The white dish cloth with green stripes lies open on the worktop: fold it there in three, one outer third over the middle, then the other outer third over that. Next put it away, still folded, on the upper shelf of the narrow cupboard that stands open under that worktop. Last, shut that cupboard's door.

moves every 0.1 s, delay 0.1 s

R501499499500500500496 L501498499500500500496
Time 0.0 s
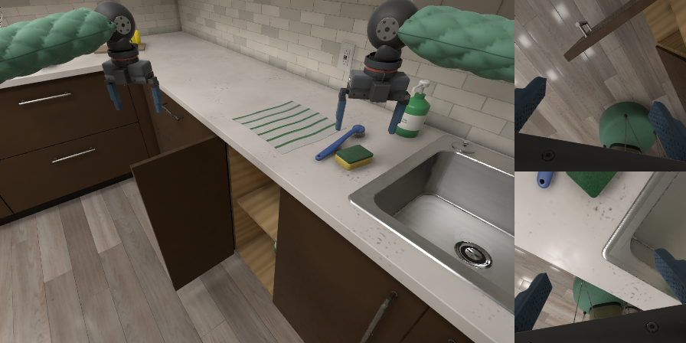C536 R559574393500600500599500486110e657533313 L413578430500600500599500486110e336538330

R498500500500499500500 L504500502500499500500
R493502503500497500485 L509502506500497500484
R485507510500494500500 L518506515500493500500
R477513516500490500486 L528510525500489500487
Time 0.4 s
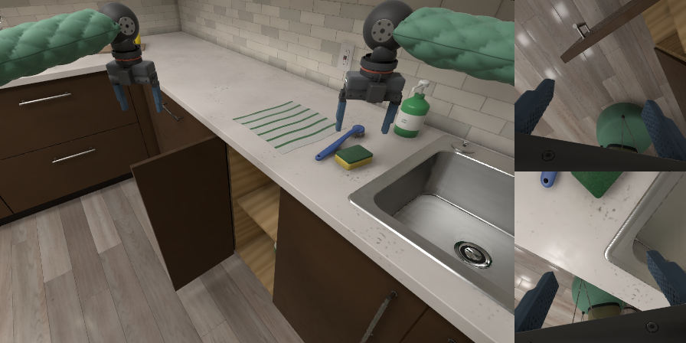C536 R556575395500600500600500490095e655533317 L417580434500600500600500491094e340539334

R469518522500486500500 L536514532500486500500
R464519525501484501486e465510533 L540515536501485501486e544503539
R461519525501484501500e461510534 L541515536501484501500e548502539
R461519524501484500486e460512533 L542514536501484500486e551506538
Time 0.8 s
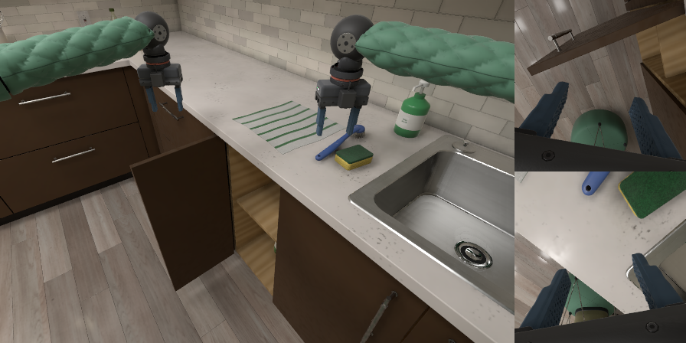C536 R543583404500600500600500509067e646536325 L431586447500600499600500510066e351540344

R461520524501483500500e458514532 L541514535501484500500e553507536
R462520525501483500486e456514531 L541515536501484500487
R461521526500484500500e455516529 L542515537501484500500
R462519526501484501489e456516526 L541515537501484500488
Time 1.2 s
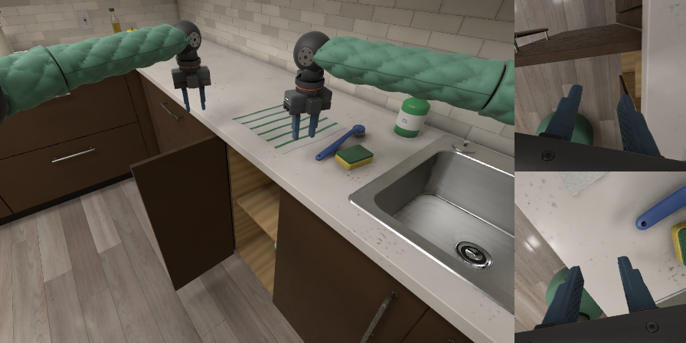C537 R524593416501600499593500536038e625541340 L450595465500600499593501536039e376541361

R463518524501484501500e457515523 L540514535501484500500
R467517521501486500496 L538513532501485500496
R475512516501489500500 L529509525501489500500
R484507510501493500500 L519506516501493500500
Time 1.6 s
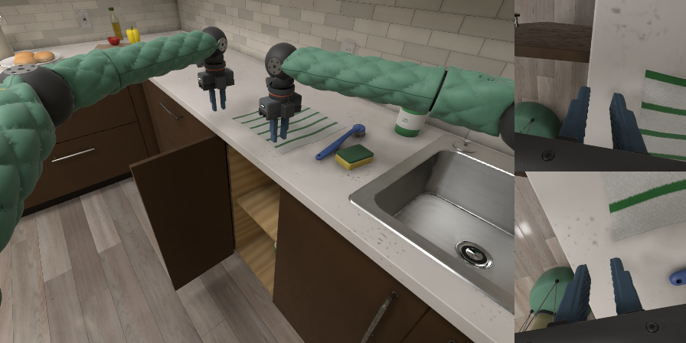C537 R511600425500600500585500553023e613544346 L464600477500600499585501553022e394543368

R491502505501496500500 L511501508502496500500
hold
L501497499
L501498499500500500500
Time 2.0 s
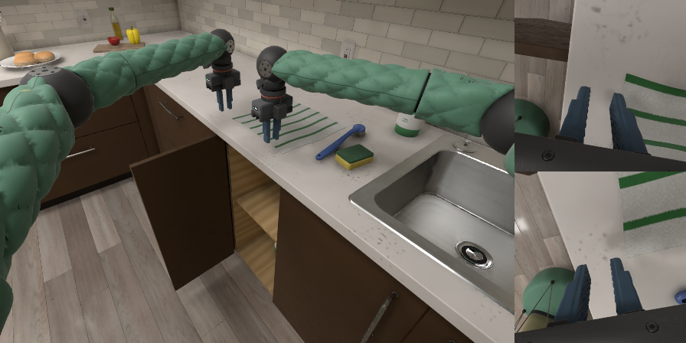C537 R507602427500600500582500558023e607545348 L468602481500600500582500557022e402545370

hold
hold
hold
L500497498
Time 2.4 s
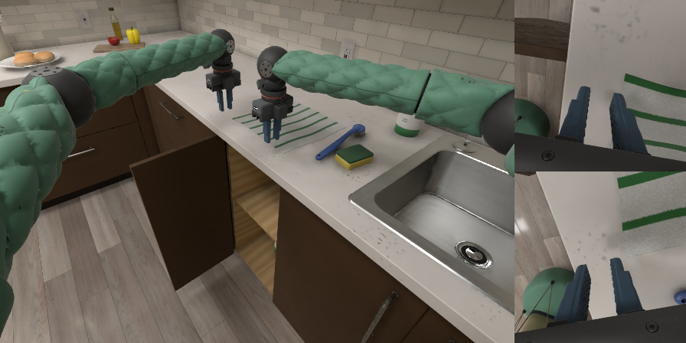C537 R507602427500600500582500558023e607545348 L468602481500600500582500557022e403545371

R501497497 L500496497
L501496497
hold
hold
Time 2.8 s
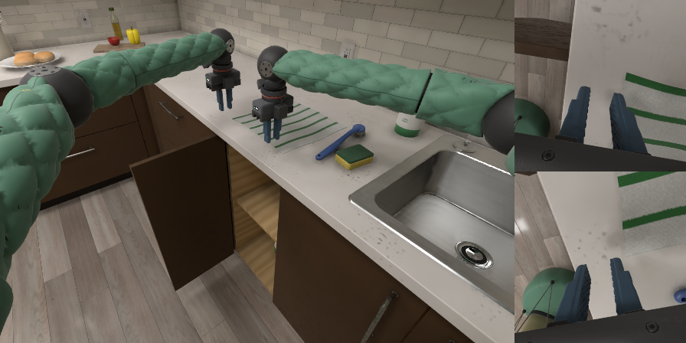C537 R507602427500600500582500558023e608545348 L468601481500600500582500557022e402545371

hold
R502499500 L502499499
R504502501 L504502501
R509506504 L508506504
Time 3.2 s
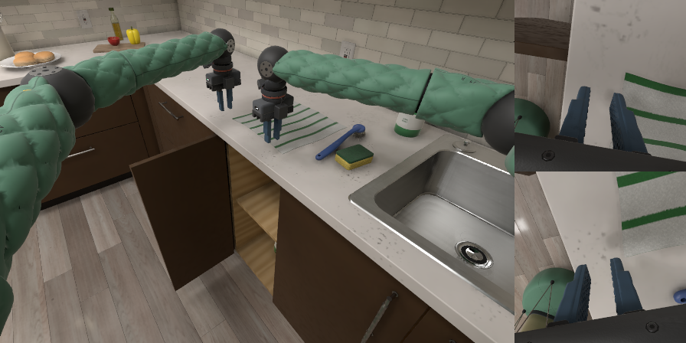C537 R508602427500600500582500558023e608545348 L468602481500600500582500557022e402545371

R514510508 L513510507
R517512511 L516513509
R517513511 L517514510
R515514509 L514514509
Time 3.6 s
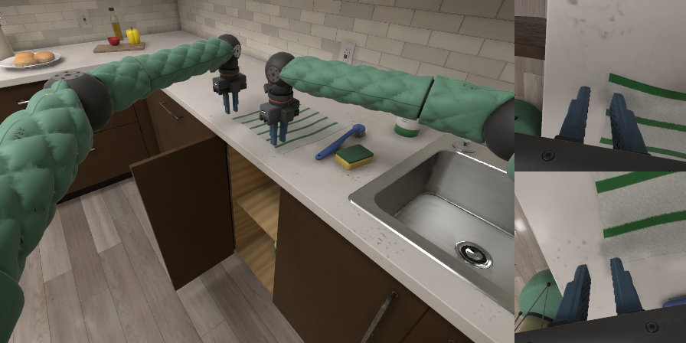C537 R513607432500600500582500558023e609548348 L473607485500600500582500557022e410548373

R511515506 L510514505
R507515503 L506515502
R503512501 L503512500
R501508499 L501508499
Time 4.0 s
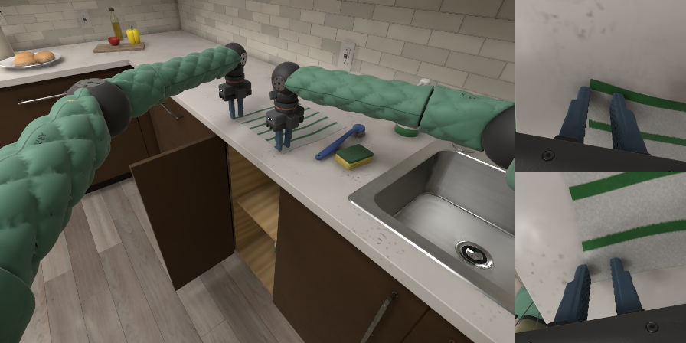C537 R517615434500600500582500558023e610553347 L477615488500600500582500557022e418552374

R500505499 L501505498
R501505499
R501504499
hold
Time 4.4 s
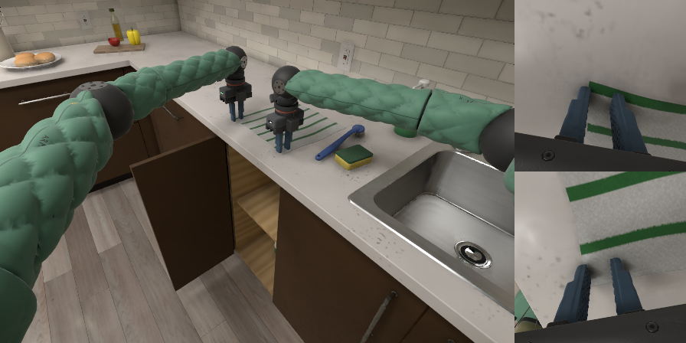C536 R517615435500600501582500558023e610554348 L477615489500600500582500557022e418553375

R501503499
hold
hold
R501503499499500500495 L501503499500500500495
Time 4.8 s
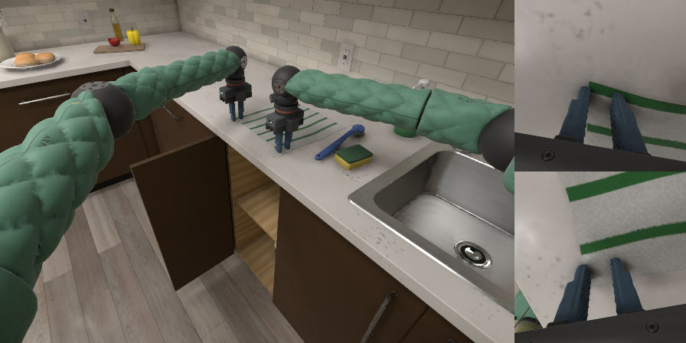C536 R517615435500600500582500558023e610554348 L477615489500600500582500558022e419553375

R502503500 L502503499
R503503500500500500490 L503503500500500500490
R504503501 L504503500
R504503501500500500493 L504502500500500500493
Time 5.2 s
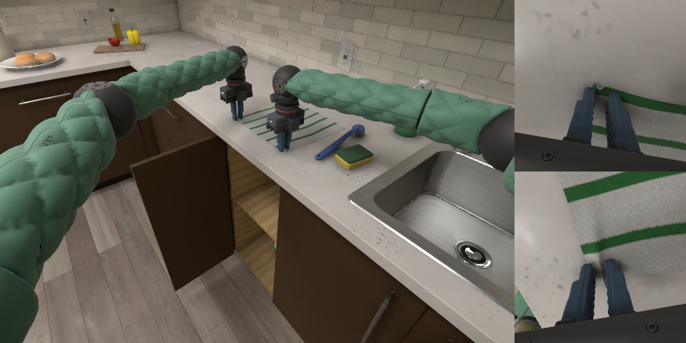C536 R518615436500600500582500558013e610554348 L478615489500600500582500558014e421553375

R505502501500500500494 L505502500500500500493
R505502501500500500495 L504502500
L503502499
R502503499
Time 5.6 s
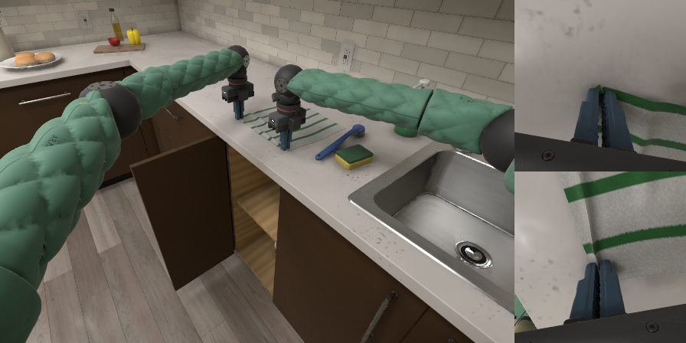C536 R519615437500600500582500558002e610554348 L479615490500600500582500557006e422553375

hold
hold
hold
R499500497 L499500497
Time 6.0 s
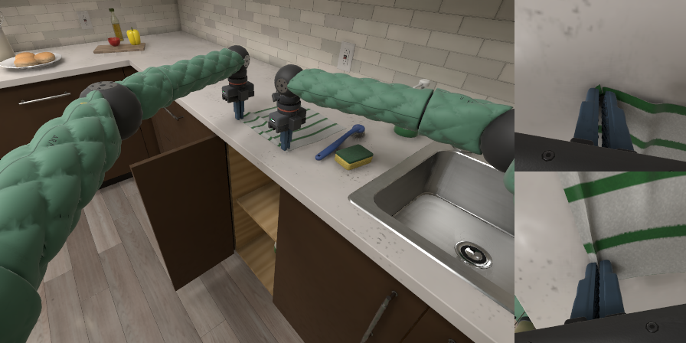C536 R519615437500600500582500558002e610554348 L479615490500600500582500557006e423553375

R496497495 L496496494
R490491490 L489490490
R484485486 L483485486
R476484481 L476484481500500500495
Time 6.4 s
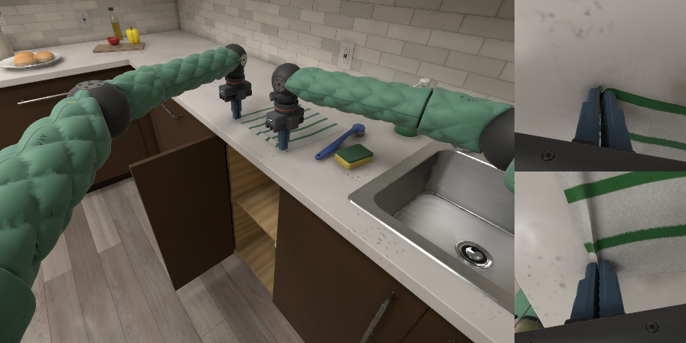C537 R516613433500600500582500558002e610553347 L476613487500600500582500558004e417552373

R471489478 L472488478
R469495477e482501507 L469494477e472502494
R469498477 L469498477e471501492
R469498477 L469499477e472503491
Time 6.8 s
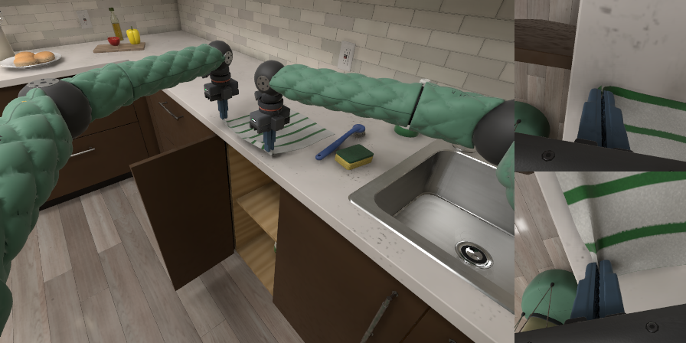C537 R504610425500600500582500558002e607551349 L464610479500600500582500557001e399550370

R470498477 L470498477
R470496477 L470495477
R476493480 L475492480
R495485494 L495484494
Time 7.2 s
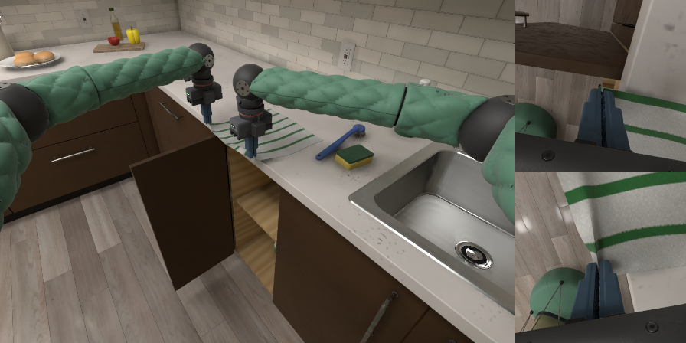C537 R490609415500600500582500558002e600550351 L450609469500600500582500558001e379549362

R516478509 L516477508
R529478518 L530476517
R530480520 L530479519
R530486520e503495499 L529485519
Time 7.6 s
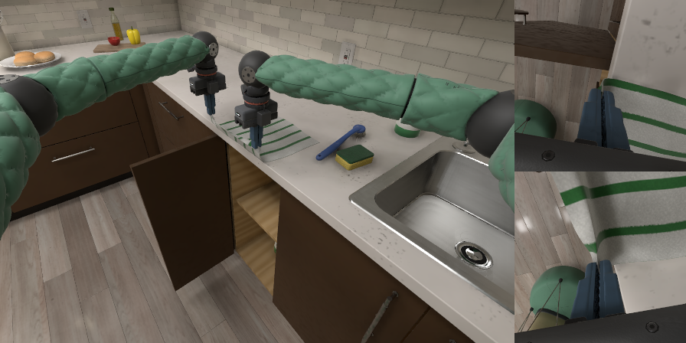C537 R497601420500600500582500558002e603548350 L457601474500600500582500558001e386547365

R530493520 L530492520e556500517
R530504519 L531503519e559503516
R528513517 L528512517e557510514
R524520514 L524518515
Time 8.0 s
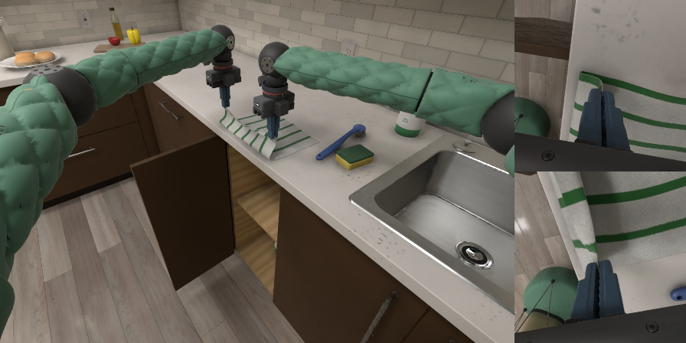C537 R510600429500600500582500558002e608545349 L469600483500600499582500557001e404544371

R518520512 L521519512
R513521508 L514521507
R510518505501500500521 L510518505501500500522
R508513503 L508514503
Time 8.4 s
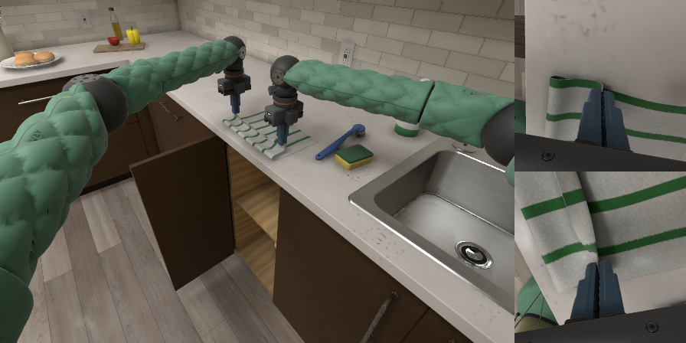C537 R516610434500600500582500558002e609551347 L477609488500600500582500557001e416549373

R507507503 L508510502
R506502503500500500500 L508504502
R506500503 L506500502
R508499504 L506498502
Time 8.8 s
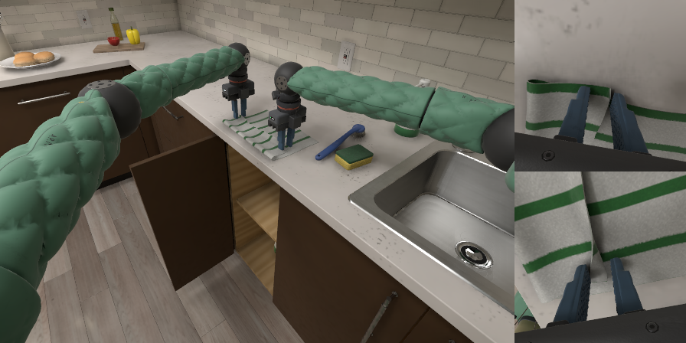C537 R519614436500600500582500558023e611553347 L480614490500600500582500557023e423553374

R510498505 L507498503
R514497508501500501500 L512498506501500501500
R517495511503500502500 L517496509504500503500
R519487514506500504500 L520489511511500508500
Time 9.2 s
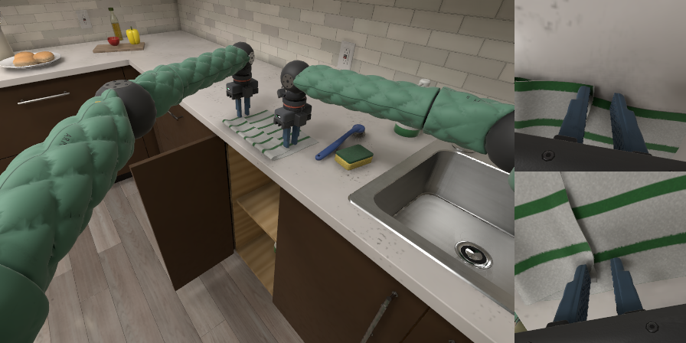C537 R525613440499600502582500558023e613554346 L485613493498600502582500557023e433552375

R517479515508500506500e509498496 L518480513518500513500
R514478512508500506500 L515476512521500514500e524489501
R509482508507500504500 L512479510519500512500e523491500
R505489505505500503500e499507500 L508485507513500508500e526496500
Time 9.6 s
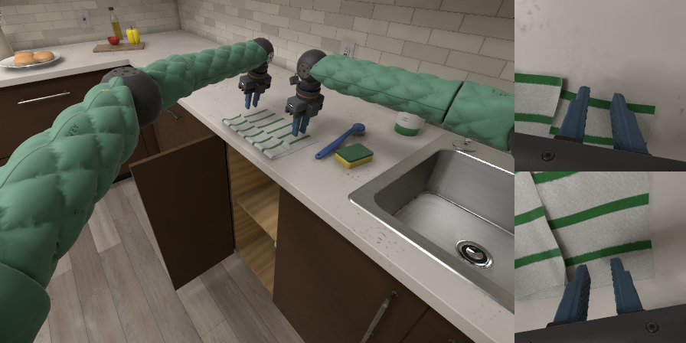C537 R530606445492599511582500558023e618551343 L491606499482595525582500558023e434547375

R502497502 L504495502506500504500
hold
L499498499
hold
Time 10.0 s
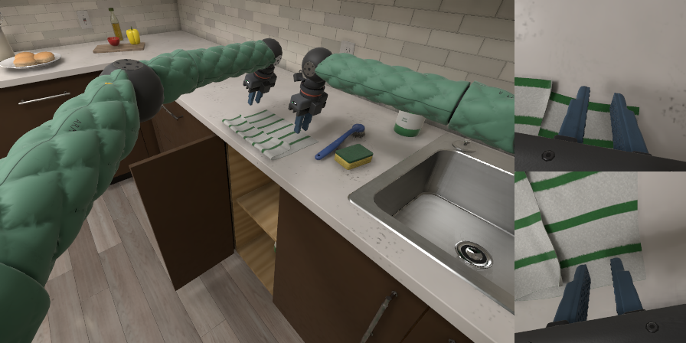C537 R531605447490598514582500558023e620551342 L493604501476591533582500558023e435543375

hold
L500498497
L500498498
hold
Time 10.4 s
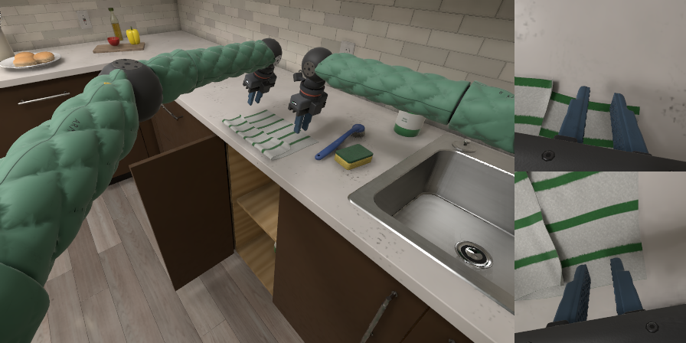C537 R531604447490598514582500558023e621551342 L493604501476591533582500558023e435543375

R498499499
hold
hold
hold
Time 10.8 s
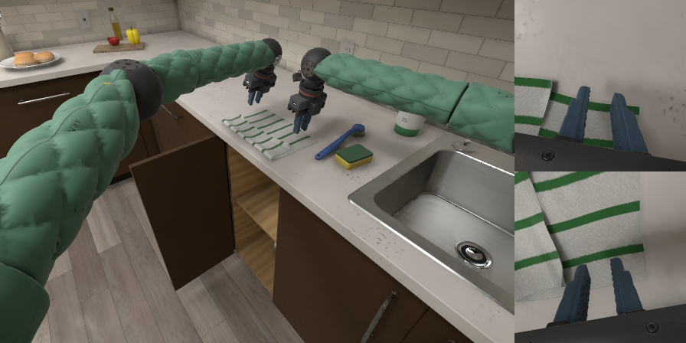C537 R531605447490598514582500558023e620551342 L493604501476591533582500558023e435543375

R501499499 L501499499
R504502500500501500500 L504502500
R509504502 L509504501500501500500
R514505503500501500500 L514505502500502500500
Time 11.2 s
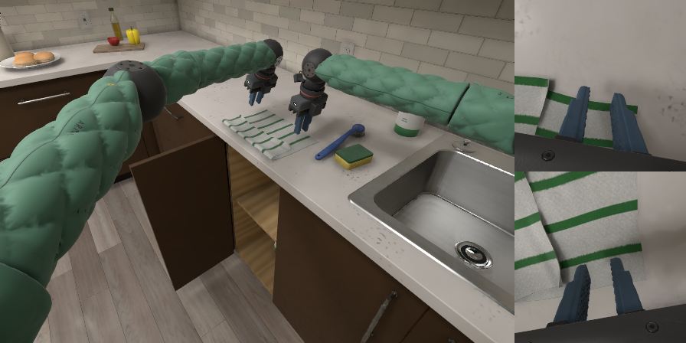C537 R533606447490598514582500557023e621552342 L495605502477591533582500557023e438544375

R517506503500502500500 L518506503
R517508502 L519507502501501500500
R513511501500501500500 L515509501501502500500
R508513501 L509512501
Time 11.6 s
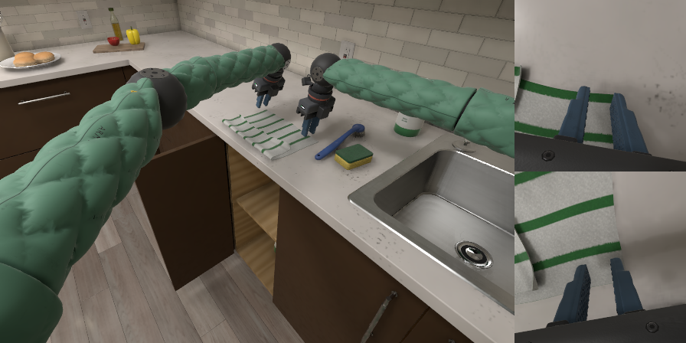C537 R539609449490598514583500556023e623554341 L501609503477591534583500556023e446547375

R503512501 L504512500
R501510500 L500510499500500500500
R499506499 L498506498
R499503499 L498504497
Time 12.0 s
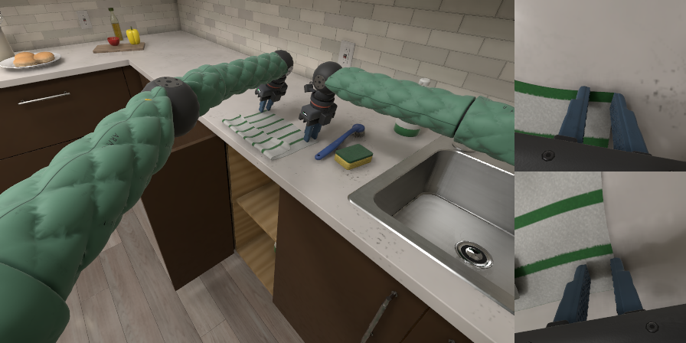C537 R541614449490598514583500555023e624557340 L503614505478591534584500555023e452551374

R498504500
L498503497500500500497
R499503500 L498503498500500500496
hold
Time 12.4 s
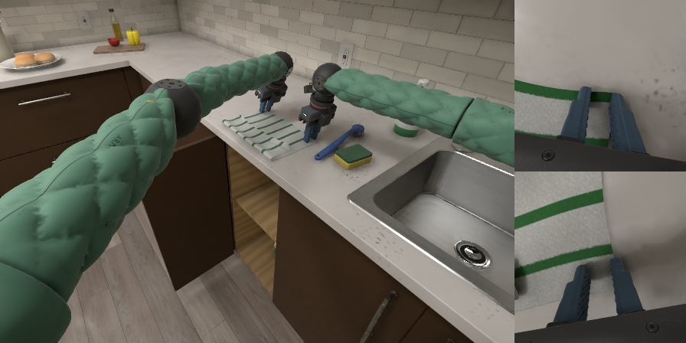C536 R541615450490598515583500555023e623558341 L503614505478591534584500555020e453552375

R499503500500501500500 L498503497499500500503
hold
L497503497500500500500
hold
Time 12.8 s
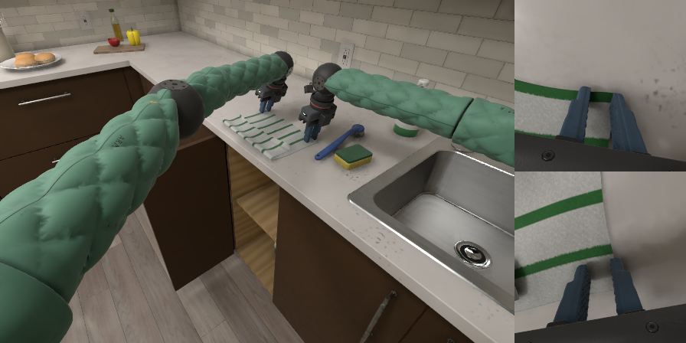C536 R541615450490598515584500555023e623558341 L504614506478591534584500555022e455552375

R498503499
hold
hold
R498503499500499500495 L497503497500500500496
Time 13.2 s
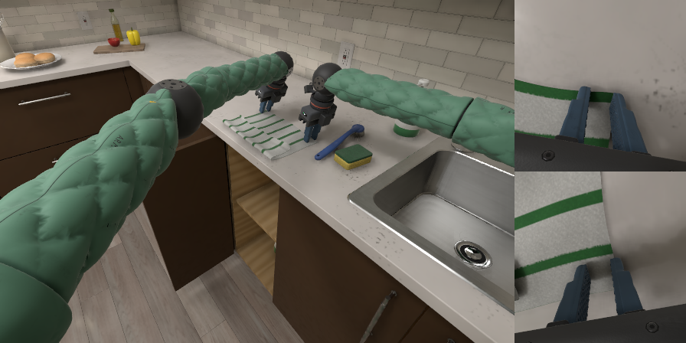C536 R541615450490598515584500554023e623558341 L504614506478591534584500555022e454552375

R497503498 L496503497
R496503497500500500490 L495503496500500500490
R495503497 L495502495
R495503497500500500493 L494502495500500500494
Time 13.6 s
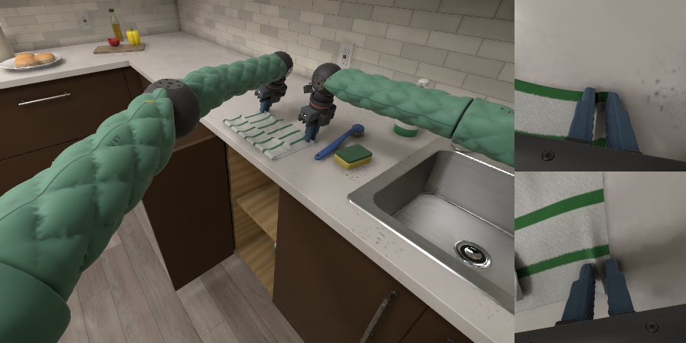C536 R540615450490598515584500555013e623558341 L503614505478591534584500555012e453552375

R493503496500500500493 L493503495500500500494
R494503496 L494503495499500500495
L495502496
R498502498
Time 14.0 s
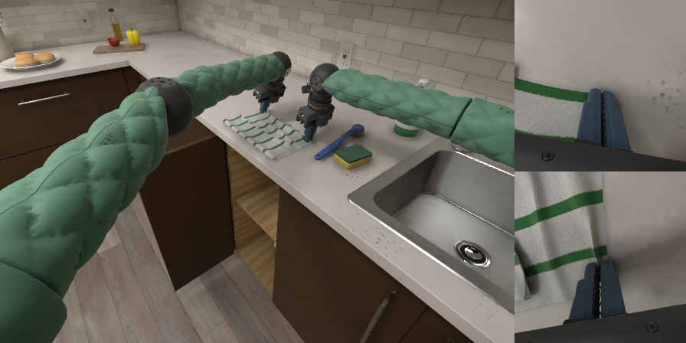C536 R539615449490598515584500555004e623558341 L502614504478591534584500555002e449551375

R498503498 L497503497
R498503498
hold
hold
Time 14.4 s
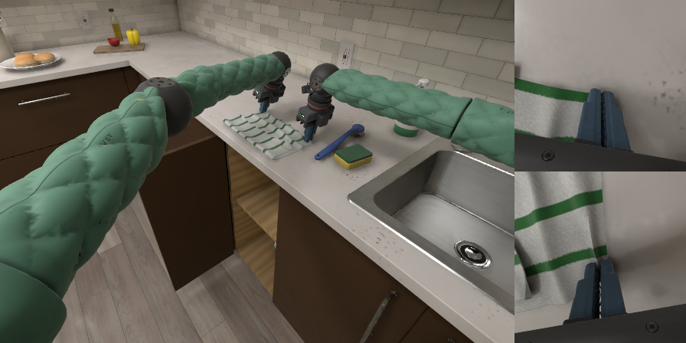C536 R539615449490598515584500555004e623558341 L501614504478591534584500555002e448551375

R497498497 L496498497
R495491496 L494491495
R489480493500500500495 L489480493
R483470489 L484470489
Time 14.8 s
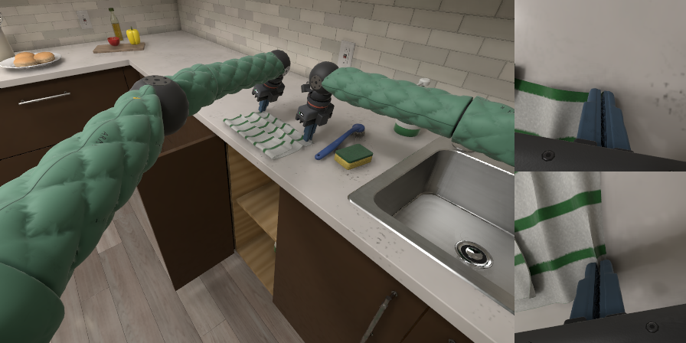C537 R538613447490598515584500555003e623557340 L500612503477591534584501555002e446550375

R477468484e488490507 L478467484
R474473481 L474472481
R471481480 L471480481
R470489480 L469488480500500500500e470496498
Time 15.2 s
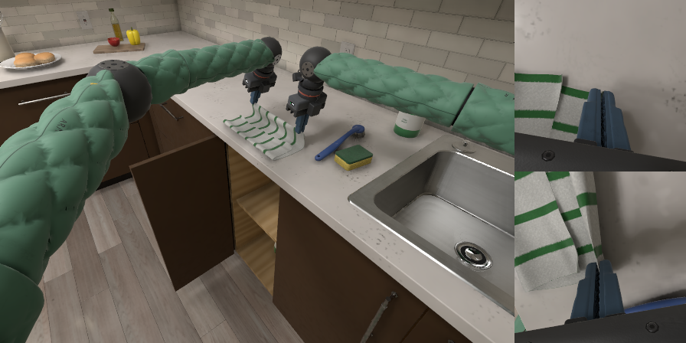C537 R528602441491598515584500555002e622552341 L491601497478591534584500555002e429543375

R470501481e485502508 L470500480
R472511482 L472509481
R476517484 L475517483
R482520487500500500521 L480519486
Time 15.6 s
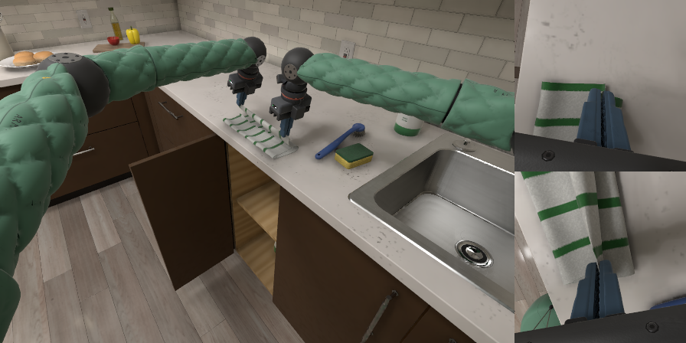C537 R516602433491598515584500555002e619550343 L479601489477591535584500555002e411540372

R488520490 L486521489
R492516492 L491518491500500500521e501513502
R495509494 L493511493
R495502494 L495503494
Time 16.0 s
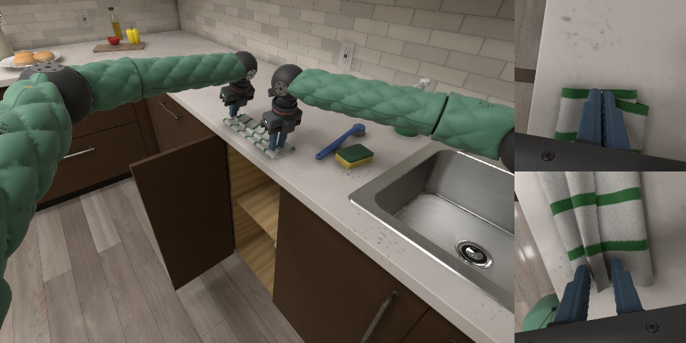C537 R511611430491598515584500555023e617555344 L473610485478591534584500555003e402543370

R495499495 L495500495
R494498495 L495499495
R491499493 L492499493
R487497490 L490498492
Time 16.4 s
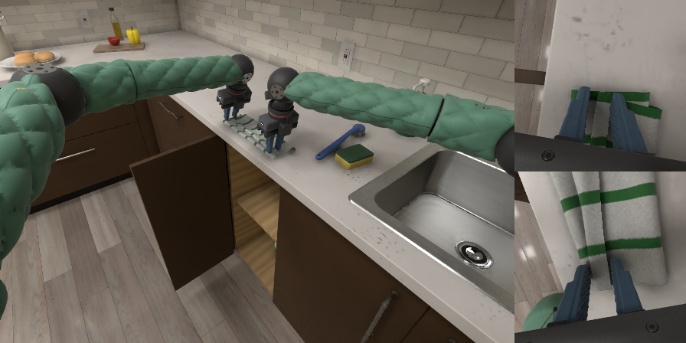C537 R507611428491598515584500555023e615556345 L470611483478591534584500555023e397544369

R486487489 L488491491
R489474490500500500504 L489484491499501500503
R493463487 L495480495497511500500
R497458482499500500517e498481500 L502480500494521500504e505499502
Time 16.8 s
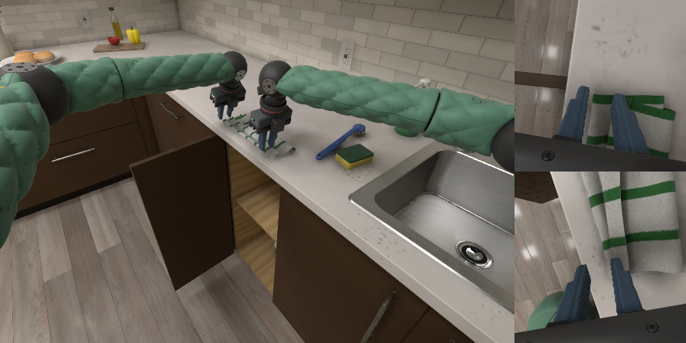C537 R502602423491598515584500555027e614552346 L466607480480592534587501549026e392542367

R502458470498500499500 L505485502491529501500e510502504
R504459456497500499515 L507490502490533501503e513504505
R506464448496500498500 L506496502489535500500
R507465444496500498515 L505495503489536500504
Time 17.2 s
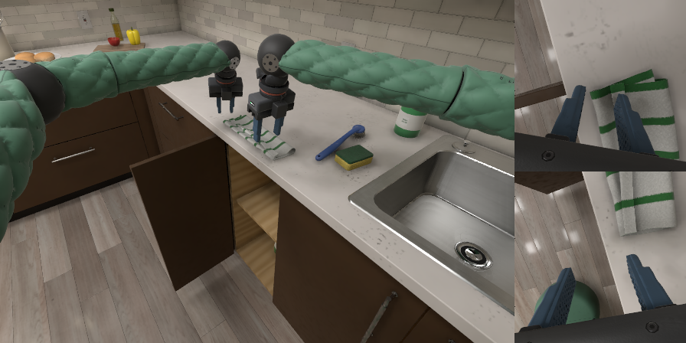C537 R504586407493599511584500555055e620542343 L468603482494596526600505504032e392541367

R507466443496500498500 L504497502489536500500
R507467442496500498516e513484491 L504497501489536501503e529511510
R508465441496500497500e512481491 L504498500489537501500e534509510
R508465440495500497515e510482491 L505497500489538500503e539509513
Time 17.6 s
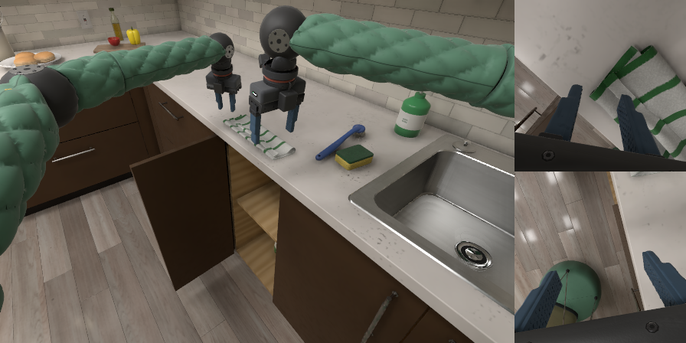C537 R506574386496600507584500554087e625537339 L469603483503599512591503458039e396544369

R507466442495500498500e509485492 L503498501490535500500e544510512
R506467445496499498507e509485492 L503497501491531500500
R506473454496499498500 L502498499494522501500
R505479465 L501498498497512501500
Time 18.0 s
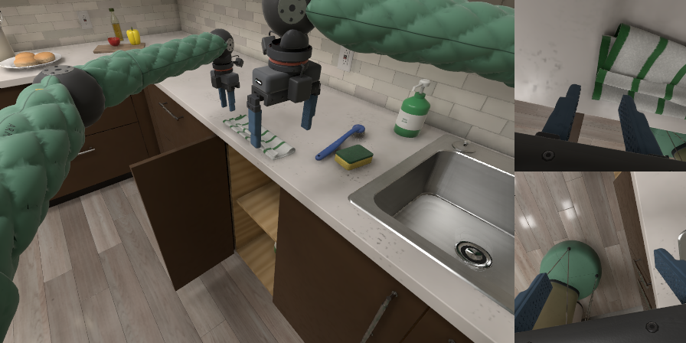C537 R509559361499600502583500555110e630525334 L470602484505600495558493419042e409545373

R502489481 L500498499499504500500
R500495492
hold
R500499499
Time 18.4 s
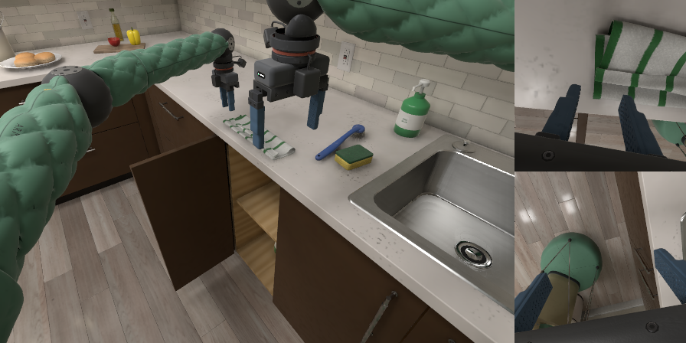C536 R510556356500600501583500555110e631524333 L470602484505600493555492417042e410545373

hold
hold
hold
hold
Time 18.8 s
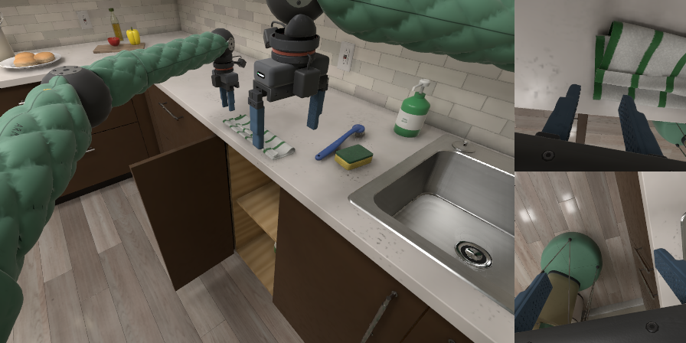C537 R510556356500600500583500555110e631524333 L470602484505600493555492417042e410545373

R501498499
hold
R501499498 L501498498
R501499498
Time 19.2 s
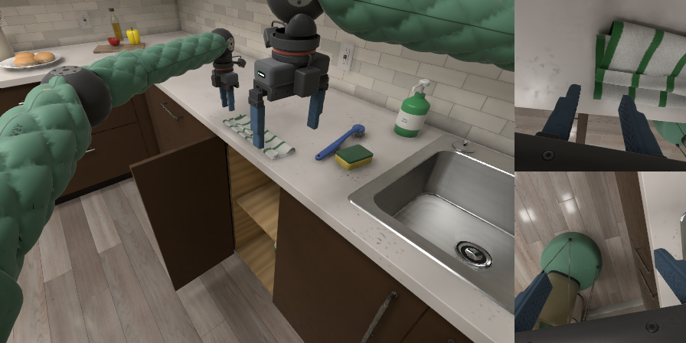C537 R510556356500600500583500555110e631524333 L470602484505600493555492417042e410545373

hold
hold
L506498492501501501497
L513499484
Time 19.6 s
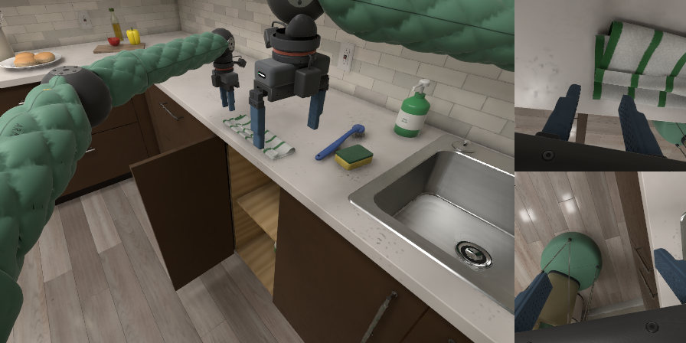C537 R510556356500600500583500555110e631524333 L471602483504600494555492417042e409545373

L523498472501500501500
L531498462501500501461
L537498457501500501500e496501498
L539499455501500501500
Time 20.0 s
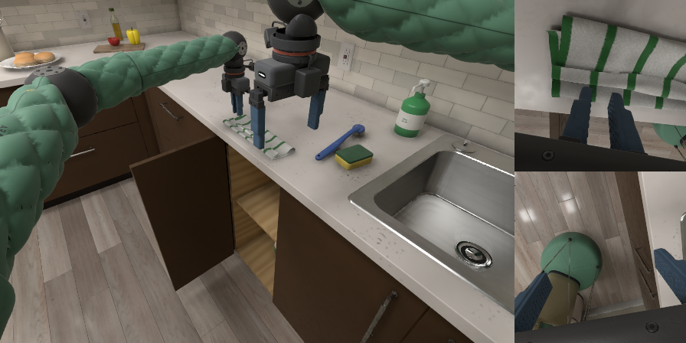C537 R510556356500600500583500555110e631524333 L481602471503600496554495416008e404545371

L541498454502500501500
L542500452e506501501
L539499454501500500500
L539499455501500501500
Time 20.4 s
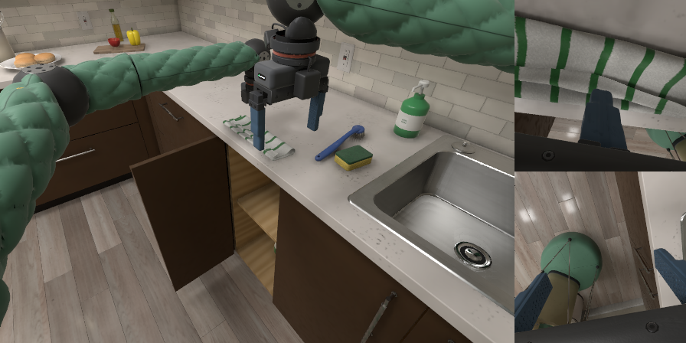C536 R510556356500600500583500555110e631524333 L500602449501600499555498416000e400542370

L536502458501500501500
L532507461
L526514466500500500500e513510504
L520518472e513511504
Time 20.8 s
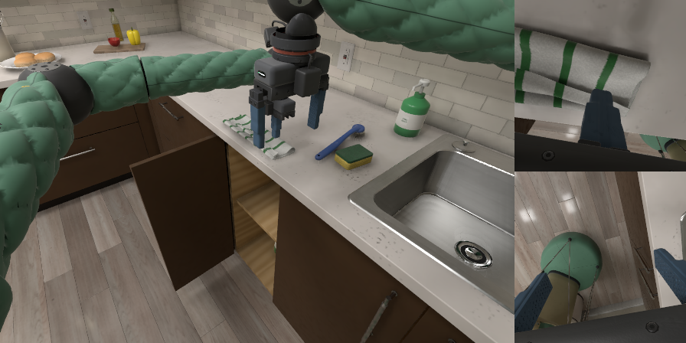C536 R510556356500600500583500555110e631524334 L513605435500600500555500416000e402543371

L510517483e508510502
L502514491e504511501
L495506494e499510500
L492502493e498508500
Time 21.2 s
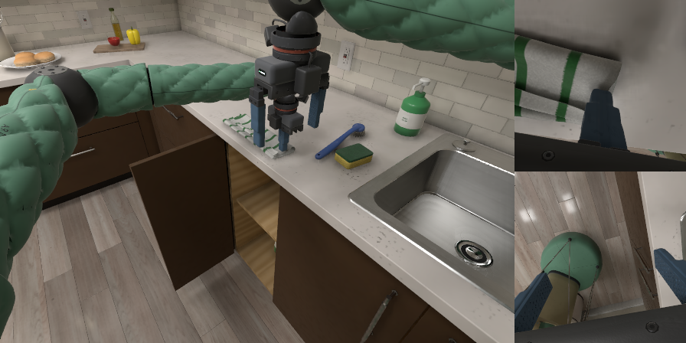C536 R510556356499600500583500555110e631524333 L516612429500600500555500416000e403545371

L491498493
L493495493
L494493494
L493493495
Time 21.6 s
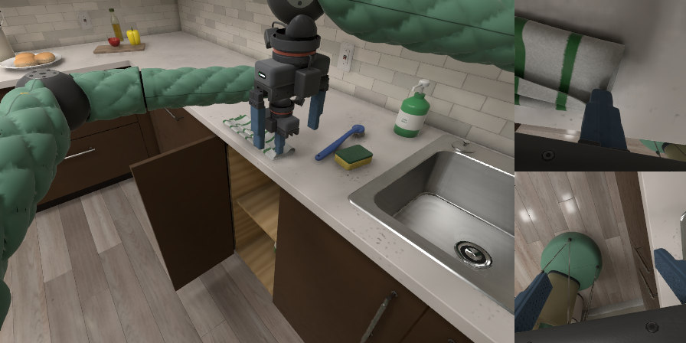C536 R510556356500600500583500555110e631524334 L513612426500600500555500416000e400546371

L491495495
L490497494
L490499494
L491501495
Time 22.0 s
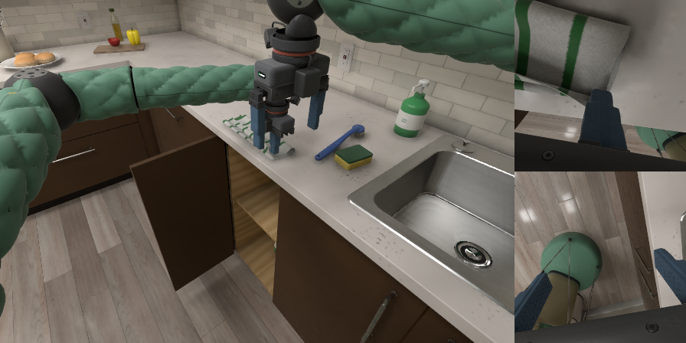C536 R510556356500600500583500555110e631524334 L509611424500600500555500416000e396546369

L494501496
L496500497
hold
hold
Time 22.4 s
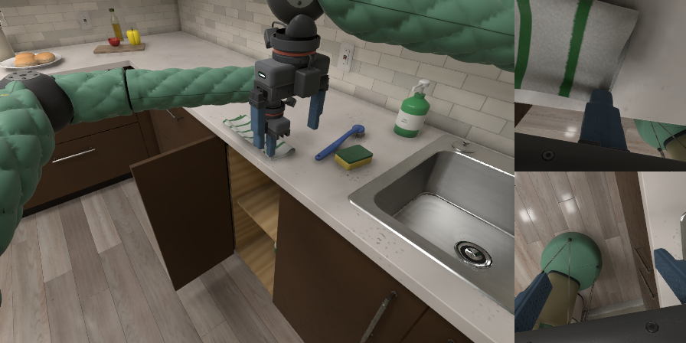C536 R510556356500600500583500555110e631524334 L507611423500600500555500416000e393546368

hold
hold
L499493500500500500523
L496486503
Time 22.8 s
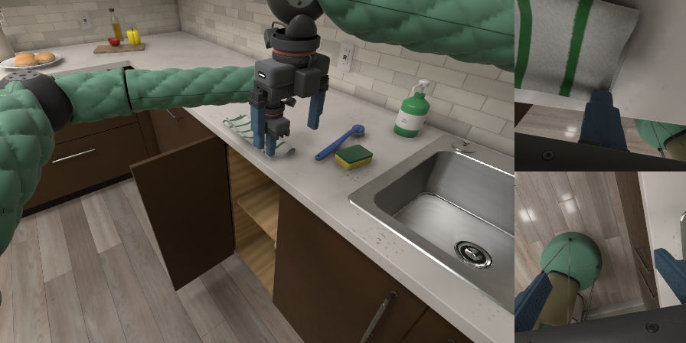C536 R510556356500600500583500555110e631524334 L506611423500600500555500416000e392546368

L489478513e501494500
L482475525e501493500
L476481539499500499500e504496501
L471493550498500499500e509503503
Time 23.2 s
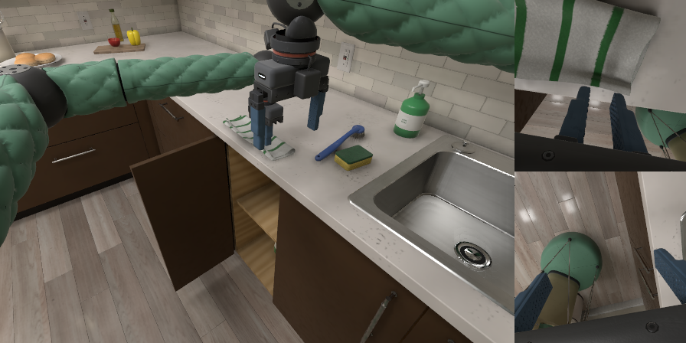C536 R510557356500600500583500555110e631524334 L499603434501600499555499416023e391542368

L469499556498500499500
L470499555499500499507
L469499555499500499500
L469499554499500499516e529507509
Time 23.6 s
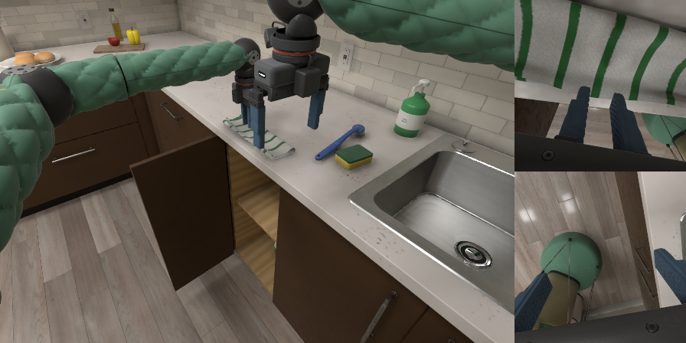C536 R510556356500600500583500555110e631524333 L488603455503600496555495416030e393544368

L470498554499500499500e538506511
L471498552499500499504e545508512
L478500541e546508511
L484498529e541506509
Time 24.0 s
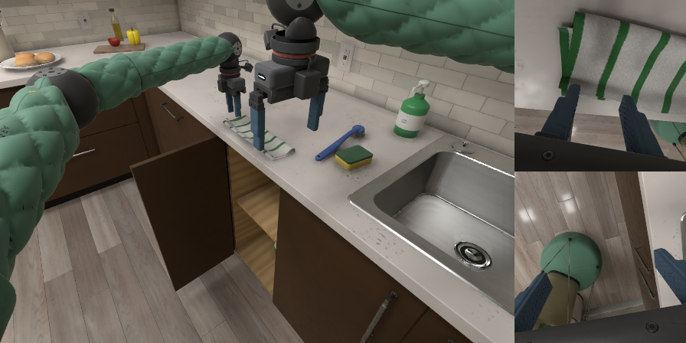C536 R510557356500600500583500555110e631525333 L475604478505600493554491417043e404546372

L492498513
L497496504
hold
hold
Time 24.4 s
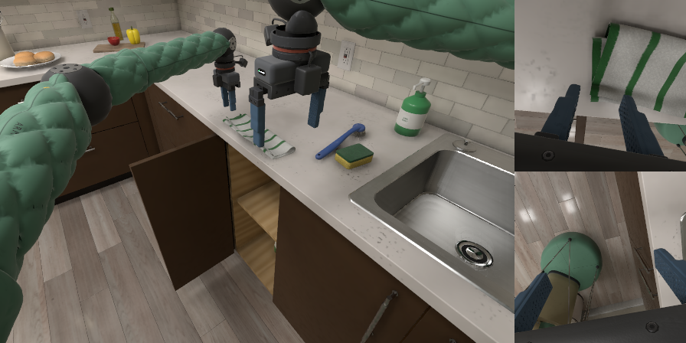C537 R510556356500600500583500555110e631523333 L471602484505600494554492416043e410544373

hold
hold
hold
L501499499
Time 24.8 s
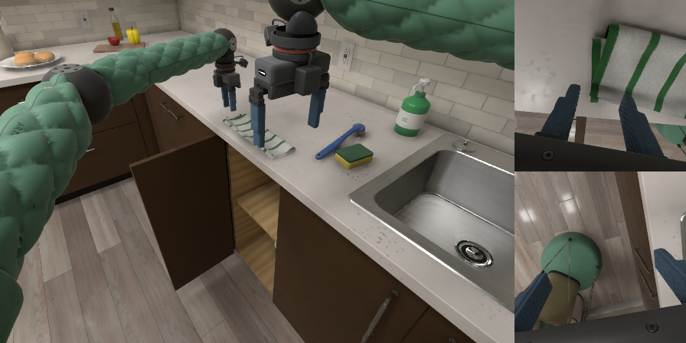C537 R510556356500600500583500555110e631523333 L471602484504600494554492416043e410544373

L503502499
L506507500
L509512502
L510516503
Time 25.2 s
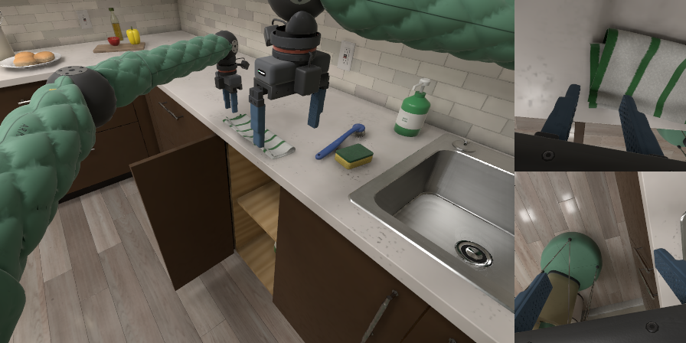C536 R510556356500600500583500555110e631523333 L473604484504600494554492416043e412545373

L509518502
L506517501
L502513500
L501509498
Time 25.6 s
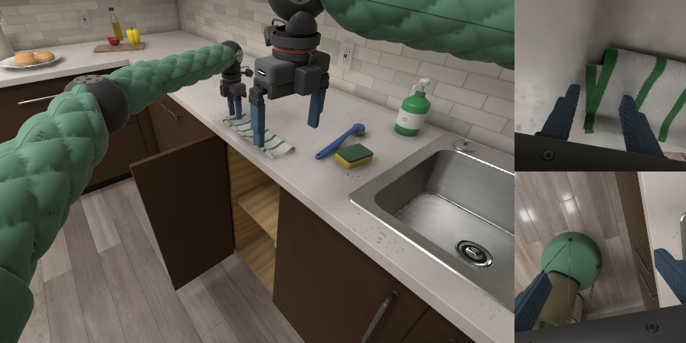C537 R510556356500600500583500555110e631523333 L476612486504600494554492416043e417550374

L500506497
L500503498
L500504498
hold
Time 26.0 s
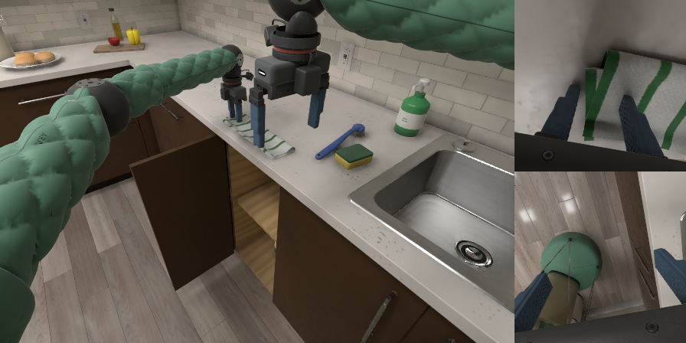C536 R510556356500600500583500555110e631523334 L476614486504600495554493416043e417552375

hold
L501503497499499499493
L502503495
L503502494499500499485
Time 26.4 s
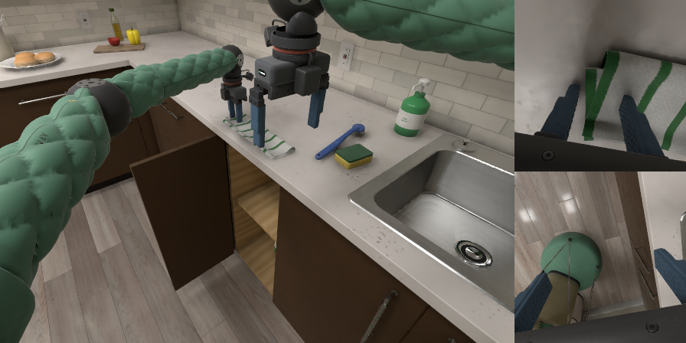C536 R510556357500600500583500555110e631524334 L476614486504600495555494417042e417552375

L504502492
L504502492498500499490
L504501492
L504501494499500500493
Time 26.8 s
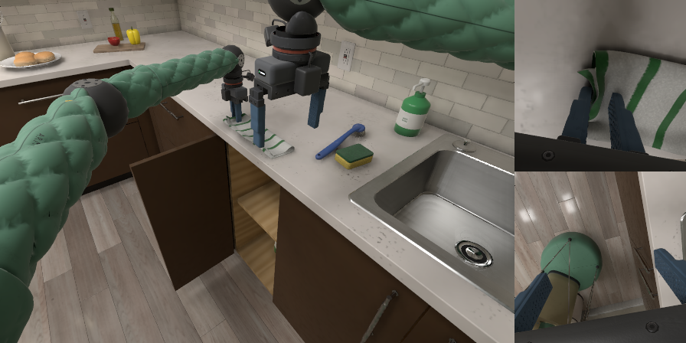C536 R510556356500600500583500555110e631523333 L477614485504600494555493417020e416552374

L503501494500500500500
L503502494500500500494
L503502494500500500494
L503502495
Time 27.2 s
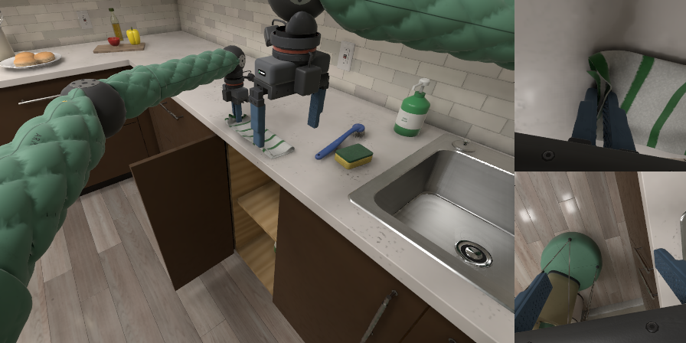C536 R510556356500600500583500555110e631524334 L478614483504600494555492417008e415552374

hold
hold
hold
hold
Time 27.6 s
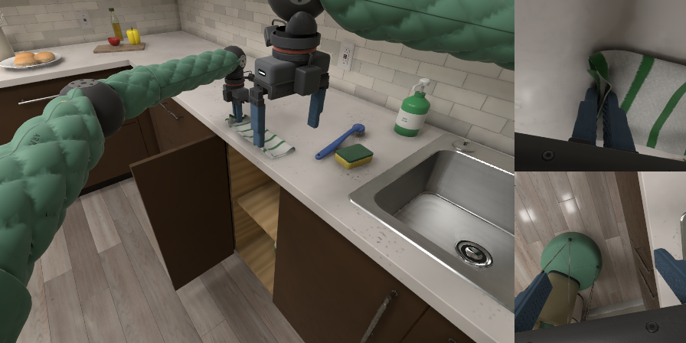C536 R510556356500600500583500555110e631524334 L479614482504600494555493417008e414552374

hold
L502494496
L505487493
L508473489501501500500
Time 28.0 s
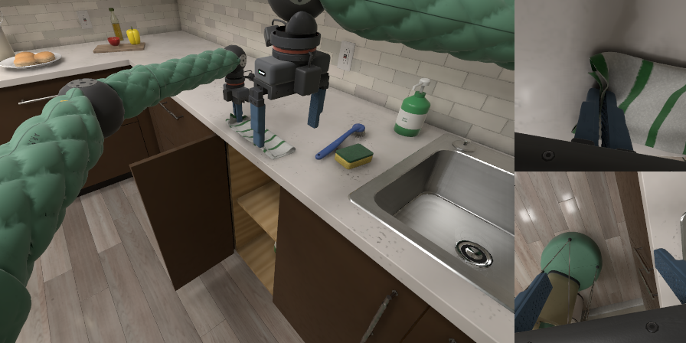C537 R510556356500600500583500555110e631523333 L479613482504600494554492416005e414551374

L510460484502502501500
L511451481502504501500e502481500
L512449479503506501500e501477499
L513450476504510501500e498477498
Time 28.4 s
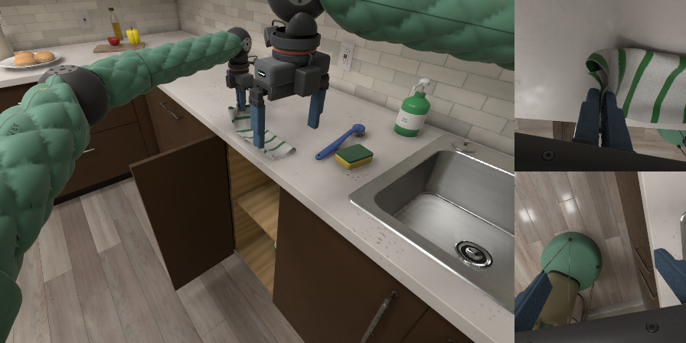C537 R510556356500600500583500555110e631524333 L484598475503600496551495414005e409545373

L513452472506514502500
L514448467508519502500
L512450463510523503500
L508456460513526502500e474482489
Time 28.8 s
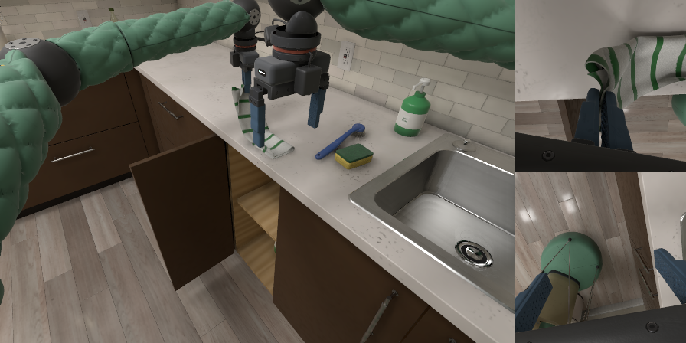C537 R510556356499600500583500555110e631523333 L489576463500600507529506405005e400533369

L503463460515527500500e466487486
L495473462516527499500e459495483
L490485465517527497500
L484495466518527495500
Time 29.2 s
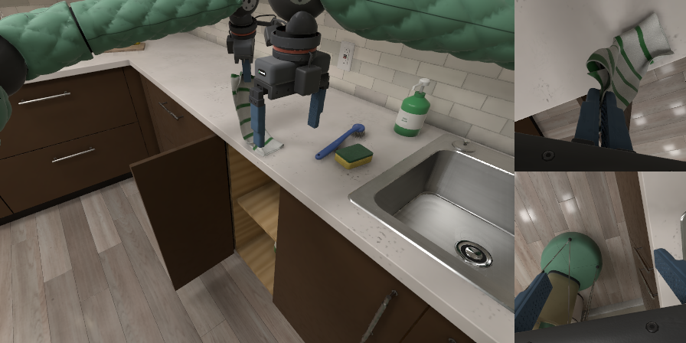C536 R510556356499600500583500555110e631524334 L489562447507596529491529405005e384526363

L479503468519526493500
L477508470520525492500
L477514471520524491500e443531462
L479522474519524490500
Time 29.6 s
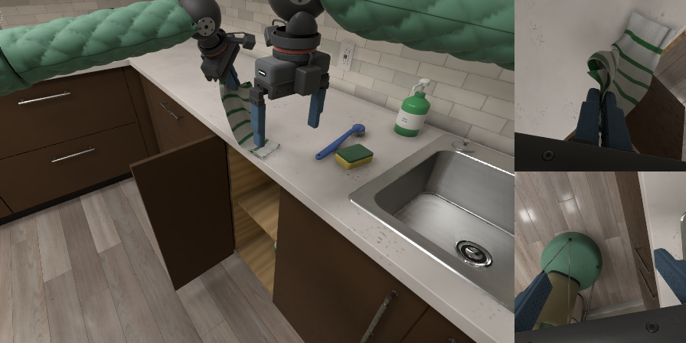C536 R510556357500600500583500555110e632524334 L481564434530582548462557427004e358534349

L482530479519523488500
L485540487517520487500
L488546494515518486500
L493538498511513489500
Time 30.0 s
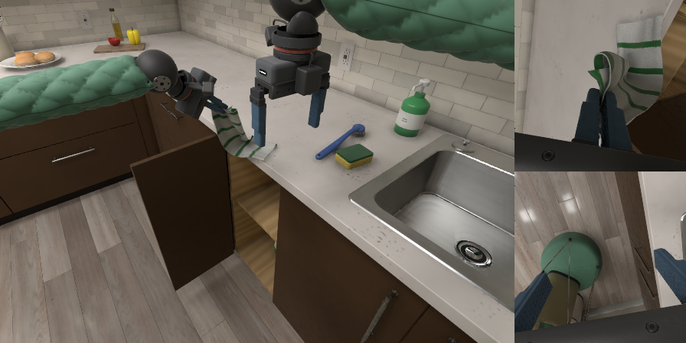C536 R510555357500600500583500555110e632524334 L473581427562558553457582462004e334553328

L496524499507507493500
L499511499
L501502499501501499500
hold
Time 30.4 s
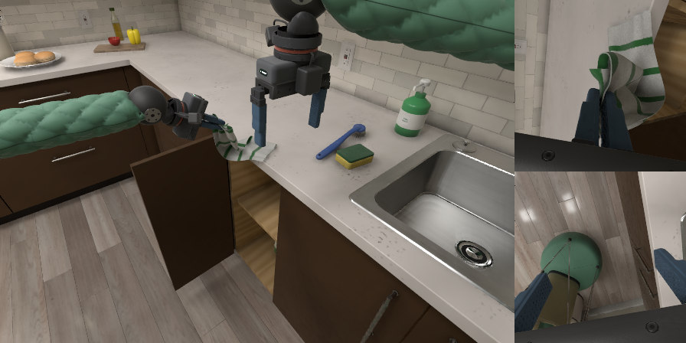C536 R510556357500600500583500555110e632524334 L472588427569550552460587470004e331558324

L500499498
hold
R500500499 L501500499
R501504499e497509503 L502504499e504504505
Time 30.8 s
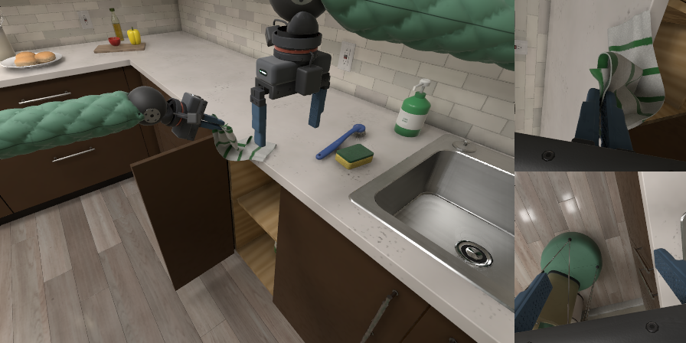C536 R510556357500600500583500555110e632524334 L471588427569550552460587470004e331558324

R501510499e498515502 L501510499e504510505
R501516498e498520502 L501515499e503518504
R501520498e498524502 L501520499e503522504
R501523499e498526503 L501523499e503523504
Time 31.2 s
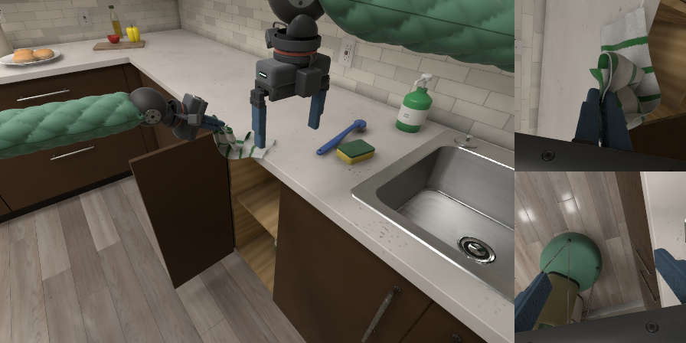C536 R510556357500600500583500555110e632523334 L471589427569550552460587470004e331557324

R501521499e498525503 L501521498e503522504
R501516499e498520502 L501515498e503519504
R501514498e498520502 L501514498e503518504
R501515498e498521502 L501515498e503519504
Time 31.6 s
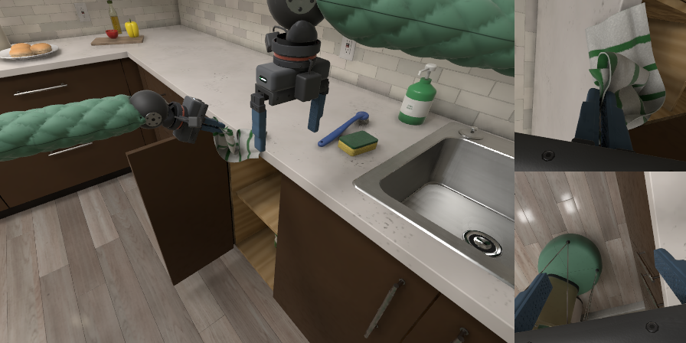C536 R510558357500600500583500555110e632524334 L471591427569550552460587470004e331557324

R501516499e497521502 L501515499e503519504
R501517499e497522502 L501516499e503521504
R501518499e497523502 L501518499e503522504
R501520498e498524502 L501520499e503523504
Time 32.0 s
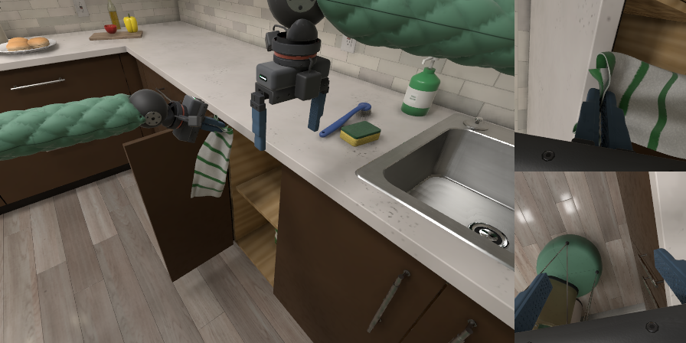C536 R510558357500600500583500555110e632524334 L471590427569550552460587470004e331557324

R501519498e498524502 L501518499e503522504
R501517499e497523502 L501516498e503521504
R501519499e497525502 L501519498e503523504
R500522499e497526503 L501522499e503525504
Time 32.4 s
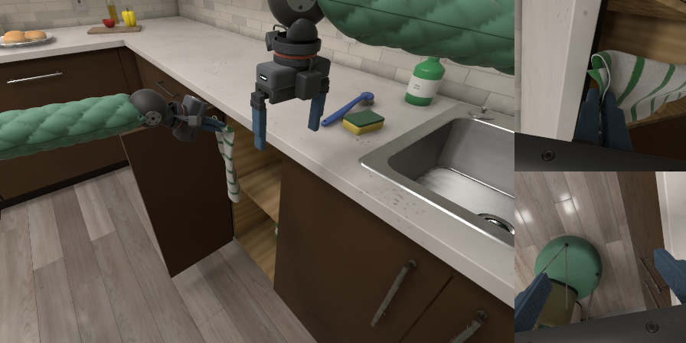C536 R510557357500600500583500555110e632524334 L471590427569550552460587470004e331556324

R500518499e497523503 L501517499e503522504
R501515498e498521502 L501515499e503519504
R501517498e498522502 L501517498e503520504
R501517499e498522502 L501517499e503521504
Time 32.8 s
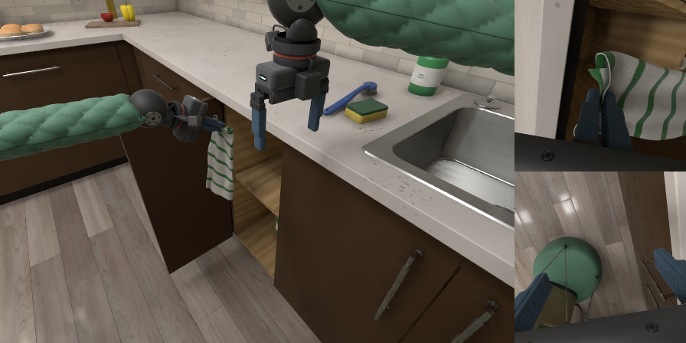C536 R510558357500600500583500555110e632524334 L471590427569550552460587470004e331557325

R501516499e498521502 L501515499e503520504
R501516499e498521502 L501515499e503519504
R501514499e498520502 L501514499e503518503
R501511498e497518502 L501511499e503517503
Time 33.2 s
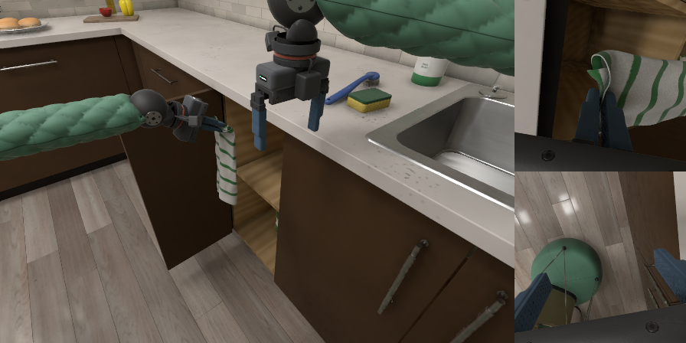C536 R510558357500600500583500555110e632524334 L471590428569550552460587470004e331557325

R501506498e497513501 L501506499e502513503
L501501498
hold
hold
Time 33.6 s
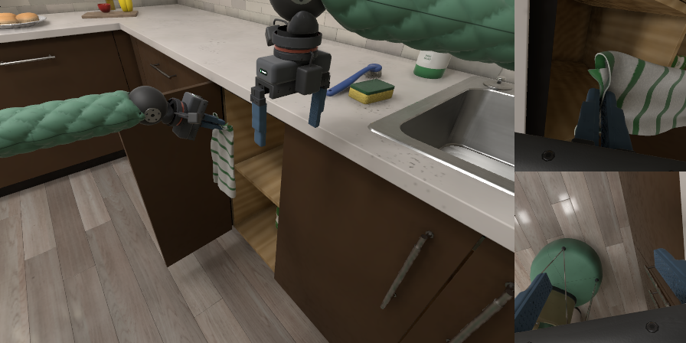C536 R510555357500600500583500555110e632524334 L471588427569550552460587470004e331557325

hold
hold
hold
R500499499
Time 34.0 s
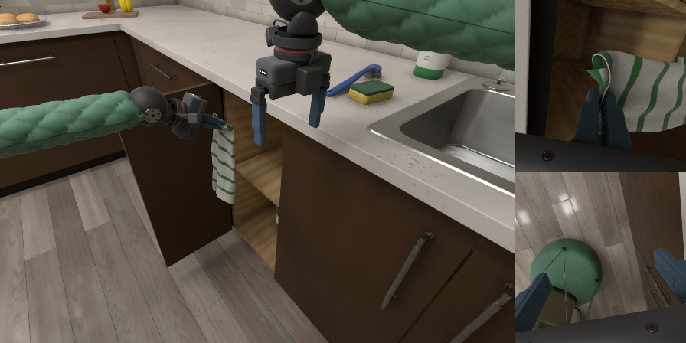C536 R511556357500600500583500555110e632524334 L471589428569550552460587470004e331557325

L501499499
L501507500
L503517501
L506534503
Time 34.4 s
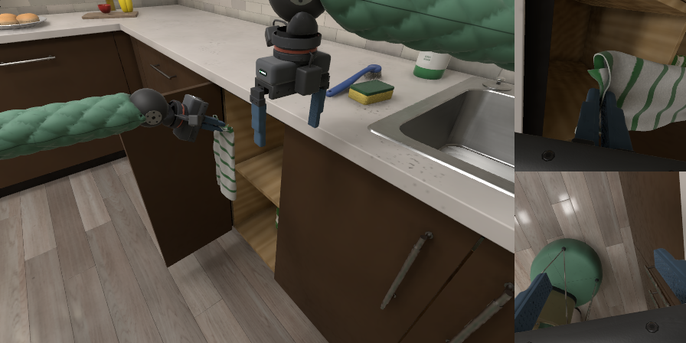C536 R510556357500600500583500555110e632524334 L472591428569550552460587470004e331558325

L509548505
L515555510
R501499499 L521555515e525526524
L529549519
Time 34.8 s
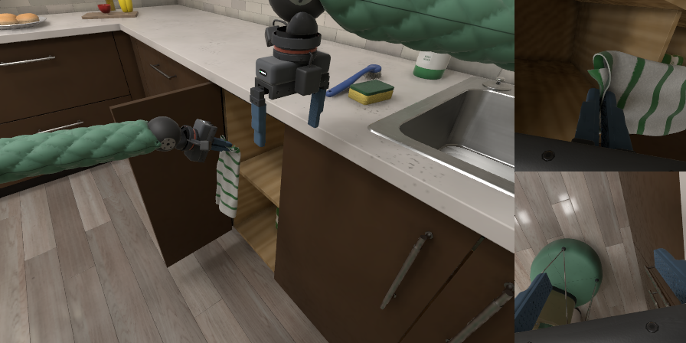C536 R510556357500600500583500555110e632524334 L476612432570550552460587470004e336566329

L535544524
L540539527
L542534530
L545531531
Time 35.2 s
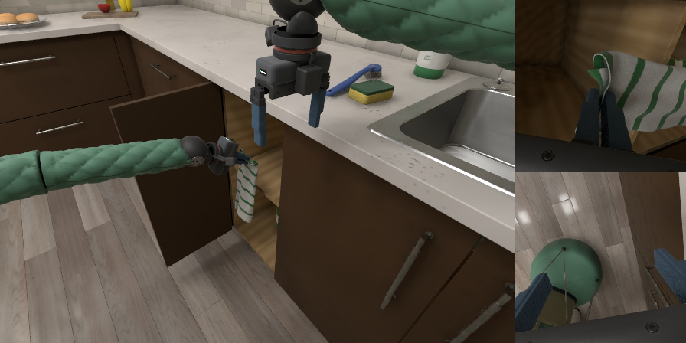C536 R510556357500600500583500555110e632524334 L494633445570550551460587470004e355579344

L544528531
L545526532
L547525534
L547522534
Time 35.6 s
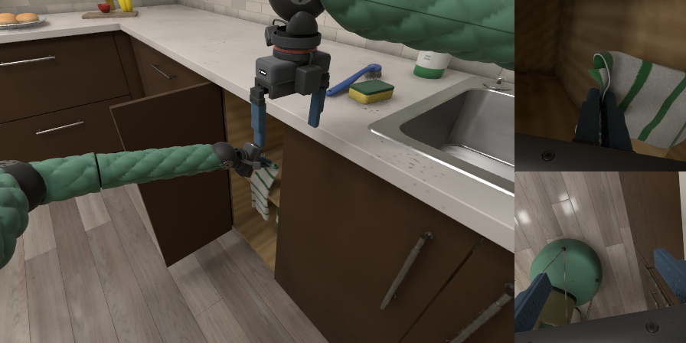C536 R510556357500600500583500555110e632524334 L510644457570550551460587470004e370585354

L547518533
L548513533
L547510532
L546507532
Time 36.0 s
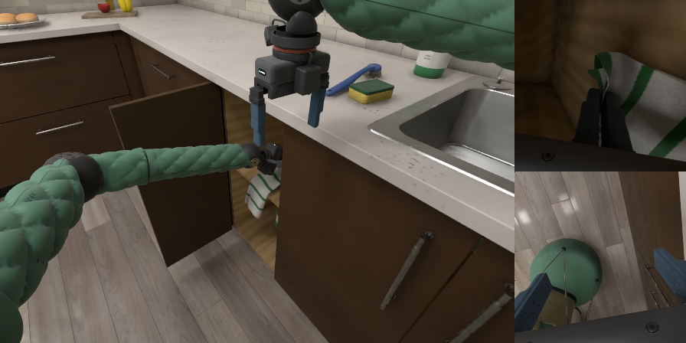C536 R510556357500600500583500555110e631524334 L530653471570550551460587470004e395587364

L543505532
L538504528
L534505524
L528504520
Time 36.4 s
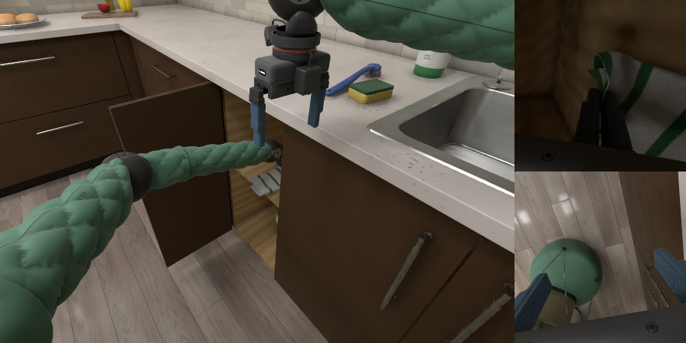C536 R510556357500600500583500555110e631524334 L547657485570550551460587470004e421591369

L523504516
L515502511
L509499505
L504497502
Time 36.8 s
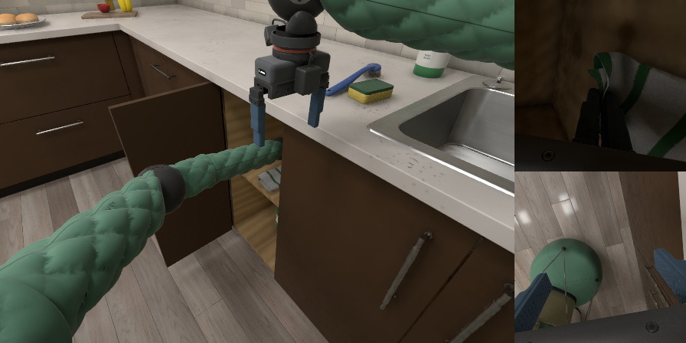C536 R510556357499600500583500555110e631523334 L556660491570550551460586470004e439598368

hold
L499497498
hold
L499496497500500500518
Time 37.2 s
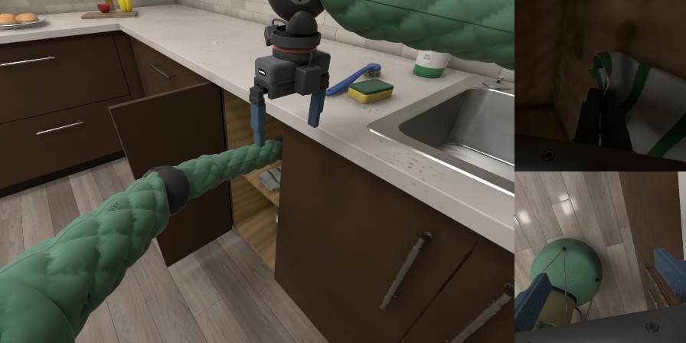C536 R510556357499600500583500555110e631523334 L557660492570550552460587470004e442599368

L500496498
L501496499
L503496500
L504496500
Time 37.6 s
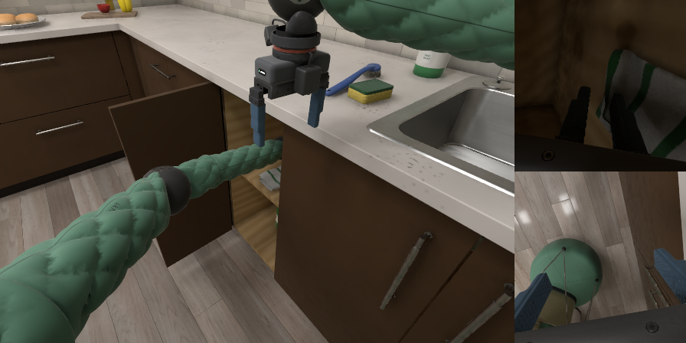C536 R510556357499600500583500555110e631524334 L558660492570550551460586470022e443599368

L504496501
L504495503
L509491506
L512488507
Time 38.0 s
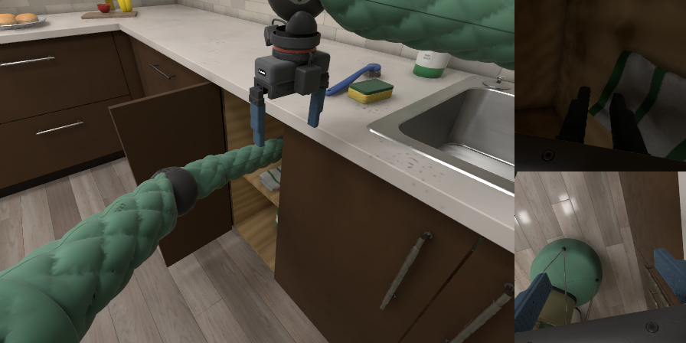C536 R510556357499600500583500555110e631524334 L561659495570550551460587470022e450599367

L501478499e507492502
L484471488e467484509
L466473478e441480510
R498498499 L460481469e436481506
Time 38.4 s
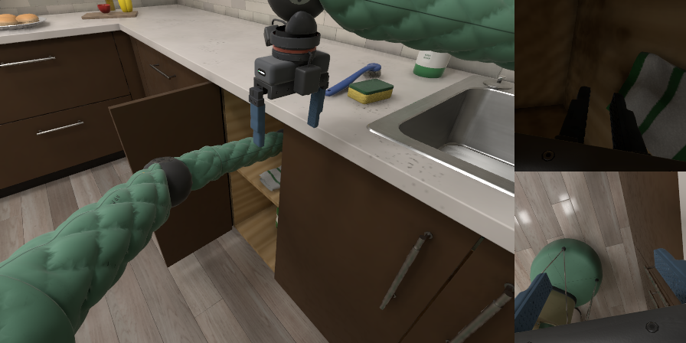C536 R510556357499600500583500555110e630523334 L558651493569550552460587470022e443594369

L453487463e431480501
L450490459e432482496
L447493457e433489490
R500499499 L448493458e436499484
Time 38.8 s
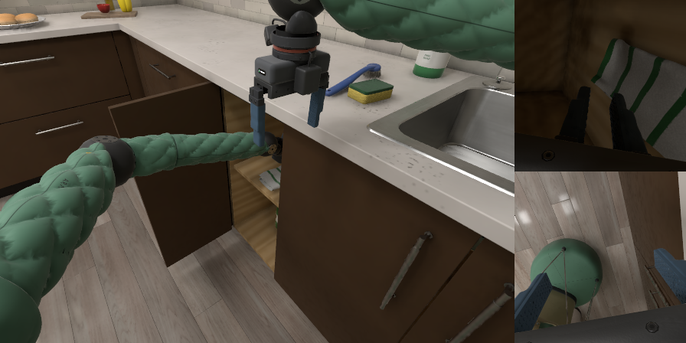C536 R510556357499600500583500555110e631524334 L538647478569550552460587470022e413581371

L447492458
L449491458
R500498499 L449487457
L451482459
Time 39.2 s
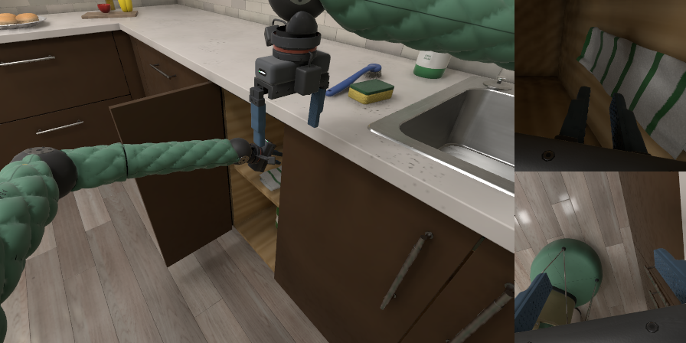C536 R510556357500600500583500555110e631524334 L516643462569550552460587470022e384582361

L452478461
L453474461
L454469462
L456466465
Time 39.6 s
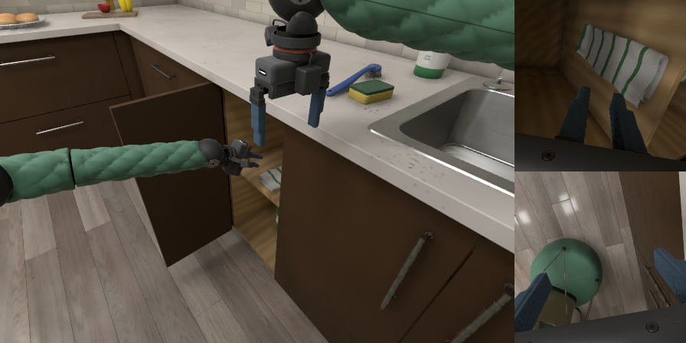C536 R510556357500600500583500555110e632524334 L496634446569550552460587470022e360579349

L459464467
L461464468
L470472474
L480481482
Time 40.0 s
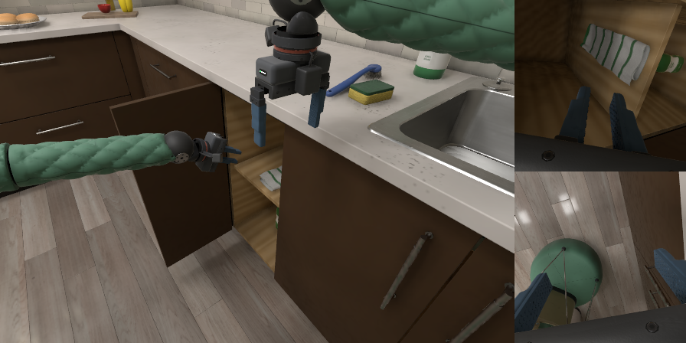C536 R510556357500600500583500555110e632524334 L479620434569550552460587470022e342569335

L491491490
hold
hold
hold
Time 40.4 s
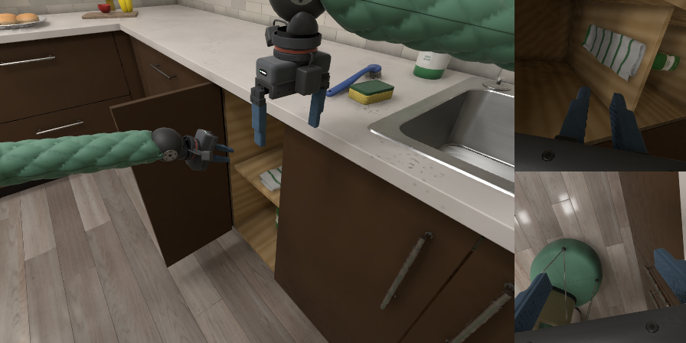C536 R510556357500600500583500555110e632524334 L475617431569550552460587470022e336565330

L497492497497496499477
L492484496492492497500
L485473494484485494500
L481464492477479492500
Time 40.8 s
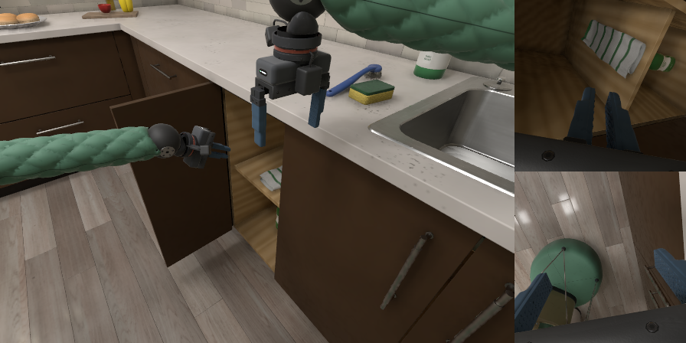C536 R510556357500600500583500555110e632524334 L472613430567552553466585460002e335565328

L477459490473475491500
L476458489473474491500e494483494
L476456489472473491500e494480495
L476456489472474491500e498481498
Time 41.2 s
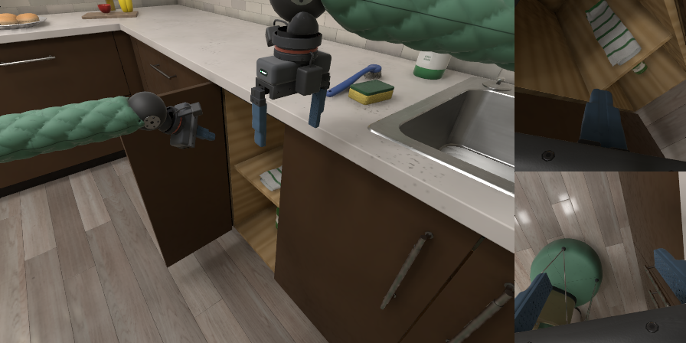C536 R511556357500600500583500555110e632524334 L462596426555565553499564423000e330559324

L475457490472474491500e499483499
L472457493473474491500e499483500
L467458499473475492500e501484500
L462459509475476493500
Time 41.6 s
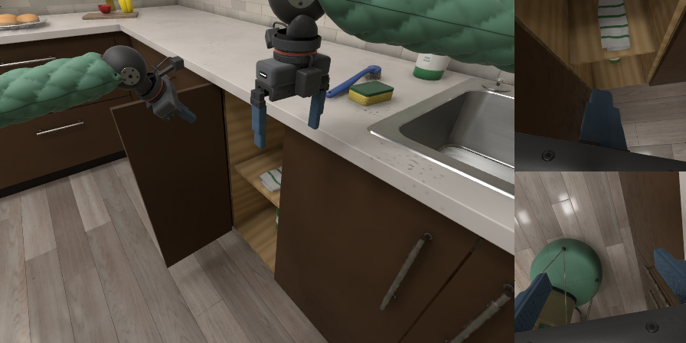C536 R510556357500600500583500555110e632524334 L449576423545579541542521412000e328549320

L457467522480482495500
L455477533487488497500
L455487541493494499500
L457492546497498501500e513497517
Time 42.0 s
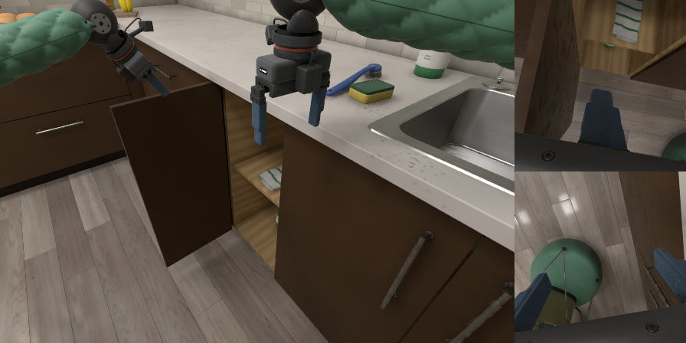C536 R510555357500600500583500555110e632524334 L432566434543585532559500420000e328545321

L458497547499500502500e514498518
L461503544500500502500e515501519
L471520531500500502500e511508514
L485536517e506514508
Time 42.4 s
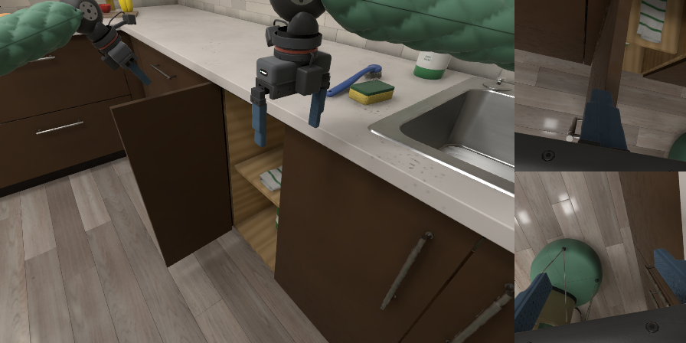C536 R511556357500600500583500555110e632524334 L414567453541586529560499420000e333545326

L498543502e501517502
L508540490e498515498
L520525477e496509496
L529510468
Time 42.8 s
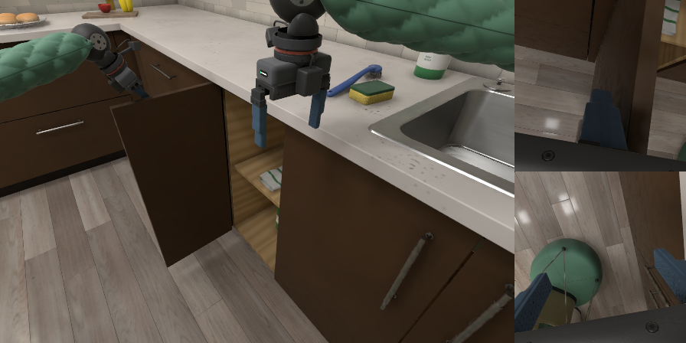C536 R511556357500600500583500555110e633524334 L416585451540586530560500420000e331550324

L536502464501500499500
L539500466502500497500
L542499469505500493500
L543499473508500489500
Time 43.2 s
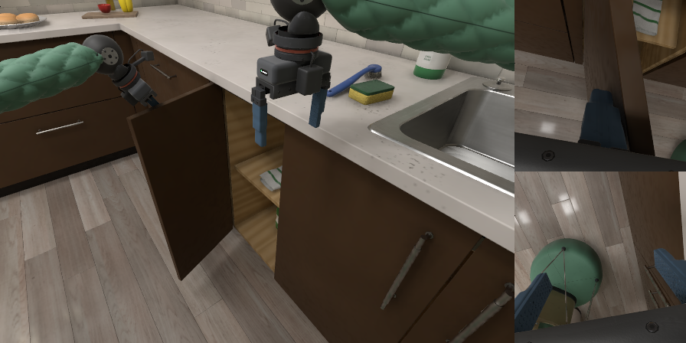C536 R511556357500600500583500555110e632524334 L429586439543584532560500420000e329551322

L546498477511501485500e495509493
L548498481513501483500
L550497486513500483500
L550497491512500484500
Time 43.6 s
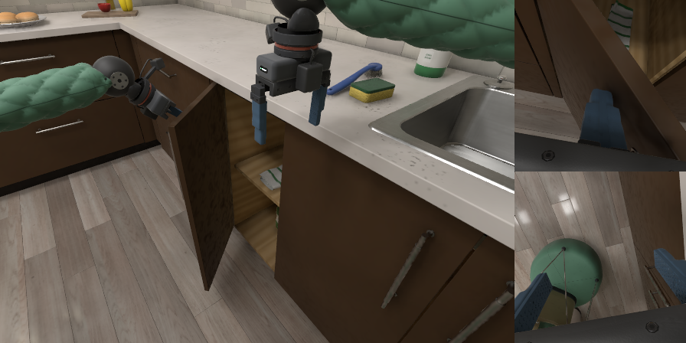C536 R511554357500600500583500555110e632523334 L451585430561564546560500420000e326555318

L550498495511501485500
L547499499509501488500
L543499503506500492500e520513524
L539498505503500495500e522509526
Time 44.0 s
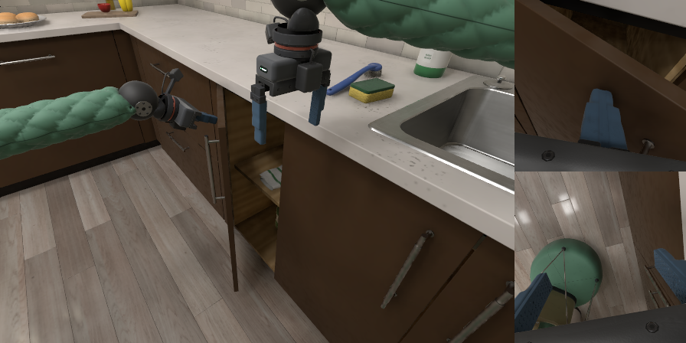C536 R511555357500600500583500555110e632524334 L469585429571547553560500420000e329560322

L535498507e522506526
L532499508501500499500
L528498509
L524498510
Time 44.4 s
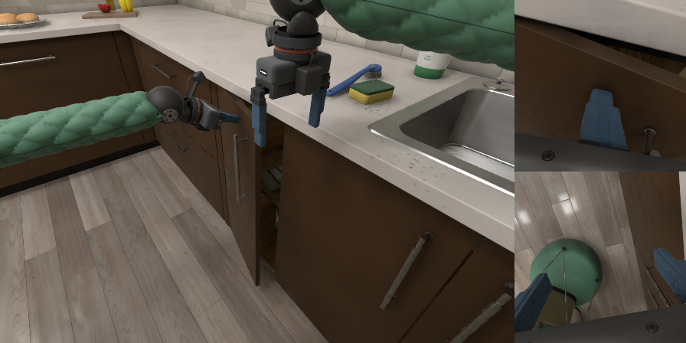C536 R510556357500600500583500555110e632524334 L483586433572544554560500420000e338564332

L521498509
L519498508
L514498506
L509498503
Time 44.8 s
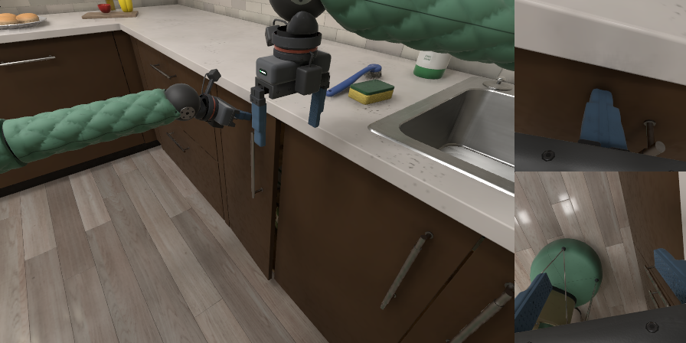C536 R510556357500600500583500555110e632524334 L492586437572544554560500420000e345566339

L504498500
hold
hold
hold
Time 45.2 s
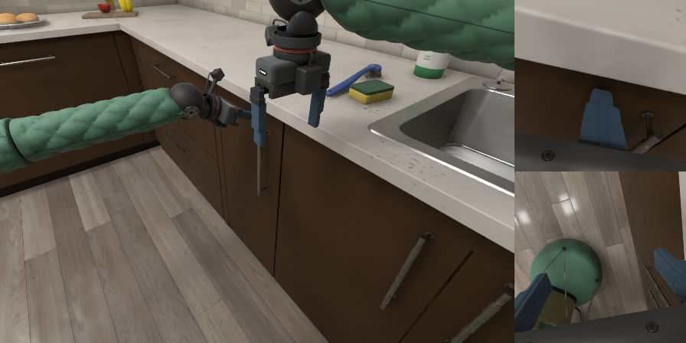C536 R510556357500600500583500555110e632524334 L493586437572544554560500420000e347566340

hold
hold
L501499500
hold
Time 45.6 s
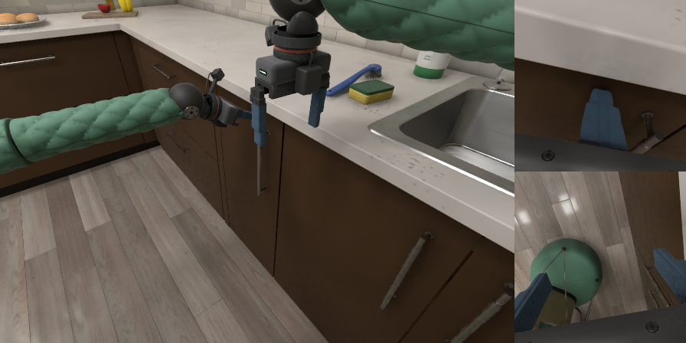C536 R510556357500600500583500555110e632524334 L493586437572544554560500420000e347566340

hold
hold
L497498496500500500523
L492498492500500500530
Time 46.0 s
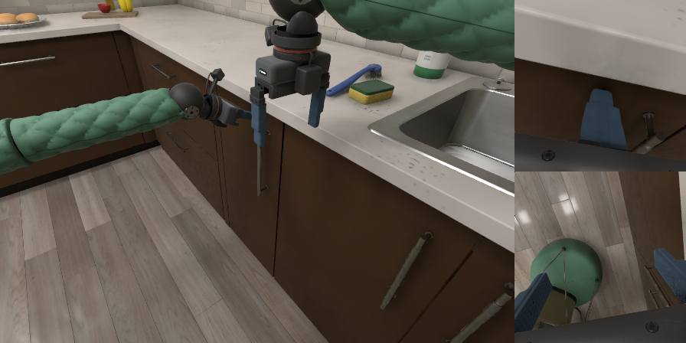C536 R510556357500600500583500555110e632524334 L493586438572544554560500420000e347566341

L483497486
L477495481500500500540
L476492480500500500536
L478490481500500501540e482491482
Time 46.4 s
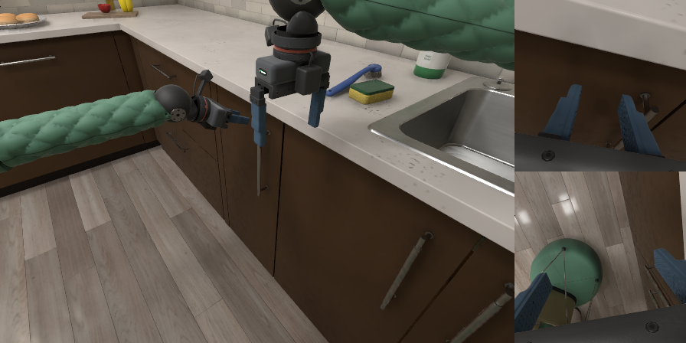C536 R510556357500600500583500555110e632524334 L485585432572543554560500420049e341566335

R501499499 L479489483500500501526
L480488483500500500528
L482489484
L483490486500501500507
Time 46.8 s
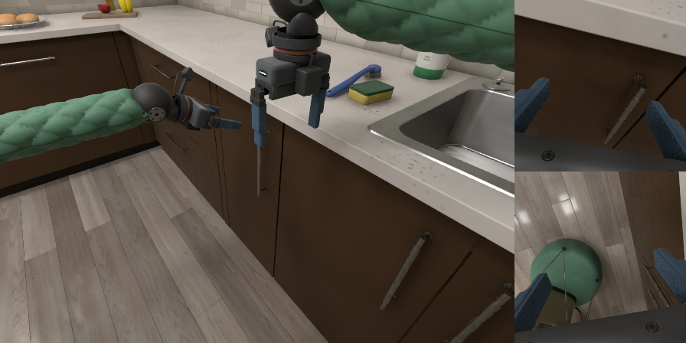C536 R510556357500600500583500555110e632524334 L476581425572544554560500420105e332562326

L489493490
L494495494500500500500
hold
hold
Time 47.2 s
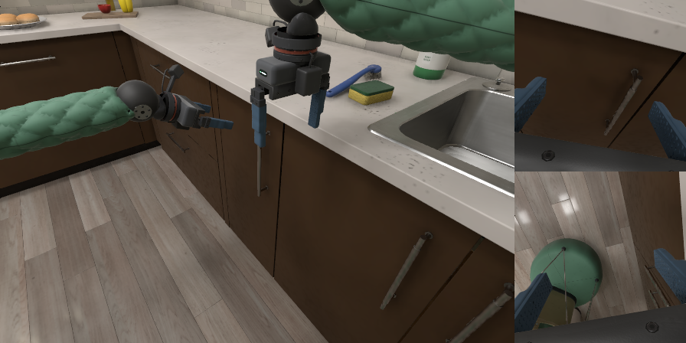C536 R510556357500600500583500555110e632524334 L471579421572544554560500420109e328560320

hold
hold
hold
L501498499
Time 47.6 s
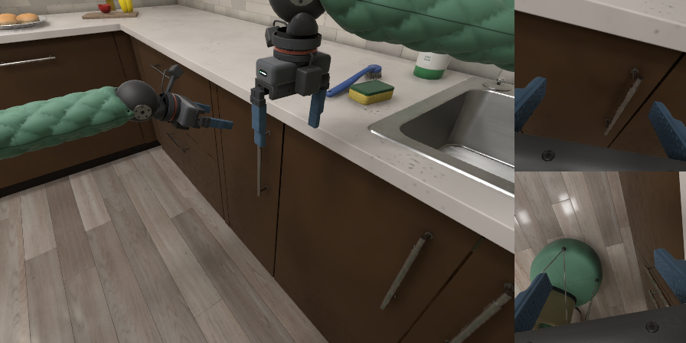C536 R510556357500600500583500555110e632524334 L471579421572544554560500420109e328560320

hold
hold
hold
hold
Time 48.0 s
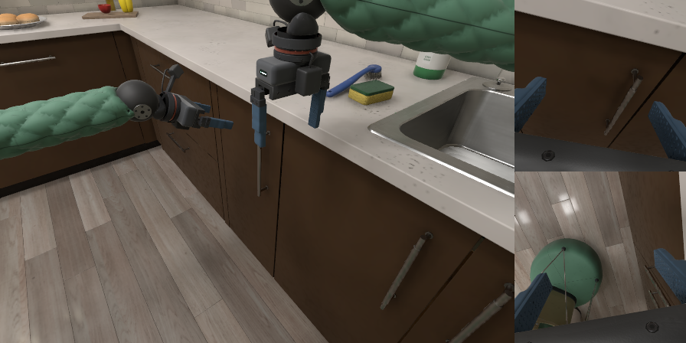C536 R510556357500600500583500555110e632524334 L471579421572544554560500420109e328560320

hold
hold
hold
hold
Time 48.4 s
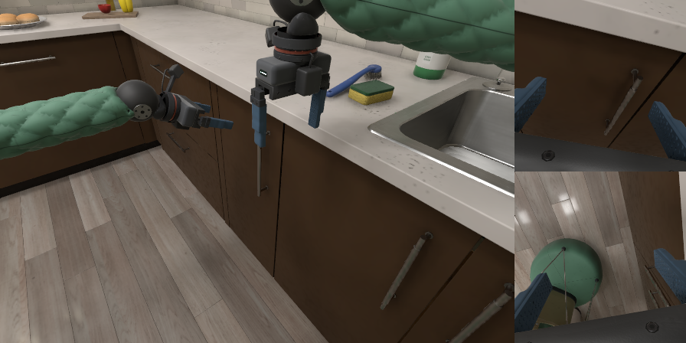C536 R510556357500600500583500555110e632524334 L471579421572544554560500420109e328560320

hold
hold
hold
hold
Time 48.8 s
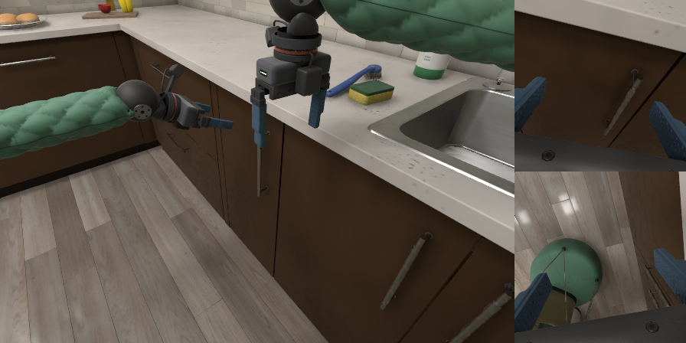C536 R510556357500600500583500555110e632524334 L471579421572544554560500420109e328560320

done
